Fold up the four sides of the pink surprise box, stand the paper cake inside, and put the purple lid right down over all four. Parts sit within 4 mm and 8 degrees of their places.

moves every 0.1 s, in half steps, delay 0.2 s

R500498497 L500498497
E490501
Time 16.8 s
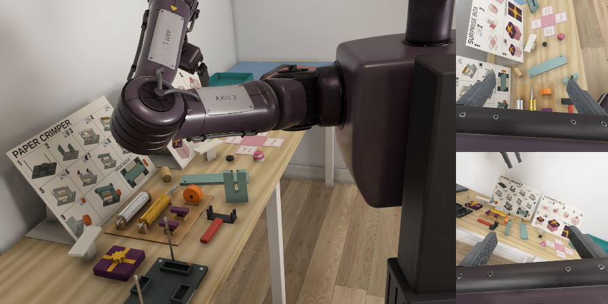C526 R607595517403507525520457588110e696619432 L469577518503573568584536458110e468557402

E465504
R502500499 E431507
E403510
E390511
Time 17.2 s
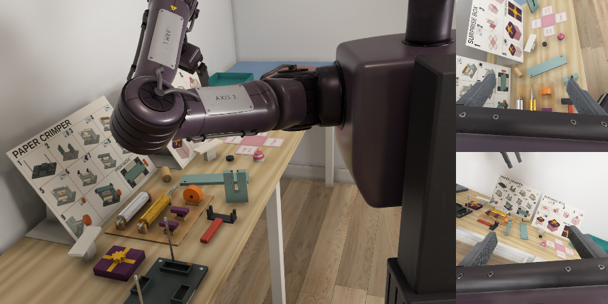C526 R606595517404507525520457588110e696619432 L469577518503573568584536458110e468557402

E397510
E423507
hold
hold
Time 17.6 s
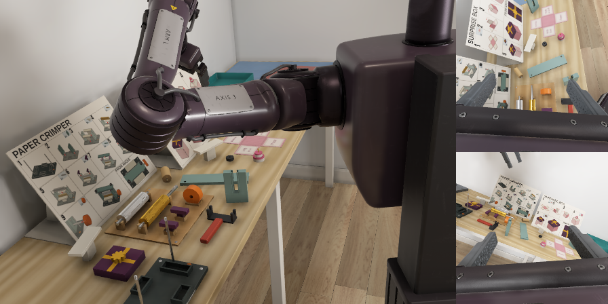C526 R606595517404507525520457588110e696619432 L469577518503573568584536458110e468557402

hold
hold
hold
hold
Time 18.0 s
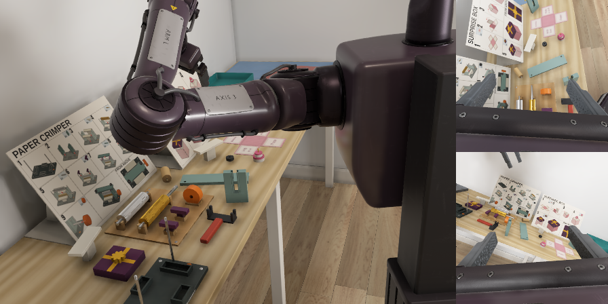C526 R606595517404507525520457588110e696619432 L469577518503573568584536458110e468557402

hold
B501499501
B504496506
B508491513
B513485521
L508498502 B518480528
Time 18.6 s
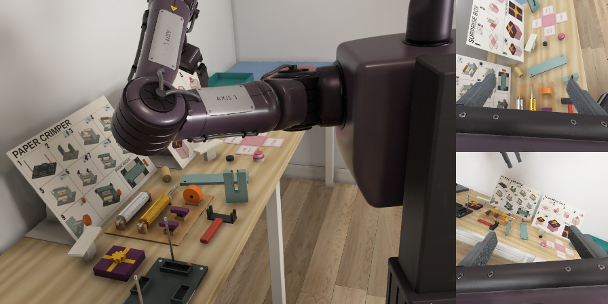C526 R606595518403507524519456588110e697619433 L468577517502573568584536459110e469557402

B523476535
B527472541
B530468547
B534464553
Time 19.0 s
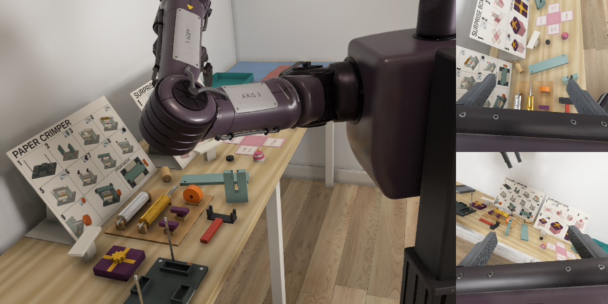C526 R607595528401507515511457589110e704619450 L470577515496573568587536467110e480557400

B538461558
B541458562
B544455566
B546453570
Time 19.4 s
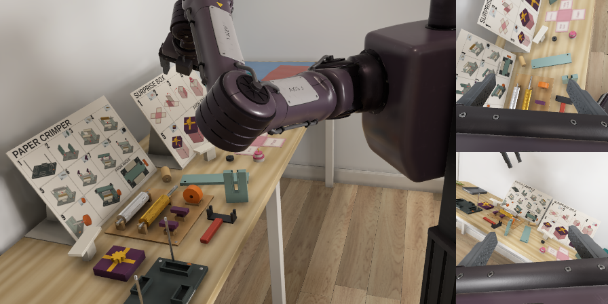C526 R606595547400507498495457590110e714619484 L473577511484573566592536482110e501557400

R502500501 B548452572
B550451574
B551450575
B551450576
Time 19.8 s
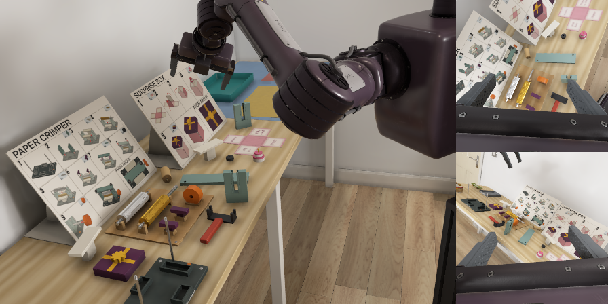C526 R600595571403507477476457587110e719619532 L478577507470573561593536503110e528557404

B550450576
B549451575
B548451573
B547453570
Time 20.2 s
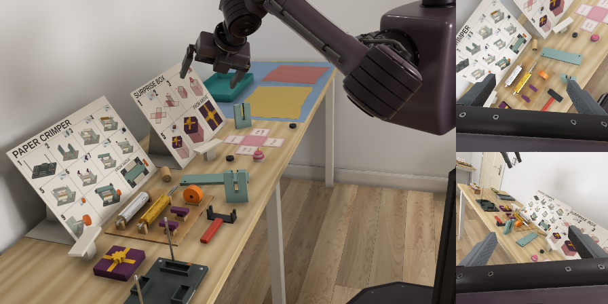C526 R588595595411507455457457579110e712619584 L484577504457573553590536524110e556557415

B545455567
B542457563
B539460559
B535464554
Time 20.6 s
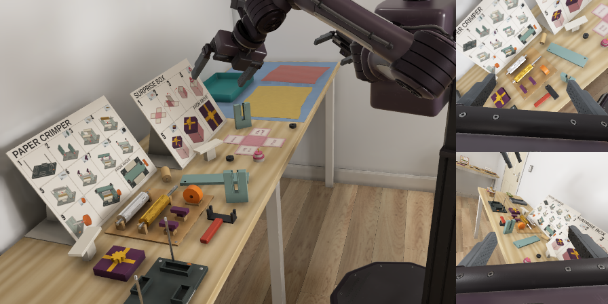C526 R572595614423507437441457568110e695619630 L489577503447573542583536543110e580557432

B531467549
B527471543
B524475537
B519479530
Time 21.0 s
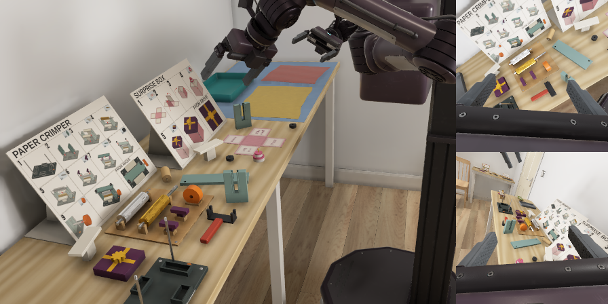C526 R557595625434507425431457558110e676619663 L494577503441573533575536555110e595557448

B514484522
B510489515
B505495508
hold
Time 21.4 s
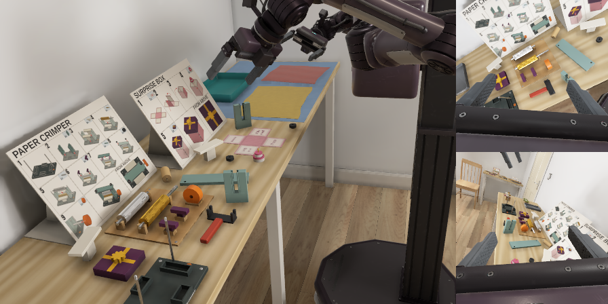C526 R549596630440507420426457552110e662619679 L496577503438573528570536562110e603557458

hold
hold
hold
hold
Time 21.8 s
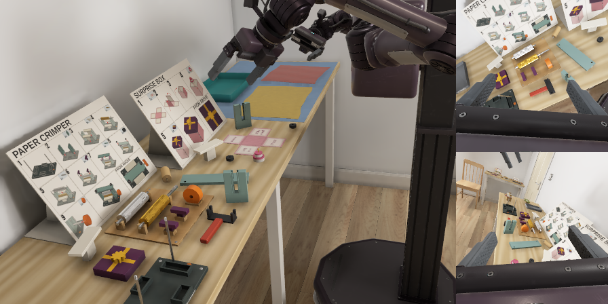C526 R548595630441507420426457551110e660619681 L497577502438573528570536562110e604557459

hold
hold
hold
R491516505503506492460 L498532512499514494460
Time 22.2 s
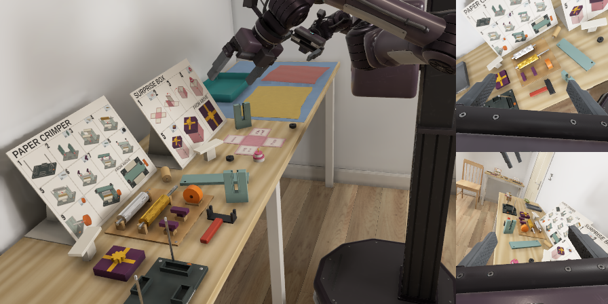C526 R548596630441507420426457551110e660619682 L496577502438573528570536562110e604557459

R479534511504512483460 L494566531498528488460
R473540511505516479460 L499570559498532486460
R473540511505516479460 L512560581498528488500
R475538511506514481460 L524552594499526490500
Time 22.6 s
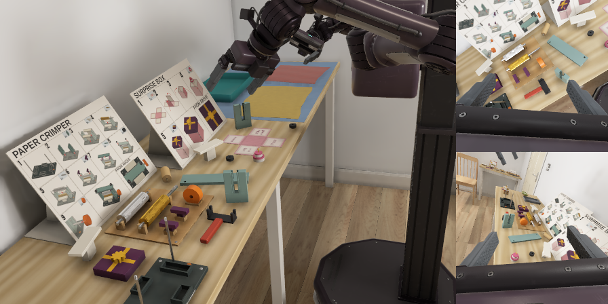C526 R545600631437514424425462555099e660618683 L495586507446577535579532552110e600557458

R477538513506514481464 L528548597499524490460
R477538513505516479500 L528546597499522490460e433512492
R475540513505516479500 L528546595499524490460e423518494
R475540513505516479500 L528546593501524490460
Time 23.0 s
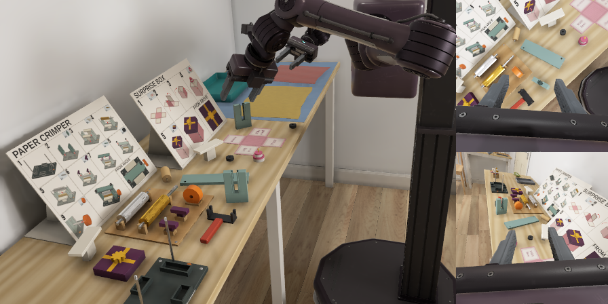C526 R539609634432527432427471561042e657615687 L500598528461581543590525535070e590557457

R477538511505516479500 L530546593501524490460
R477538511506514481500 L534546590499524490460
R477538513506514481500 L536546590499524490468
R477538513505516479500 L538546590499524490500
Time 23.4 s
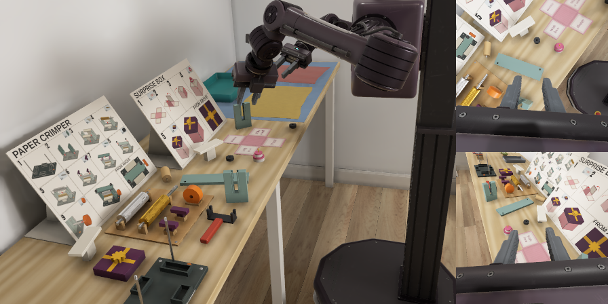C526 R533618636430541441430480569041e652612692 L505609548476584548597518518030e571561457

R479538513505516479500 L539546588499522490500
R479538513506514481500 L541546587499522490500
R479538513506514481500 L543546587499524490500e410558566
R479538511506514481500 L545546585499524490500e422538568
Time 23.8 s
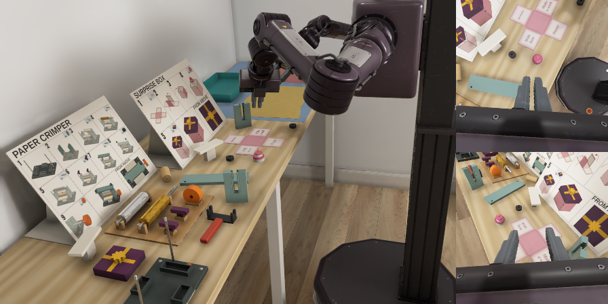C526 R527627639431554451436487576041e644610697 L513620568491586551599510500000e548574464

R479538511505516479500 L547544585499522492500e429526574
R479536511505516479500 L549546583499520492500e437516573
R479538513506514481500 L551548580501518492500e445518577
R481540512506514481500 L551548580501516494500e454530578
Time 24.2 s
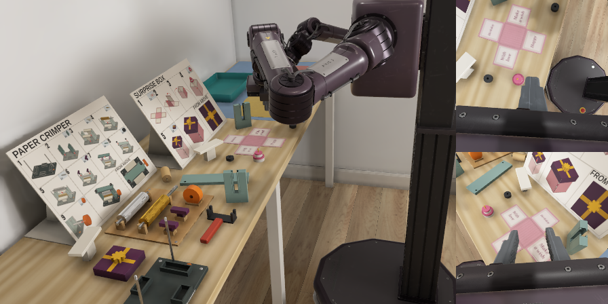C526 R522636642435566461444493582041e633613698 L523630587507587550598503482000e529583480

R481542510505516479500 L552548578499514496500
R481550510504514481500 L552550578499512496500
R485558508504512483500 L550554574501510494500
R489560505504510487500 L538566562501508496500
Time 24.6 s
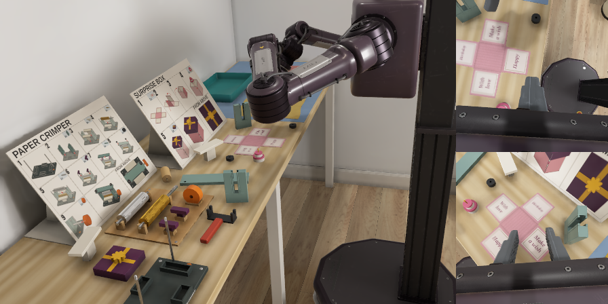C526 R517645645442576471453498588041e621616696 L534641605517586548596498471000e518589497

R492556503503506492500 L524578545500506498500
R498550502501504496500 L511576523
R500542500 L503562506
R502524498 L499534496
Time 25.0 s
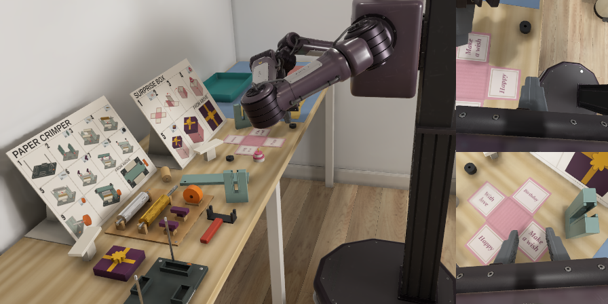C526 R514659646448582476458500591041e616620693 L541657618522586546594495465000e516599512

L501510496
hold
hold
hold
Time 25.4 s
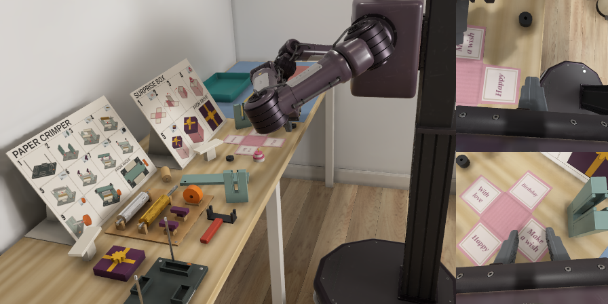C526 R514663646448582476459500591041e618621692 L541664618522586546594495465000e517603513

hold
R502496498
L502496498
hold
R502498498
hold
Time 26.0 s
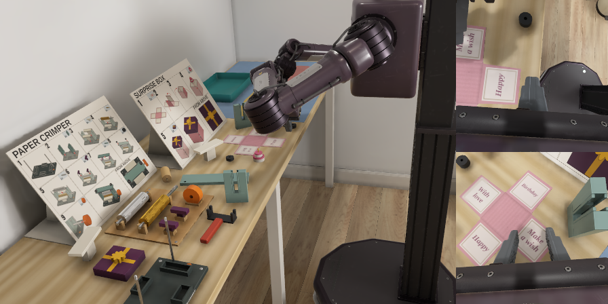C526 R514663646448582476459500591041e618621692 L541663618522586546594495465000e517603513

hold
R500536500 L498536498502502500500
R498568502 L494566501
R500564502500500498500 L496556501
R502538500e506514487 L496528501
R502516498 L496514501
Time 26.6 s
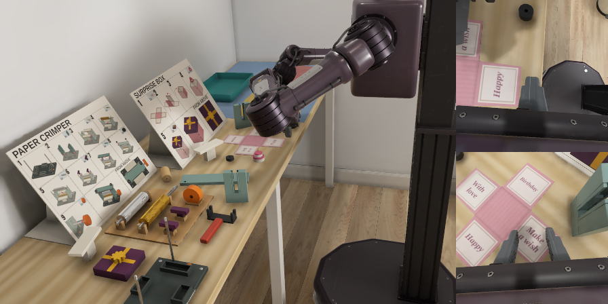C526 R514670646448582476459500591041e620623691 L540671618522585547593495465000e519605512

R504508498 L496508501
L492504503
L486500504
hold
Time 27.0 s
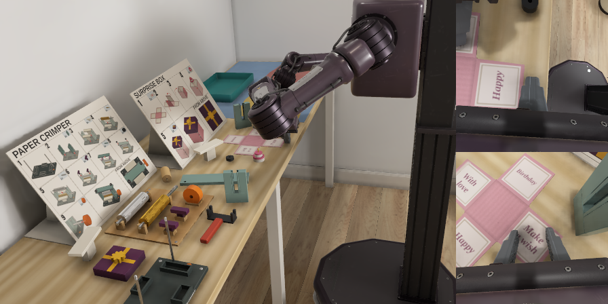C526 R514675647448582476459500591041e621624689 L539675619523585547593495464000e520607513

L494498503
L496494501
L496492501
L496490502
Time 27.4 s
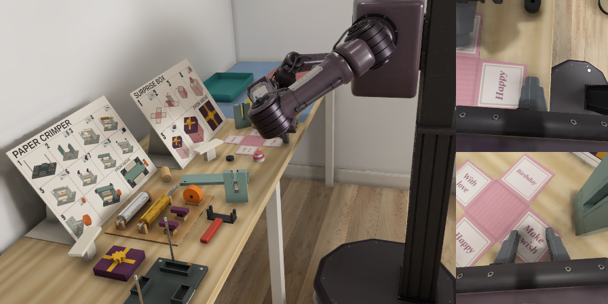C526 R514675647447582476459500591041e621624689 L538675619523585547593495464000e519607513

L496484502
L492474503
L489464505
L481456508
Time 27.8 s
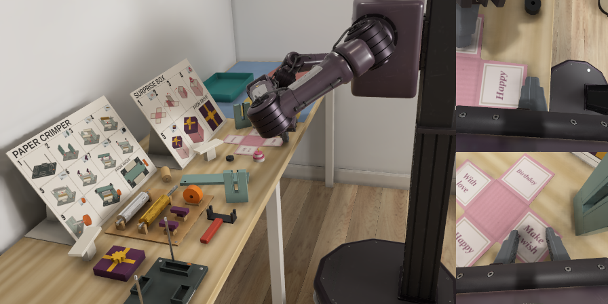C526 R514675647447582476459500591041e621624689 L538673619523586546593495464000e519606513

L475452511502500504500
L470458514
L466468514502498504500
L460478515503498506500
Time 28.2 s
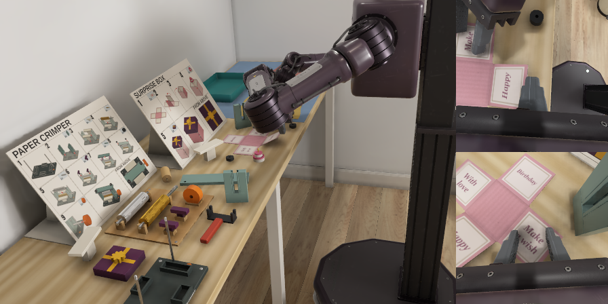C526 R514675647447582477459500591041e621624689 L535665620522586547593495464000e517602514

L452486516
L445494515502500504500
L440502516503500506500
L439518514503500506500
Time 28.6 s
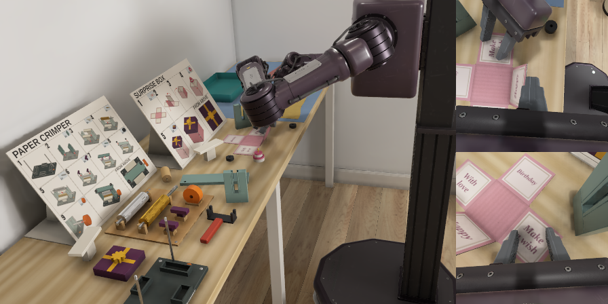C526 R514675647447582476459500591041e621624689 L526659624520586548593498465000e515599517

L445534515503500506500
L459548511
L474554505501500504500
L488548502501500506500
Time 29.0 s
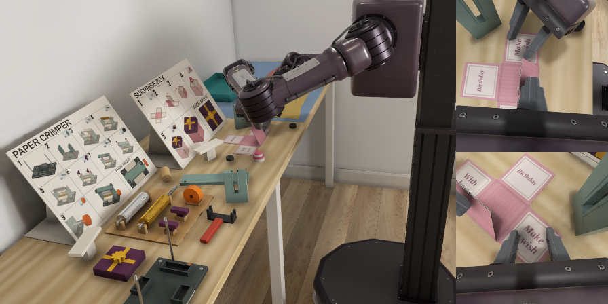C526 R514675647447582476459500591041e621624689 L513663627517585549593502464000e514599520

L494534501
L500516498
hold
L502506498500498500500
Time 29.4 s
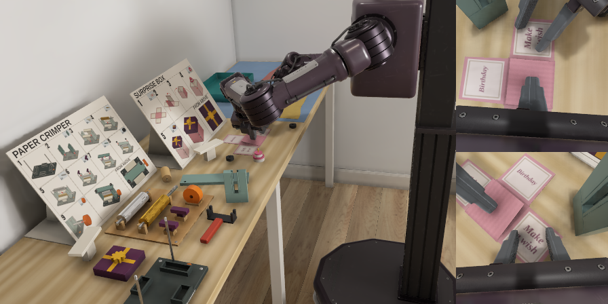C526 R514675647447582477459500591041e621624689 L509673628515586550593505464000e515602522

hold
hold
hold
hold
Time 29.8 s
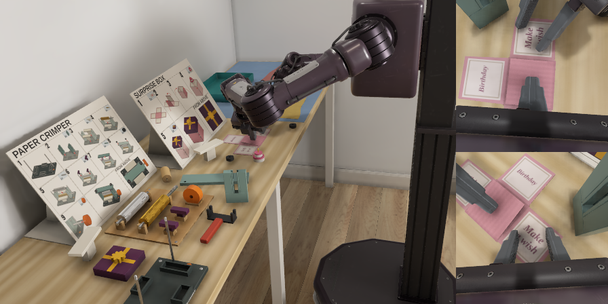C526 R514675647447582477459500591041e621624689 L509673628514585551593506465000e515602522

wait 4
L475474509498500500500
L448448521496500501500
L428452533492500503500
L418478537489500505500
L413494541487500506500
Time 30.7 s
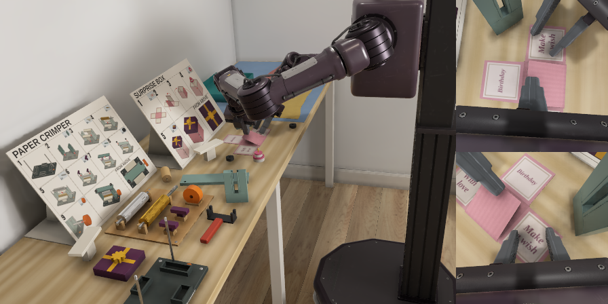C526 R514675647447582477459500591041e621624689 L501667631514586549593505465000e514599526

L416506539486498504500
L435524530491498505500e517468605
L458540517495498505500
L478528505
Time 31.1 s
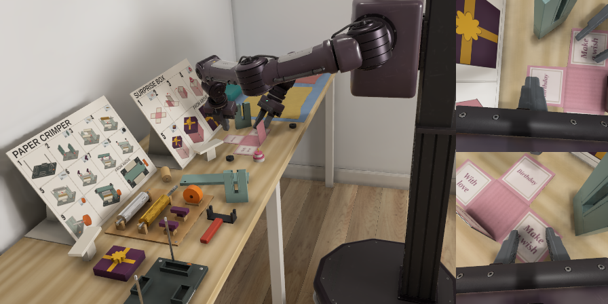C526 R514675647447582476459500591041e621624689 L483667640511591540593504465000e513590548

L496510499
hold
hold
hold
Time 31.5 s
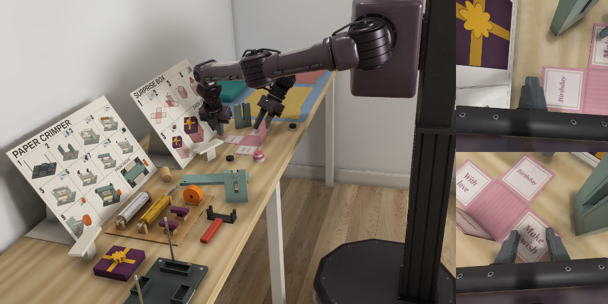C526 R514675647447582476459500591041e621624689 L479672642510592539593505465000e516588558

hold
hold
L503500496
hold
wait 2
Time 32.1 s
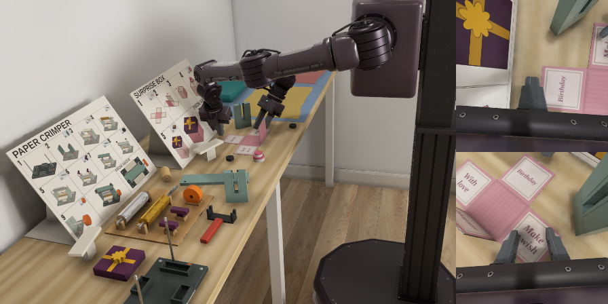C526 R514675647447582476459500591041e621624689 L479672642509592539594505465000e516589557

L504508498500502500500
L504516499500504500500
L506514497
L507508495
L511504493
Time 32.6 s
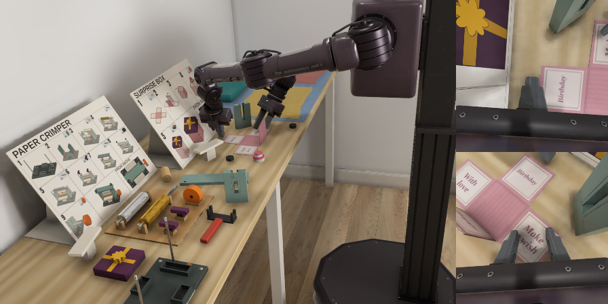C526 R514675647447582476459500591041e621624689 L479674642510592538593505464000e517589559

L515502492
L515500492
L511498495
L510496497
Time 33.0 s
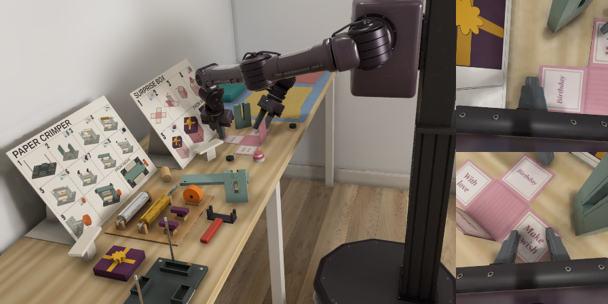C526 R514675647447582476459500591041e621624689 L480675642509592539593506464000e516590556

L508492499
L508490499
L508486499
L512476497
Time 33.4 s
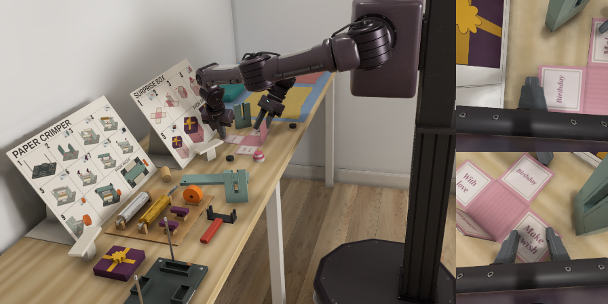C526 R514675647448582476458500591041e621624689 L481675641509592538593506464000e515590555

L516466496
L523458493501500496500
L531456490
L537460487501502494500
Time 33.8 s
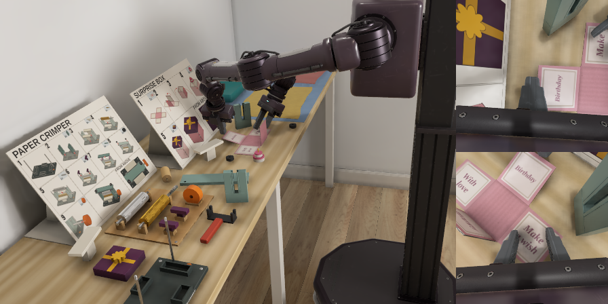C526 R514675647448582476458500591041e621624689 L481670641509592538593506464000e514588553

L540468485503502492500
L544478482503502492500
L548488478503500492500
L553494473503500494500
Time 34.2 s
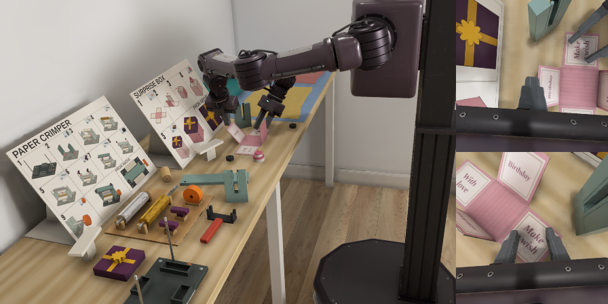C526 R514675647448582476458500591041e621624689 L487661638512591540593504464000e511586545

L558502468505500493500
L558520468505500493500
L553534473503500492500
L540548479503500492500
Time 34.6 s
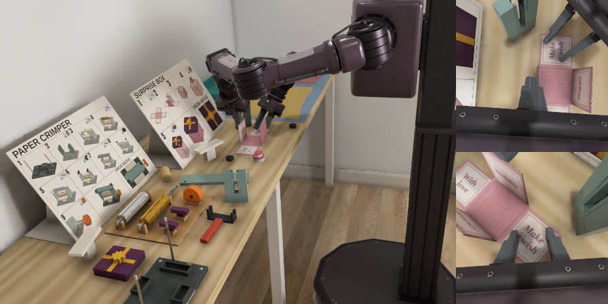C526 R514675647448582476458500591041e621624689 L499659633516589543593500464000e511589534

L526556485503500494500
L515548492503500496500
L506532497503500496500
L502516498
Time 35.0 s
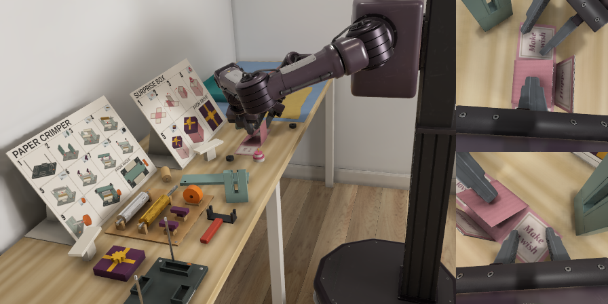C526 R514675647448582476458500591041e621624689 L508669629521587545593496464000e513596527

L502504498
L502504498500500500500
hold
hold
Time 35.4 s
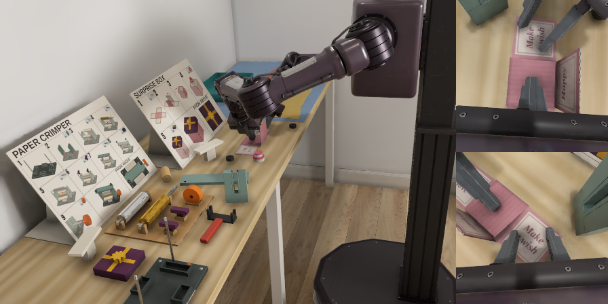C526 R514675647448582476458500591041e621624689 L508673628523586546593495464000e514598527

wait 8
L502500498
L502476498
L502448498
L500428498
R502504498 L500424500
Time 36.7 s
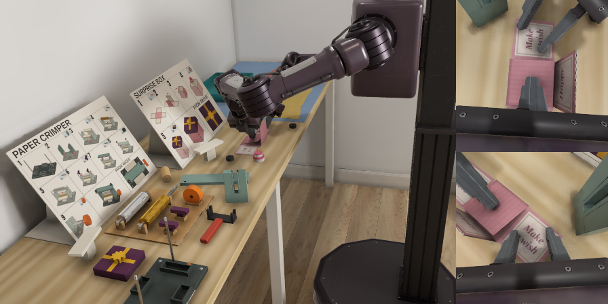C526 R514675647448582476458500591041e621624689 L508670628523586546593495464000e513598526

R502484498 L500428500
R504464498 L502438500
R502466500 L504464498
hold
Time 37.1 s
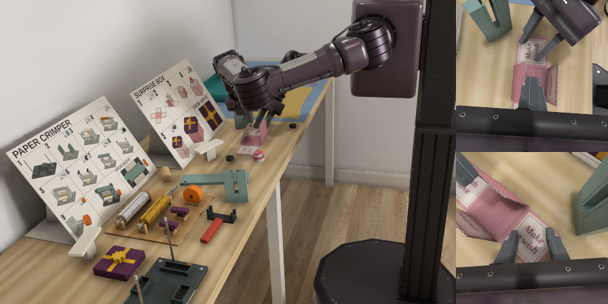C526 R514672646448582476459500591041e620624689 L508654628523586546593495464000e511591525

L502498498
hold
hold
hold
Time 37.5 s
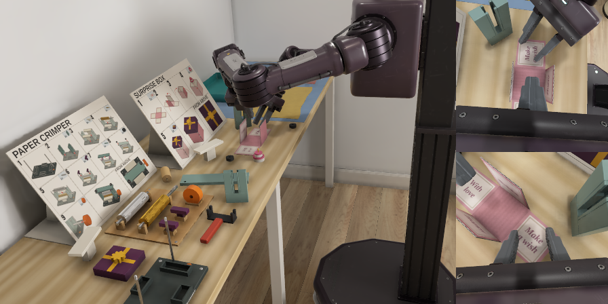C526 R514670647448582476459500591041e620623690 L508651628523586546593495464000e511589525

R507464523500504500460 L500500486506500501540
R512432551500510498500 L499500476512498502540
R514420561501514496500 L501498476513498504540
R512426559501518496500e491448537 L500498482508498503540
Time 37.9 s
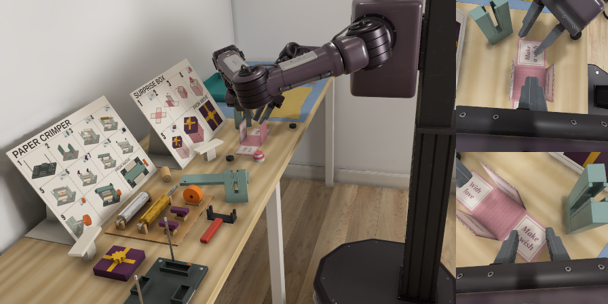C526 R515665651448582477461500592041e620622691 L508652627522584549593496464000e511590523

R511444553503524494500e489444538 L499500490504500501540
R512464545503530492500e485454526 L499500496502500500536
R508480533503532492500e480466517 L502498498
R507488525503532492500e475474511
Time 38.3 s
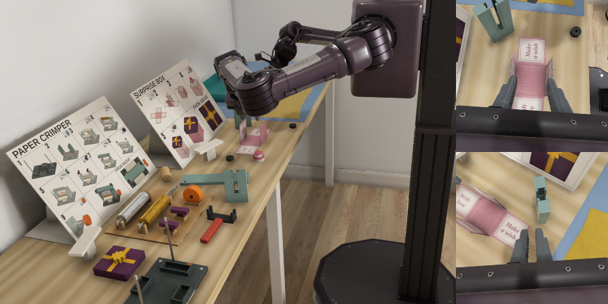C526 R517651663448585487476500597003e619611699 L508651624520582553593500464052e513592515

R508494519503532492500e471478508
R510500517503534490500e466480504
R508506513503534490500e462482503
R506516503503532492500e458478501
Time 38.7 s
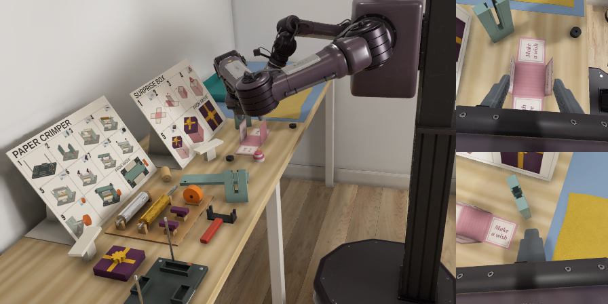C526 R519649669453588501501499600000e615604703 L508651624521582554594500465066e513592515

R505532489503532492500e451480498
R501548478503530492500e444486491
R499564462501522494500e443492483
R496574452501514496500e448494484
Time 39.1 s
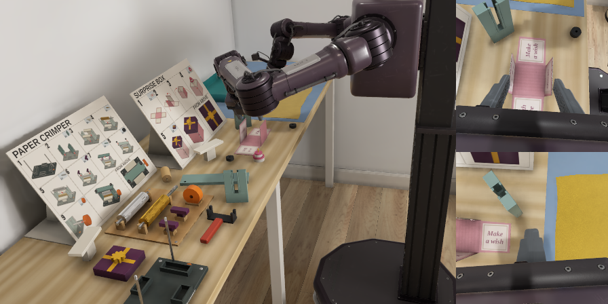C526 R520655669461591513525497597000e607599703 L508651624521582554594500465066e513592515

R497568462502508498500e460498485
R499554476500504500500e482510488
R502530488e495510493
R503508496500500500500
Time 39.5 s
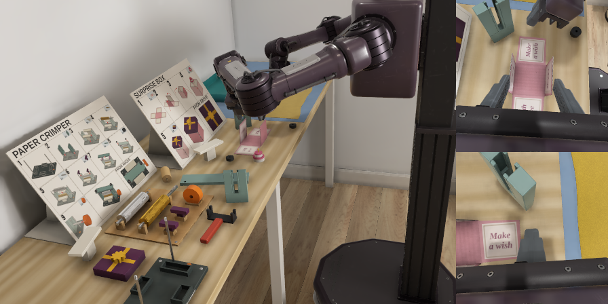C526 R518670660465592518535495594000e596598700 L508651624521582554594500465066e513592515

R502498500
hold
hold
hold
L502500500
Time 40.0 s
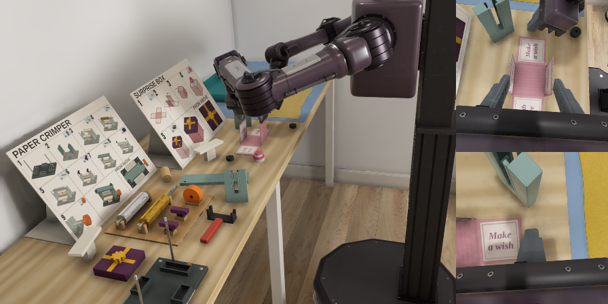C526 R519672660465592518535495594000e596599699 L508651624521582554594500465066e513592515

L500500502
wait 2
L502498498
hold
R502504498 L502504498
R499512496 L501514496
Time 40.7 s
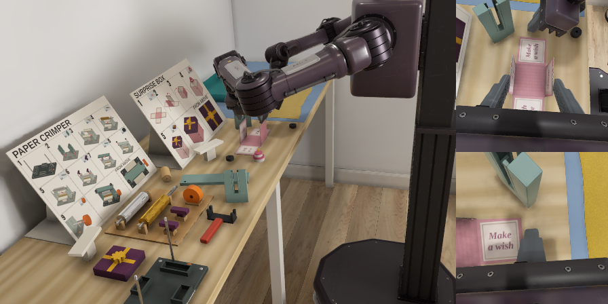C526 R519672660465592518535495594000e596599699 L508651624521582554594500465066e513592515

R499516492 L501522496
R499512492 L502526498
R499506492 L502520498500500502500
R498500488 L502508498
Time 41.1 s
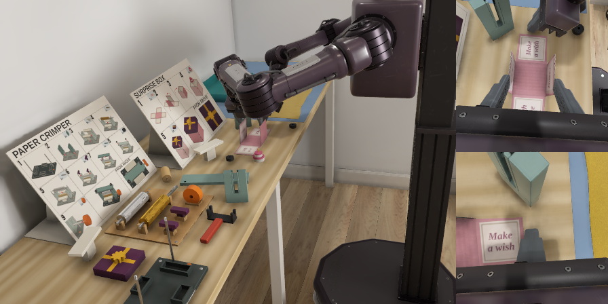C526 R518675659465592518535495594000e595600698 L507655624521582554594500465066e513593515

R497498488
hold
R497494492
R499492492
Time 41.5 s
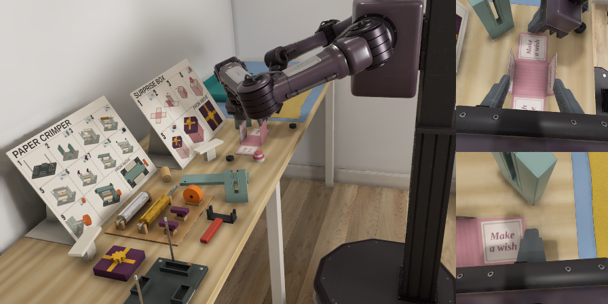C526 R518675658465592519535494593000e594601697 L507656624520582554594501465066e514594515

R499490492
R499488492
R497480490496500501500
R497470488494500501500e488476503
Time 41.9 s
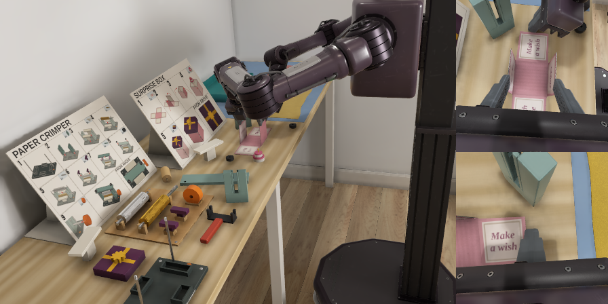C526 R518674658465592519535494593000e594601697 L507656624520582554594501465066e514594515

R494460481492500499500e481462506
R493454475487500496500e478460505
R490458467481500494500e480464503
R487466463477500493500e484464504
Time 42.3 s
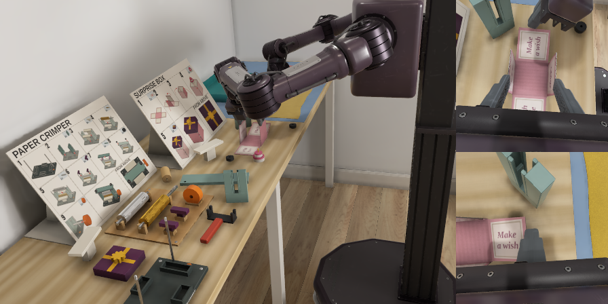C526 R517667656466593515535497593000e591596698 L507656624520582554594501465066e514593515

R487474457473498493500e486470500
R486482453473496491500e488478500
R488490451473496491500e485488494
R487498443471496492500e482502488
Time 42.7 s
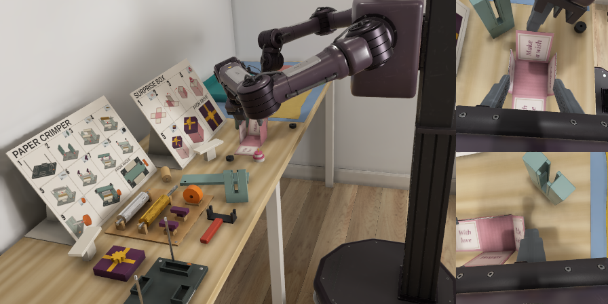C526 R514661648472596498535512593000e588588699 L507656623520582554594501465066e514594515

R484512439471496492500
R484530438471496492500
R485544445471494492500
R489550457471492492500
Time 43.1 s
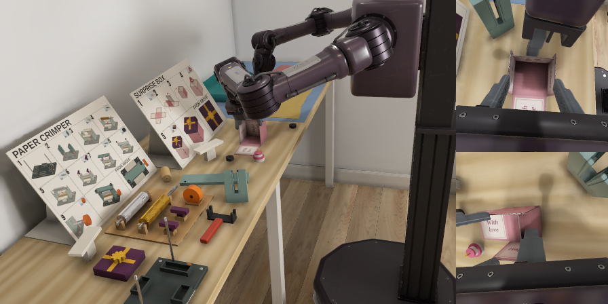C526 R511662635479595477534529590000e584588696 L507656623520582554594501465066e514593515

R494546472473492493500
R498534484475494495500
R499520494481496496500
hold
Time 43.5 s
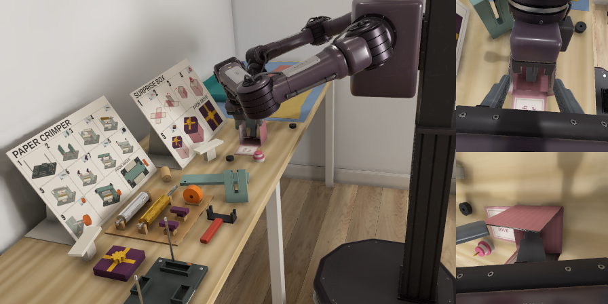C526 R509673627487589456531546583000e582596692 L507656623520582554594501465066e514593515

hold
hold
hold
hold
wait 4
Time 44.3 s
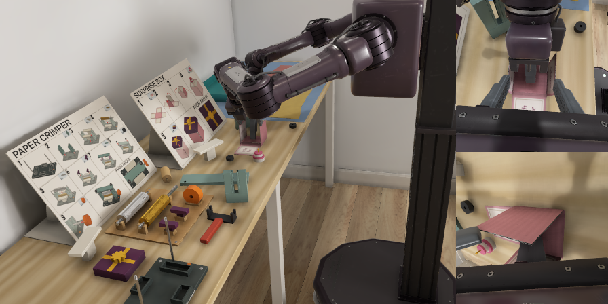C526 R508674627488586451531550581000e582597692 L507656623520582554594501465066e514593515

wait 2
R502490504
R505462511
R511436525
R517424538500498500500
R520426544 L506494499
R519432542 L504470499
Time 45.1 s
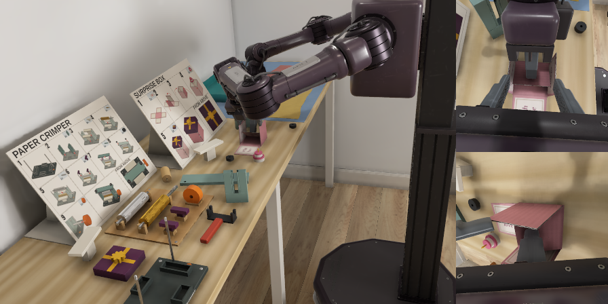C526 R509666629488586451531550581000e584594694 L507656624520582554594501465066e514593515

R514452530 L502460502
R508476513
R504494501 L504494498
hold
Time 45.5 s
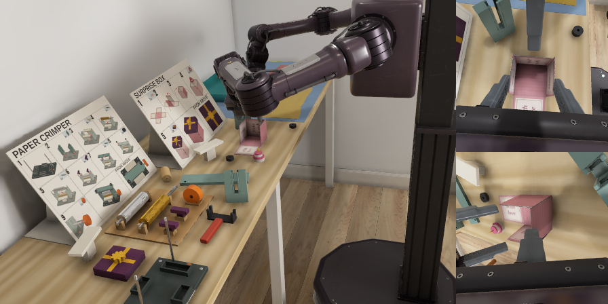C526 R513653638488586451530550581000e589588700 L507651624520582554594501465066e513591515

hold
hold
R501492496503488508540 L499494490496486499460
R499486492504476516540 L494490483489472495460
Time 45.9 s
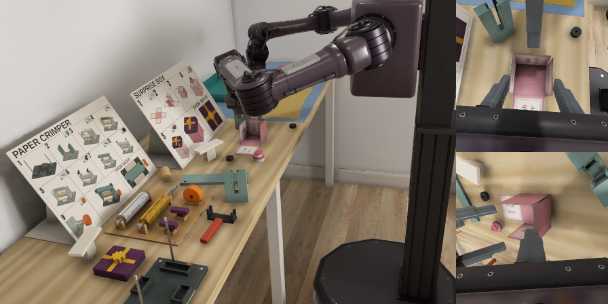C526 R513652639489586451530550581000e590588700 L507651624520582554594500465066e513591515

R499486490504472520540 L491492479487466496460
R499492492505470520540 L492494481487466496460
R499496494504470520540 L494496481487466496460
R499496494504472520540 L494498481488466498468
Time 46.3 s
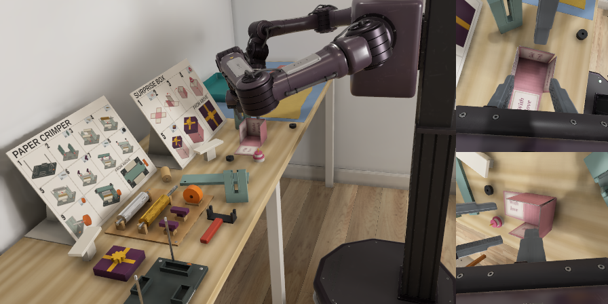C526 R512650638488586451513550585002e589586700 L506650621513585551598496481046e513591513

R499496492504472520537 L493498479488466498500
R499496492504472520500 L493498479487468496500
R499498492505470520500 L495498478487468496500
R499500492505470520500 L495498480487468496500e493486511
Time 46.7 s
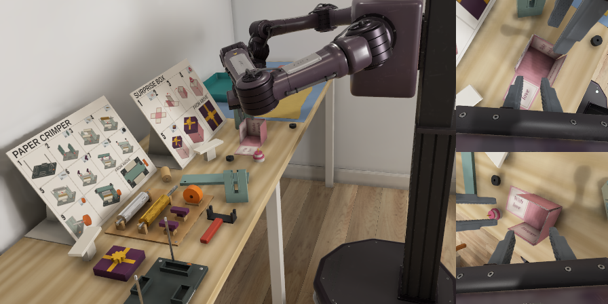C526 R512649636486586451487547587059e589585700 L504649617503589545599493508019e513590512

R501500492504472520500e498492500 L496500480487466496500e491476511
R501498492504472520500 L495500478487466496500e491470511
R499496492504472520500 L495498478487468496500e492468513
R499500492504472520500 L495500476487468496500e492468517
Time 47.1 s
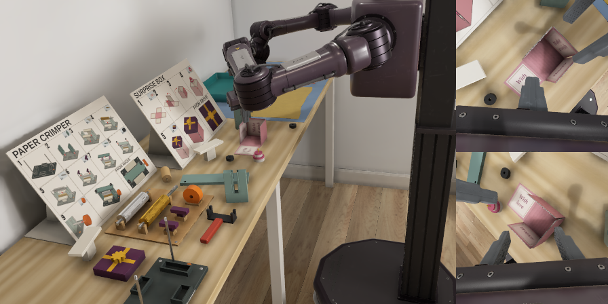C526 R511649635484585451461540583067e590584701 L503649612496593536594491533000e512587514

R499500492505470520500 L495502478487466496500e492466519
R499500492504470520500 L495502478487466496500e493466523
R499498492504472520500 L495504478488468498500e495472521
R499498492504472520500 L495506478488468498500e495472525
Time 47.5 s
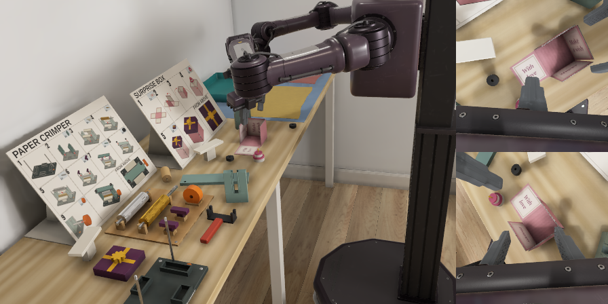C526 R511649633482585450438530572067e590583701 L501649608492596526582492557000e510579517

R499500492504472520500 L497510478487466496500e495472527
R501502492505472520500 L497514476487466496500e497478525
R499502492503472520500e496496499 L497520476487468496500e497480527
R501506492504472520500e496504499 L497532478487468496500e496484531
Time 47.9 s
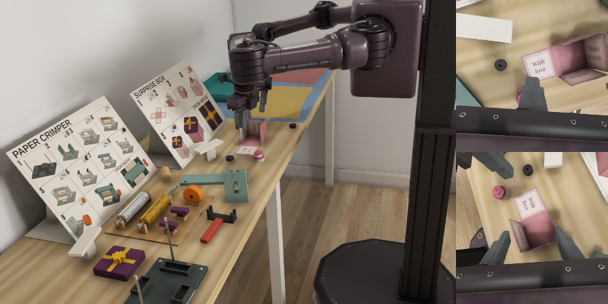C526 R510649632481584449420517557067e590583701 L500651603489598514565496576000e509573521

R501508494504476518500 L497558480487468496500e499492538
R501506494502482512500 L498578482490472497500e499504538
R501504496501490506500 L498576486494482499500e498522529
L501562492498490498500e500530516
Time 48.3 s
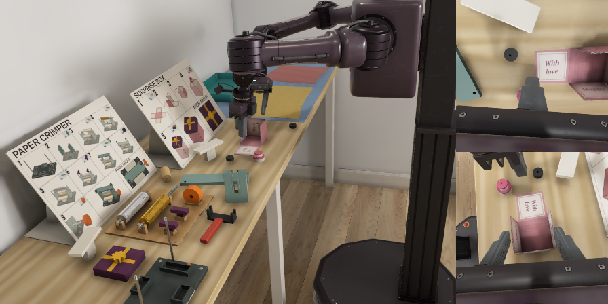C526 R510651630480582447408503540067e590583701 L499660599491600502544502590000e509569527

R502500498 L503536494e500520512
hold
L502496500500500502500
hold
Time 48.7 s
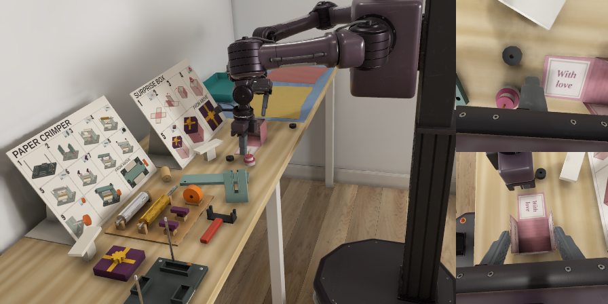C526 R510652630480582446407501536067e590583701 L499673597493600498535505594000e509574531

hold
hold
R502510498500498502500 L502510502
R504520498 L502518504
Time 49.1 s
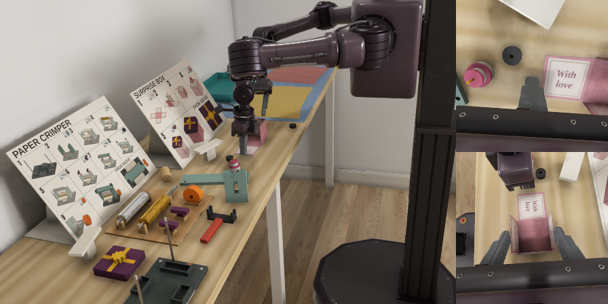C526 R510651630480582446407500536067e590583701 L499673597492600498535505594000e509573531

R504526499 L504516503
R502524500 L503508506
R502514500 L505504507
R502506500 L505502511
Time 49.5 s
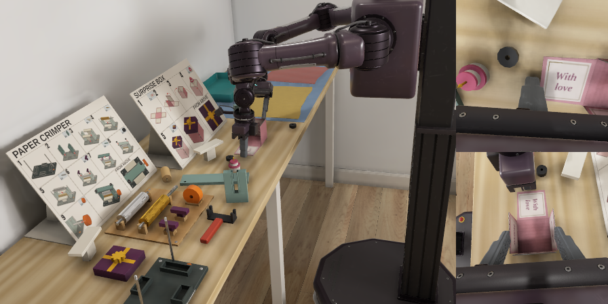C526 R510655630480582446406500535067e590585701 L499676598492600498535505594000e509575533

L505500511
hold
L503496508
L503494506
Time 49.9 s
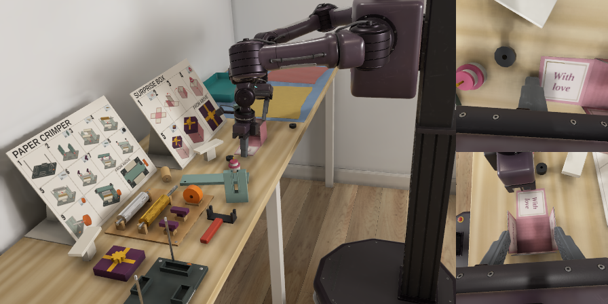C526 R510656630480582446406500535067e590585701 L499676598492600497535506594000e509575534

L505490505
L505484505
L505474509504500498500
L508464513508500497500
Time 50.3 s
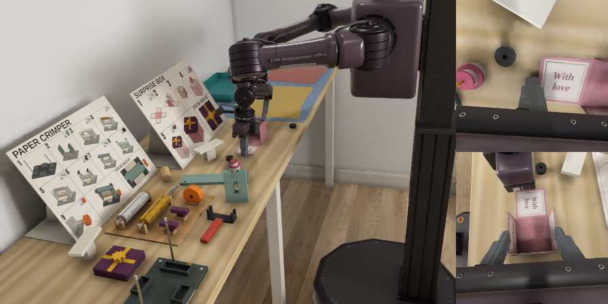C526 R510656630479582446406500535067e590585701 L499675599492600497535506594000e509575534

L511458521513502494500
L512456529517502490500
L514460534521500487500
L517468540525500487500
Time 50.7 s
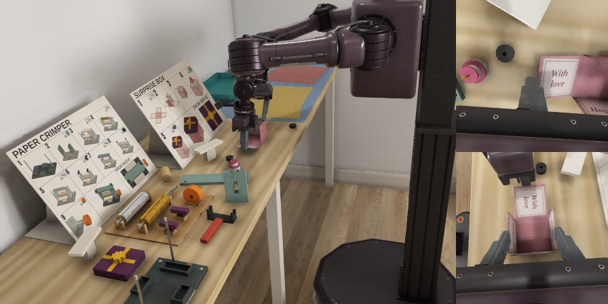C526 R510656630480582446406500535067e590585701 L500669600494600501535501594000e509572532

L518480544526500485500
L516488544526500485500
L516492550528502484500
L517502556528502482500
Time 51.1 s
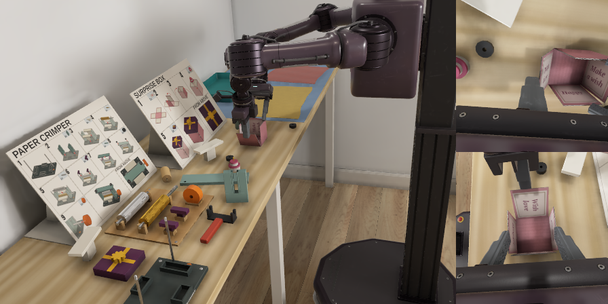C526 R510656630480582446406500535067e590585701 L503662609504598517535483592000e509572526

L518520560530502482500
L519536558530502484500
L518544548528502484500
L515544538527502487500
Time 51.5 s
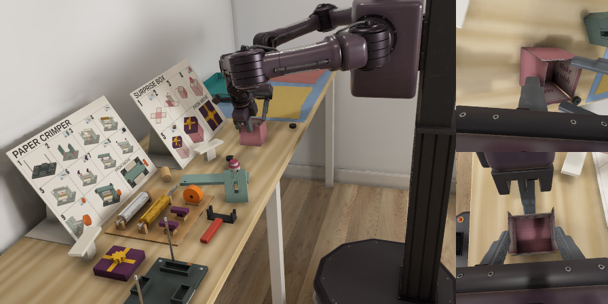C526 R510656630479582446406500535067e590585701 L507663621516591537532459586000e509579524

L511538523527504487500e510542497
L505526511525504489500e509530491
L502514502515500494500
hold
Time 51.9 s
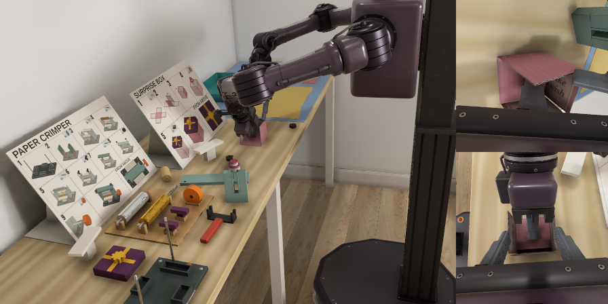C526 R510656630479582446406500535067e590585701 L510672630527580554528440575000e511590524

hold
hold
hold
L502506500
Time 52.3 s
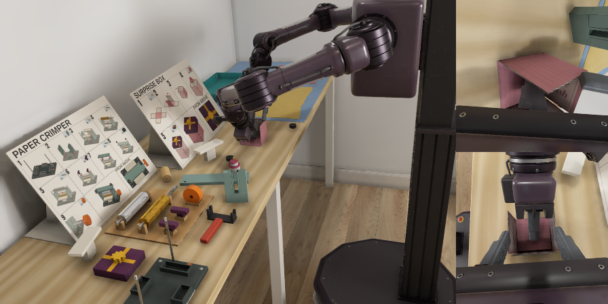C526 R510656630480582446406500535067e590585700 L510673630529575560527434570000e512592522

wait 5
L502502498
L499478492
L496450482498500498500
L490428467
R504502498 L486424455
R504482498 L484428454
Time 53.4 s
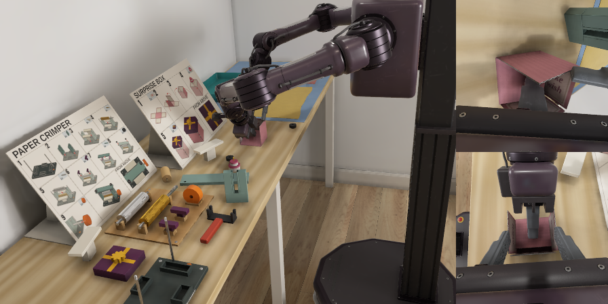C526 R509656630480581446406500535067e590585701 L509668629530575559526434570000e512589520

R504462498502500500500 L487440459
R502466498 L493464475500502500500
L501488492
hold
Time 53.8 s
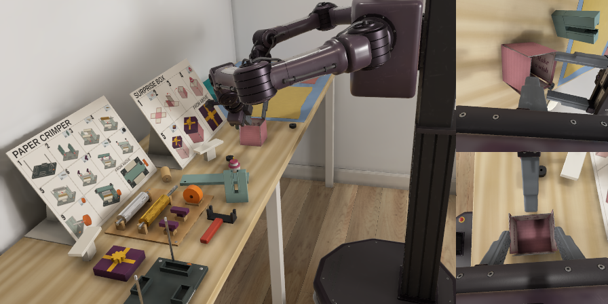C526 R510652630480582446406500535067e590583701 L505653619529575559526434571000e512582510

hold
R502498500
hold
R510496497502508498482 L491498475499498504540
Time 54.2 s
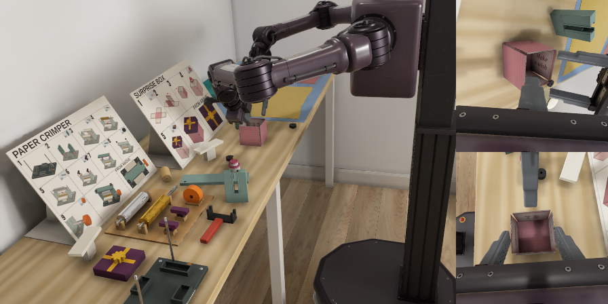C526 R510651630480582447406500535067e590583701 L505652619530575559526434571000e512581509

R519494494503520496500 L468496436493498509540
R527490491505528495500 L454494407489498511540
R531490488507532495500 L451494399488496514540
R533492490507532493500 L451496399488496514540e518474453
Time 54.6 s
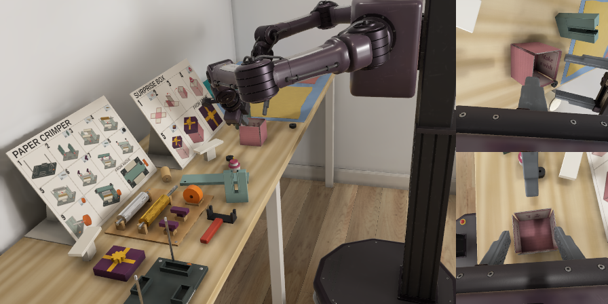C526 R512651630478583449409501541067e592583702 L502651612527577557528437572000e514579505

R531492492507532493500 L451496401488498514540e519472459
R531492492507532493500 L449496402488496514540
R531490492505530495500 L449496402488496514540
R533492492505530493500 L451496399488496514540
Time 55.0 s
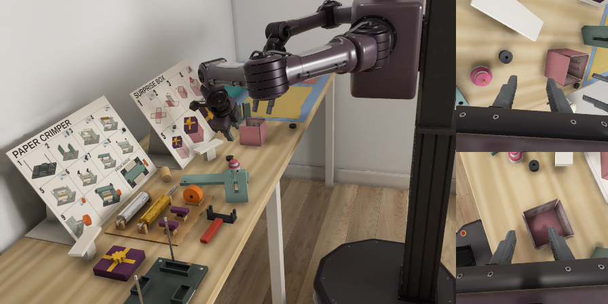C526 R518649627470587460422502562049e595583703 L491650590517585551532447578052e519574493

R533490492507532493500 L451494401488496514500
R533490492507532493500 L451494401486498514500
R533492492507530493500 L449494402486498514500
R529492492505528493500e470480488 L449494404488496514500
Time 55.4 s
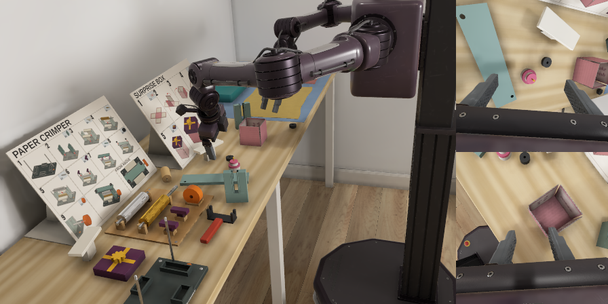C526 R525647626466590472439502579049e594582703 L479650568507590543534457584106e525571484

R526492495505524495500e470470488 L451494403488496514500
R518496498504516498500e478472489 L451492401488496514500
Re489486495 L451494401488496514500e512492484
L451492401488496516500
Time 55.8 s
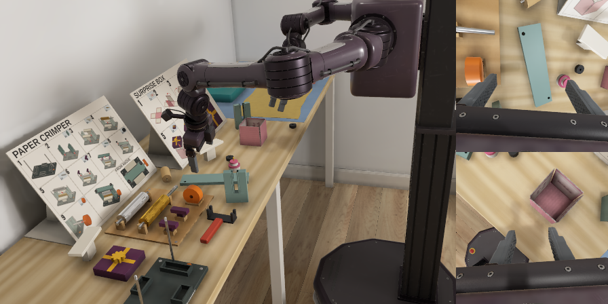C526 R531645624465592483457500590049e588578701 L468649546496594534536469588106e529569478

R504498501 L451490403488496516500
L451492403488496514500
L449492402486496514500
L451492401486496514500
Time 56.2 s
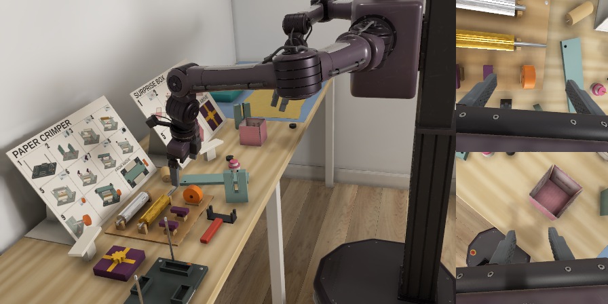C526 R532645624465593485460500592049e587576700 L456647524485595526536481591106e533569475

L451492401488496514500
L456492411490496513500
L465492428489498511500
L478494452493498509500
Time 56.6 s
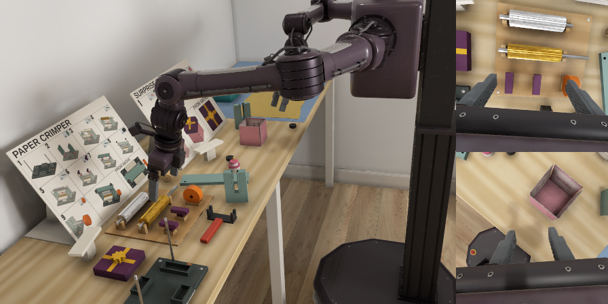C526 R532645624466593485460500592049e587576700 L445646502475595516535493593106e534569474

L492496481
hold
hold
hold
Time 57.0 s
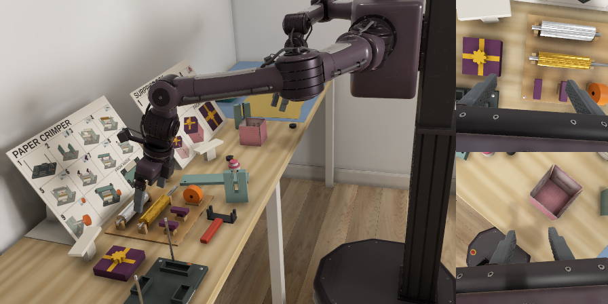C526 R532645624466593485460500592049e587576700 L439645490469594511534500594106e534569474

hold
L504496503
R504500501
hold
hold
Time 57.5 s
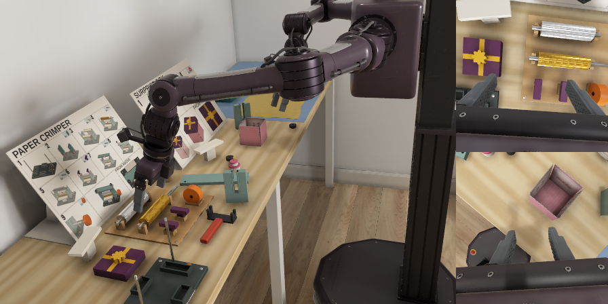C526 R532645624466593485460500592049e587576700 L439645491469594511534500594106e534569474

hold
B500503500
B500513500
B500526500
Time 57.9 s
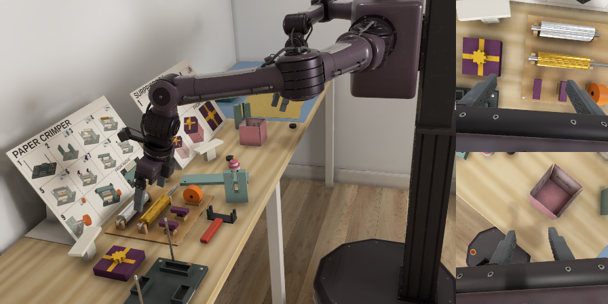C526 R532645624466593485460500592049e588576701 L439645491469594511534500594106e534569474

B500538500
B500545500
B500548500
L502498502 B500545500
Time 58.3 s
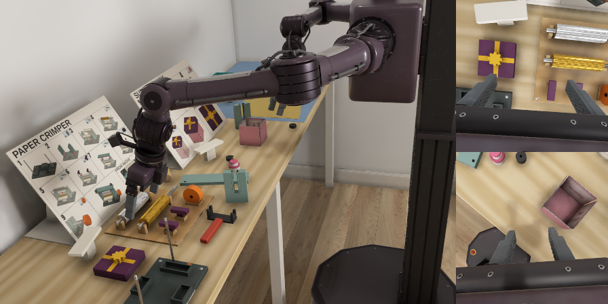C526 R528645613465593484460500592049e584576691 L435645480469594511534500594106e530569465

B500537500
B500526500
B500513499
hold
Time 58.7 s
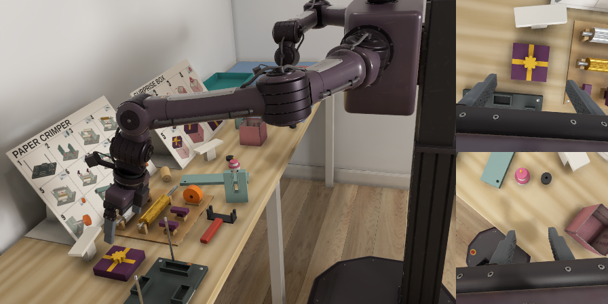C526 R521645594466593485460500592049e577576673 L428646461469594512534499594106e524569446

hold
hold
hold
hold
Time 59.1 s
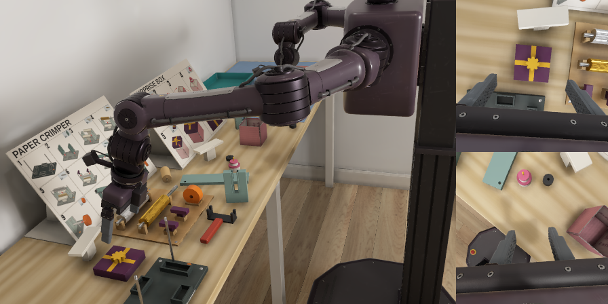C526 R521645594465593485460500592049e577576670 L428644462469594511534500594106e522569443

hold
hold
hold
R482500486500514500500e461482481 L495536509
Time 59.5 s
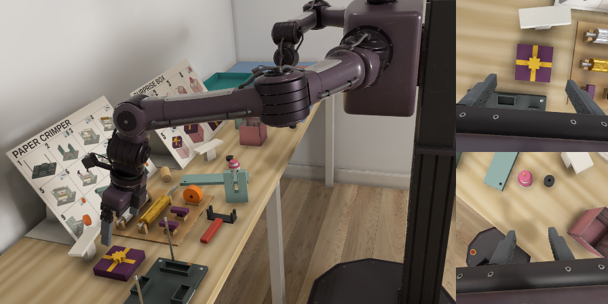C526 R520645593466593485460500592049e576576670 L427645461469594511534500594106e522569444

R461502467500526500500e428464455 L488572514
R450504460500530500500e420460442 L485574512
R451504462500532500500e432462440 L489552509
R455504465500532500500e437466435 L499522506
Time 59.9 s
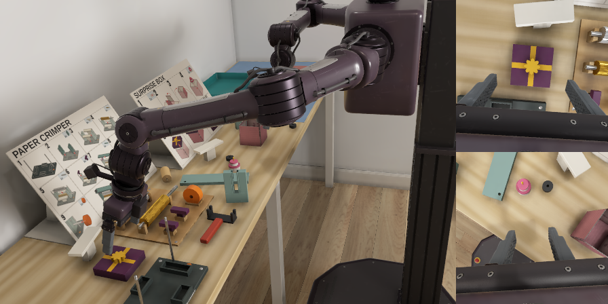C526 R515645589464593489472500596049e568572665 L425655463469595511534500594106e520570446

R457506467500532500500e443468433 L505500505
R454522470500528500500e447484430
R450538474500524502500e456510439
R460548485500514502500e473526461
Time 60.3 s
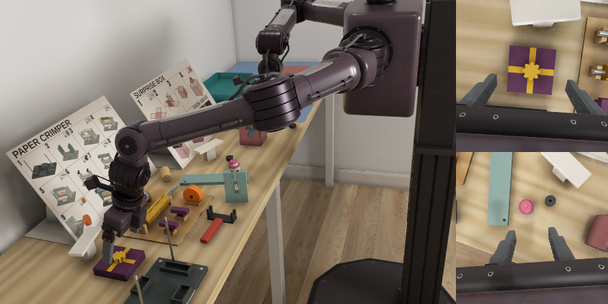C526 R504648581463593498496500600049e554564651 L424660464469594511534500594106e518573448

R477546497e485526480
R492526503
R500506502 L504494501
hold
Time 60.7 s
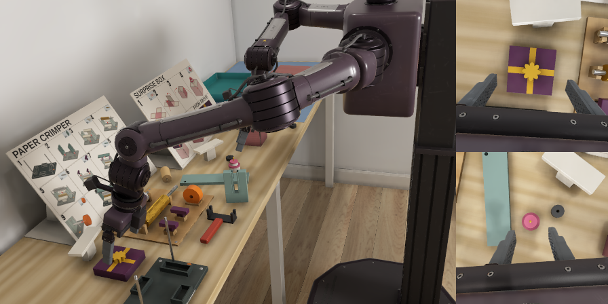C526 R496658578463593502504500600049e548567642 L424660464469594511534500594106e518573448

hold
hold
hold
R494520499498502500500 L496520502498502498500
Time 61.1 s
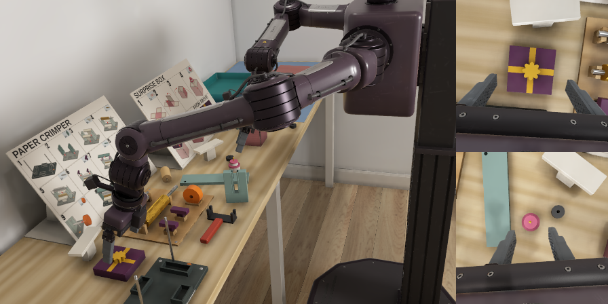C526 R496658578462593502504500600049e547568642 L424660464469594511534500594106e518573448

R485542496 L488542504
R480552499 L485552506
R480546501500500500500 L487548506
R488536502 L493536505
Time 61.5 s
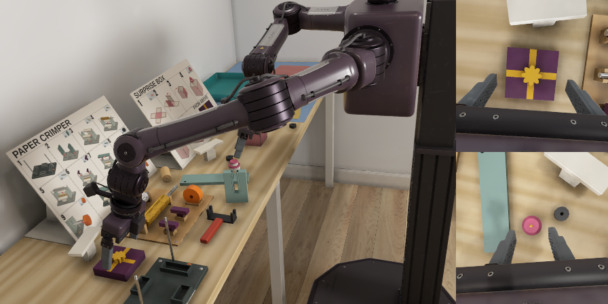C526 R493664578463593501505501600049e547571640 L422667464470595511535500594106e515575451

R494524501 L496522502
L500508502
R502502500 L502500502
hold
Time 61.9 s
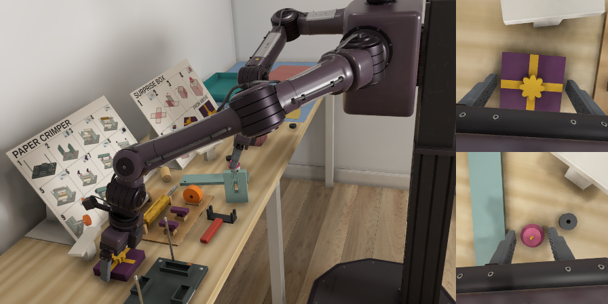C526 R490671578463593502505500600049e545576638 L420674465470595511535500594106e511579456

hold
R502498502500500500473 L504498501500500500479
hold
hold
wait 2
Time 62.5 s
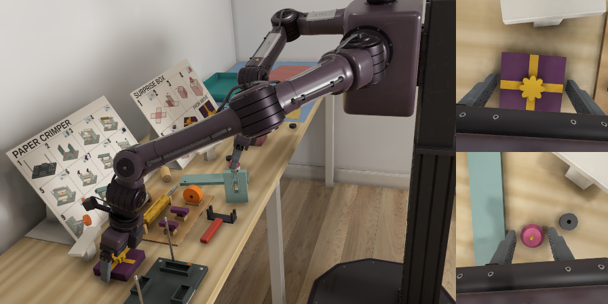C526 R490672578463593502505500600041e545576638 L420675465470595511535500594099e511579456

hold
R502496502 L502494502
R502478502500500500496 L502476502500500500497
R502454500 L504452501
R504428501 L506420499
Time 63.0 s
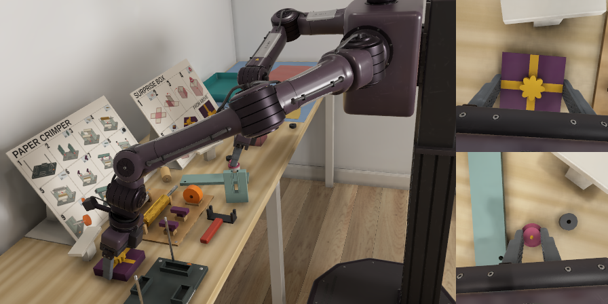C526 R490671578463593502505500600025e545576638 L420674465470595511535500594088e511579456

R504410503 L506398503
R509408519500504500500e512450517 L512394517500506500500
R515418538500508500500e519454526 L522404533500512500500
R524444563500514500500e532466542 L538434558500522500500
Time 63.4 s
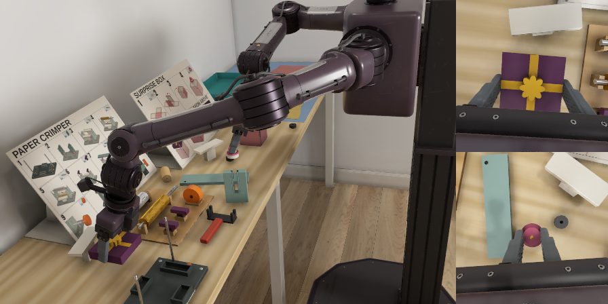C526 R490657578463593501505500600025e547568640 L420659465470595511535500594088e514573452

R531472585500518500500e541480553 L551466582500532500500
R534490594500520500500e547476554 L556486594500538500500
R536496594500520500500e551476552 L558492593500538500500
R536496594500520500500e553490550 L560496591500538498500
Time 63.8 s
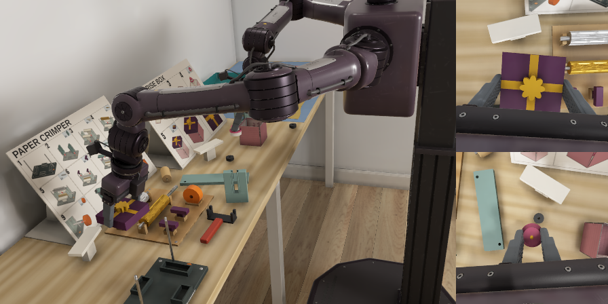C526 R494644591463593505515501599025e554560650 L427645477472595516550500587088e518568447

R536500594500520498500e557502551 L560496591500536498500
R536508594500516498500e561510551 L558494593502538500500
R534514590500512500500e562514546 L558494593502538500500
R530520575e553512534 L558496593500538500500
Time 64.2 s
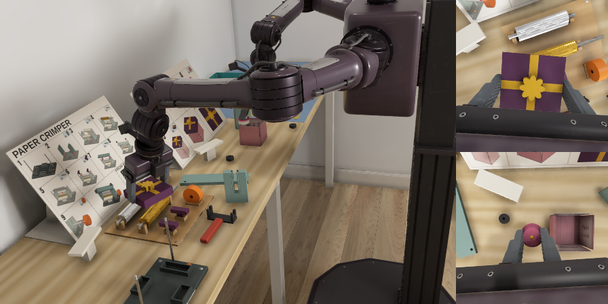C526 R502644611464593510530501595025e567557662 L439644497478595522572501569088e520568446

R521520554e542514525 L558496591500536500500
R512512529 L558494589500536500500
L560494589500538500500e474488532
L560496591502538498500e471484538
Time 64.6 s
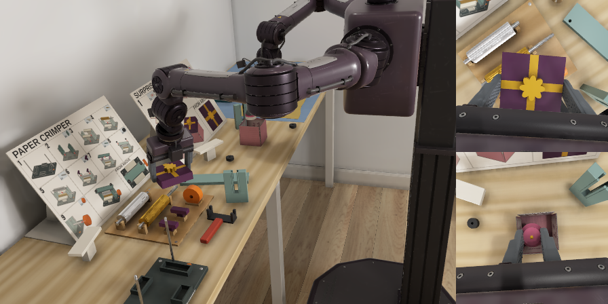C526 R508648628465593512535501594025e579560671 L452643518485595528589501546088e517567449

L558496591502538498500e467490545
L560496589500538500500e466496551
L560494589500536500500e467492555
L560496589500536500500
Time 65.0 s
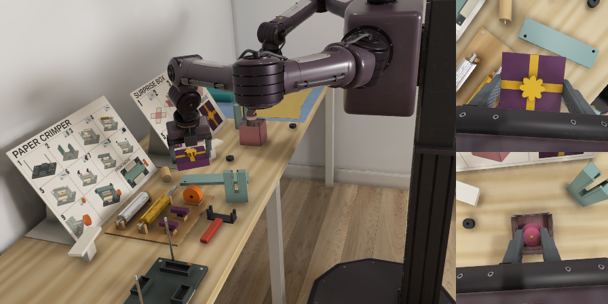C526 R508649629465593512535501594025e580561671 L464642538494595531598500518088e511564456

L560496589500538500500
L560496589500538500500
L558494587502536500500
L550496572502530500500
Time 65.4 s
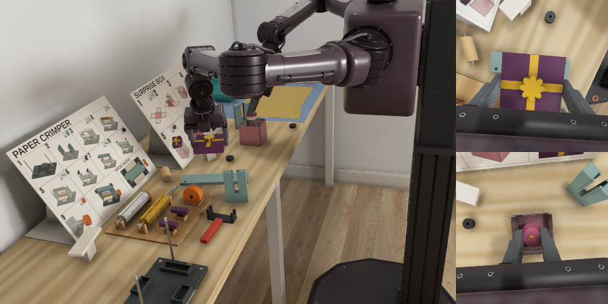C526 R508649629465593512535501594025e580561671 L477642557503595531599500490088e504563469

L537496554500522500500
L522496529500514500500
hold
hold
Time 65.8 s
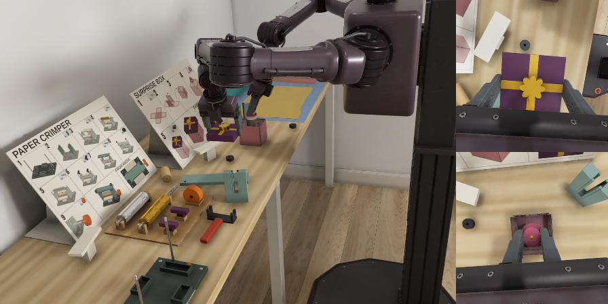C526 R508649629465593512535501594025e580561671 L487641574510595530595500467088e500562482

hold
hold
hold
L502500498
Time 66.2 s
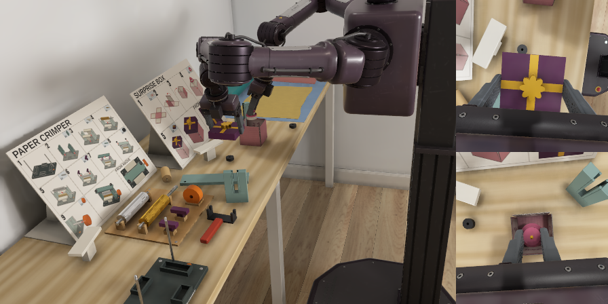C526 R508648629465593512535501594025e580561671 L488641575511595530594500465088e499561483

L499500496
hold
hold
hold
R504538498
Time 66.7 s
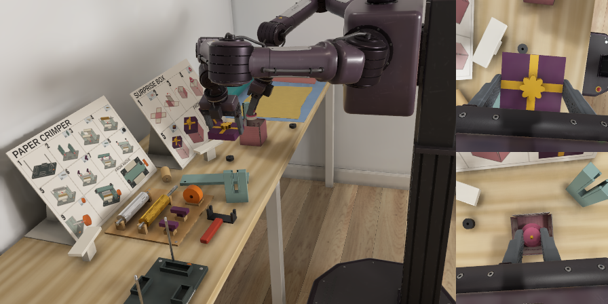C526 R508648629465593512535501594025e580561671 L488641575511595530594500465088e500562483

R506578497502502500500
R504590498
R502580498
R502558500
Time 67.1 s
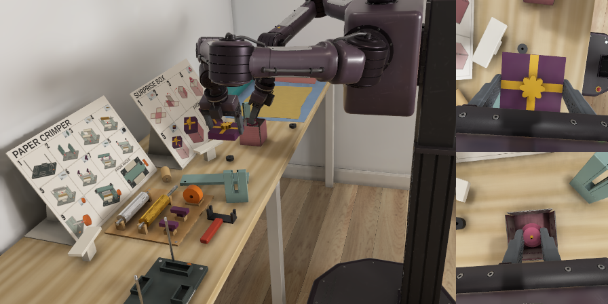C526 R509660629466593513536500593025e578565671 L488641575511595530594500465088e500562483

R504536498
R504516498
hold
hold
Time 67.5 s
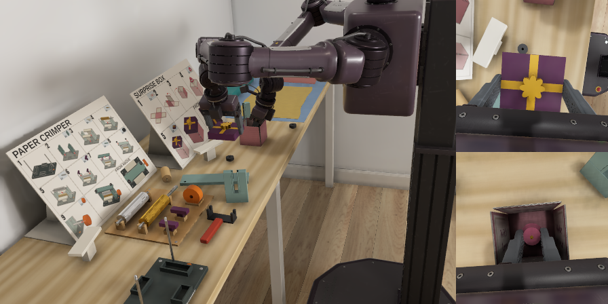C526 R508671629465593513536500593025e576572670 L488641575511595530594500465088e500561483

R502502500500500500510
R502502500500500500507
hold
hold
hold
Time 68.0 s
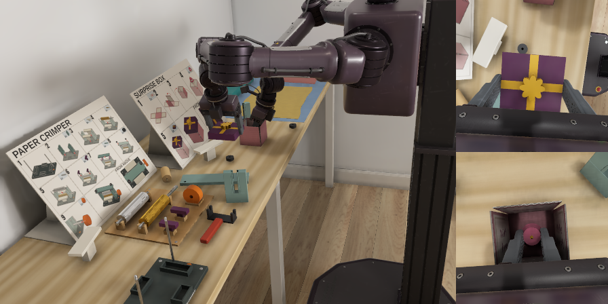C526 R508671629465593514536500593025e576572670 L488641574511595530594500465088e500561483

hold
R502496500
R502478500e498484498
R502452498
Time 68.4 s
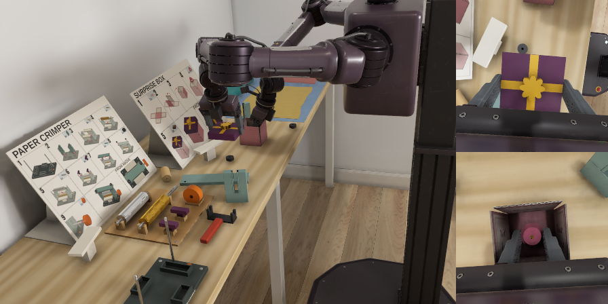C526 R508671629465593513536500593032e576572670 L488641574511595530594500465088e500562483

R502430498
R504416499 L504498498
R505410511
R507412525
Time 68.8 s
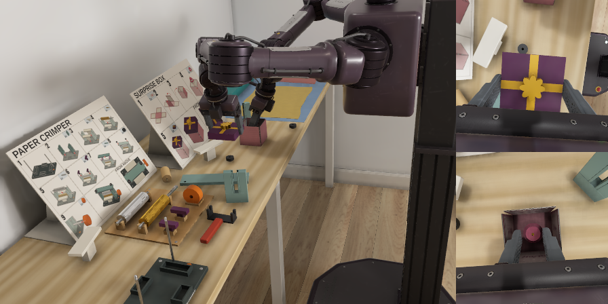C526 R508660628465593513535500593032e577567671 L488641575511595530594500465088e500562483

R515432553e555474519
R522454580e574488525
R524470594e580502524
R524474596e577508518 L505496505
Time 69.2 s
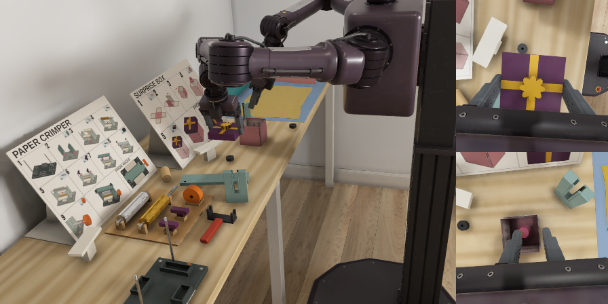C526 R511643637465593513535500593032e587560674 L488641574511595530594500465088e500562483

R526476595e572510513 L515482534
R526476593 L526466563
R526474595 L534460578
R526476591 L535458580e500474575
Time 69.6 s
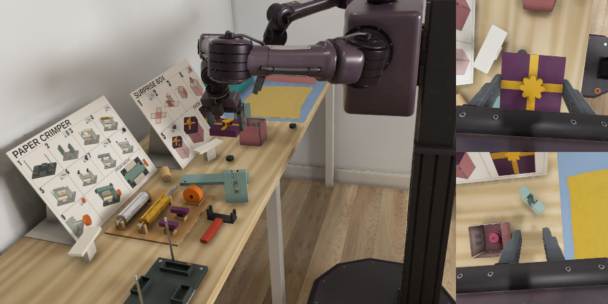C526 R516638658465593513535500593032e605561679 L490639580511595530594500465088e499561486

R520480574500500500500 L535458580
R515484551 L532460575502500500500
R507490523 L526468559
L517476540
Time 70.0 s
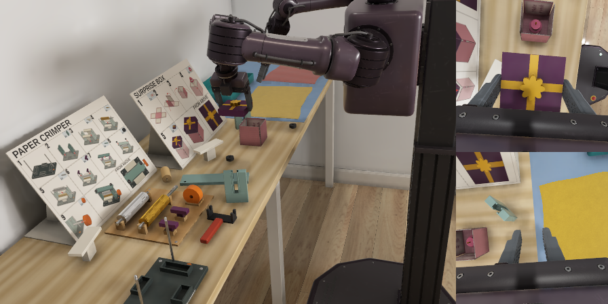C526 R521633677465593512535501594032e617564679 L497630598511595529594500465088e499556502

R499496496 L510486519
L504494503
hold
R502498498
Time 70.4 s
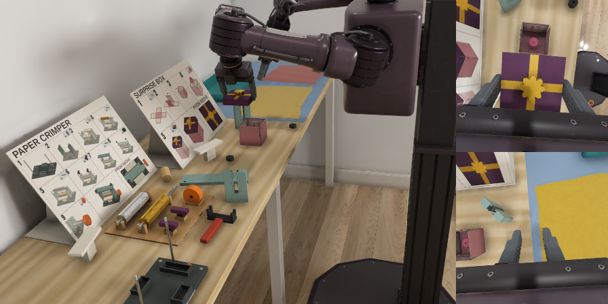C526 R521633679465593513535500594032e618565679 L500626606511595530594500465088e500553511

hold
hold
R499498496
hold
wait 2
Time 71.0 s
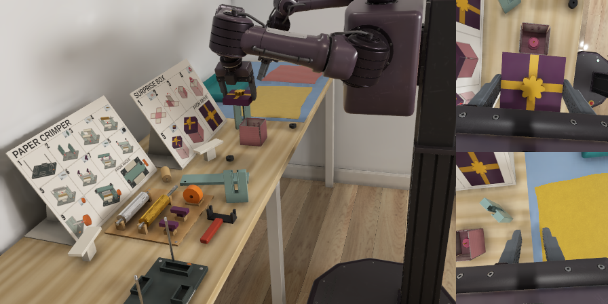C526 R521633679465593513535500594032e618565679 L500626606511595530594500465088e500553511

L513528526
L526558559
L532570573
L530568573
L529570567
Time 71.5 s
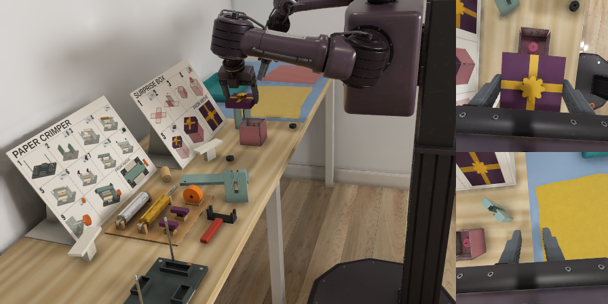C526 R521632678465593513535500594032e618565679 L503632612511595530594500465088e501557518

L525572555
L516560532
L505544509
L500522500
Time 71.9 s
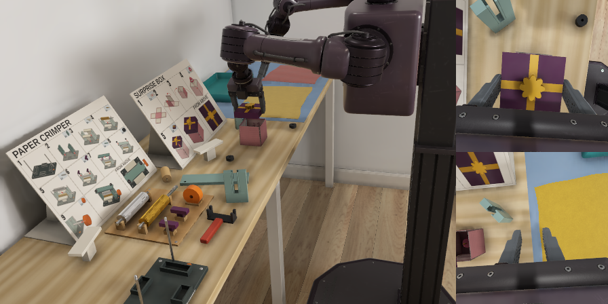C526 R521633679465593513535500593032e618565679 L508648627511595530594500465088e505565533

L502506498
hold
hold
L503502496500502500500
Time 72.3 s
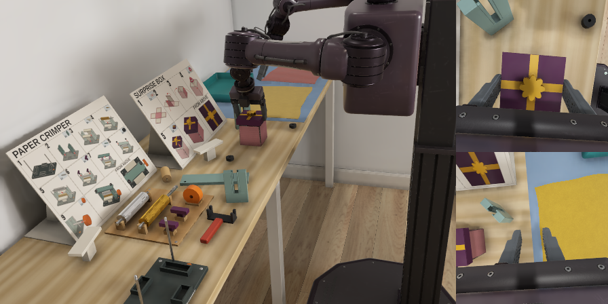C526 R521633678465593513535500594032e618565679 L509654629511595530594500465088e506569536

L503508496
L504514498
L502516498
L500518498
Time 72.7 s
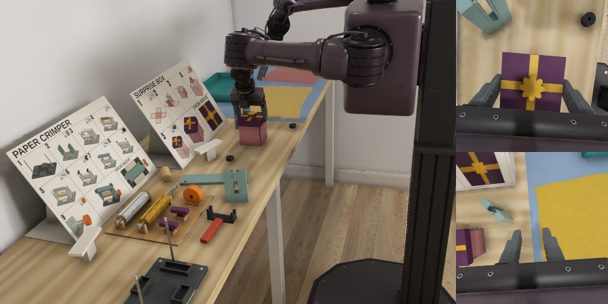C526 R521633679465593513535500594032e618565679 L509656629511595530593500464088e506569536

L500520498
L501516496
L501510496
hold
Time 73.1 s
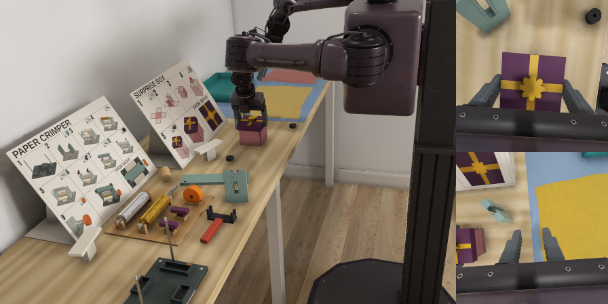C526 R521633679465593513535500594032e618565679 L509660629512595530593500464088e507572537

hold
L502502498500500500506
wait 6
L501502496500500500517
hold
hold
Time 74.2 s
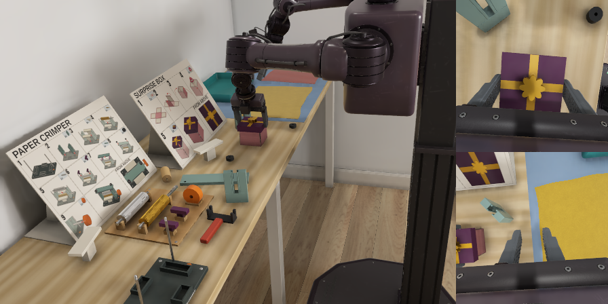C526 R521633679465593513535500594032e618565679 L509661629511595530593500464089e507572537

hold
hold
L502498498
L499474490
L493432479
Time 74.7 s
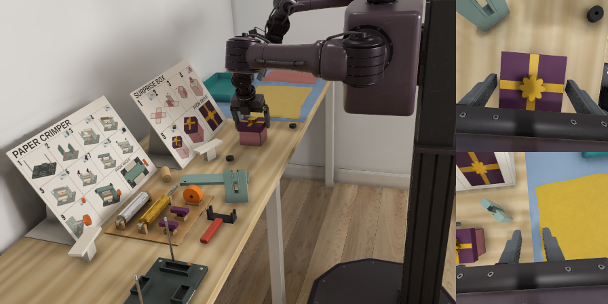C526 R521633679465593513535500594032e618565679 L509661629511595530593500464106e506573537

L490402471
L492394471
L495406476
L498428482
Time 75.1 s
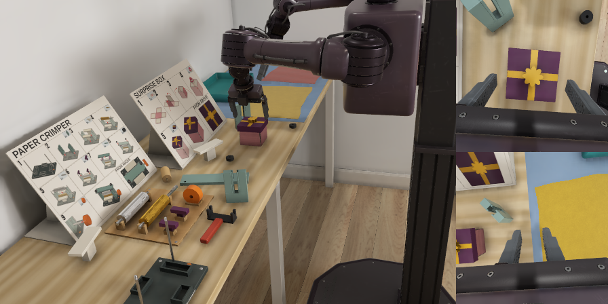C526 R521633679465593513535500594032e618565679 L508649626511595530593500464106e504566531

L499456490
L499480494
hold
hold
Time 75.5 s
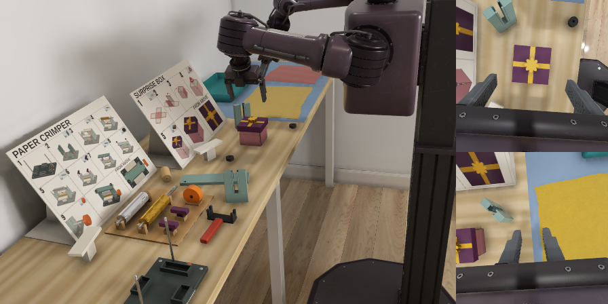C526 R521633679465593513535500594032e618565679 L507633622511595530593500464106e504557527

hold
hold
hold
hold
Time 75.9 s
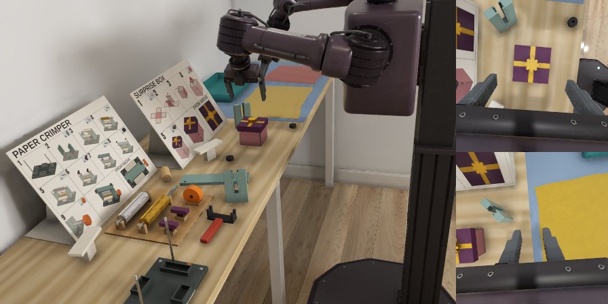C526 R521633679465593513535500594032e618565679 L507632622511595530593500464106e504557527

hold
hold
hold
hold
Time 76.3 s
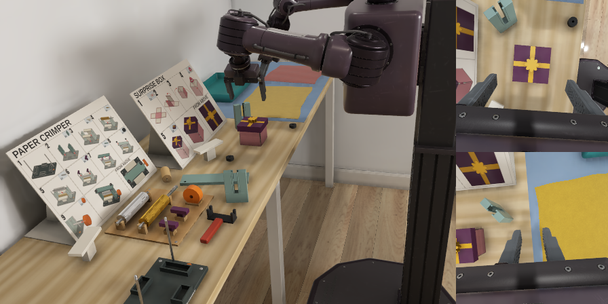C526 R521633679465593513535500594032e618565679 L507632622511595530593500464106e504557527

done
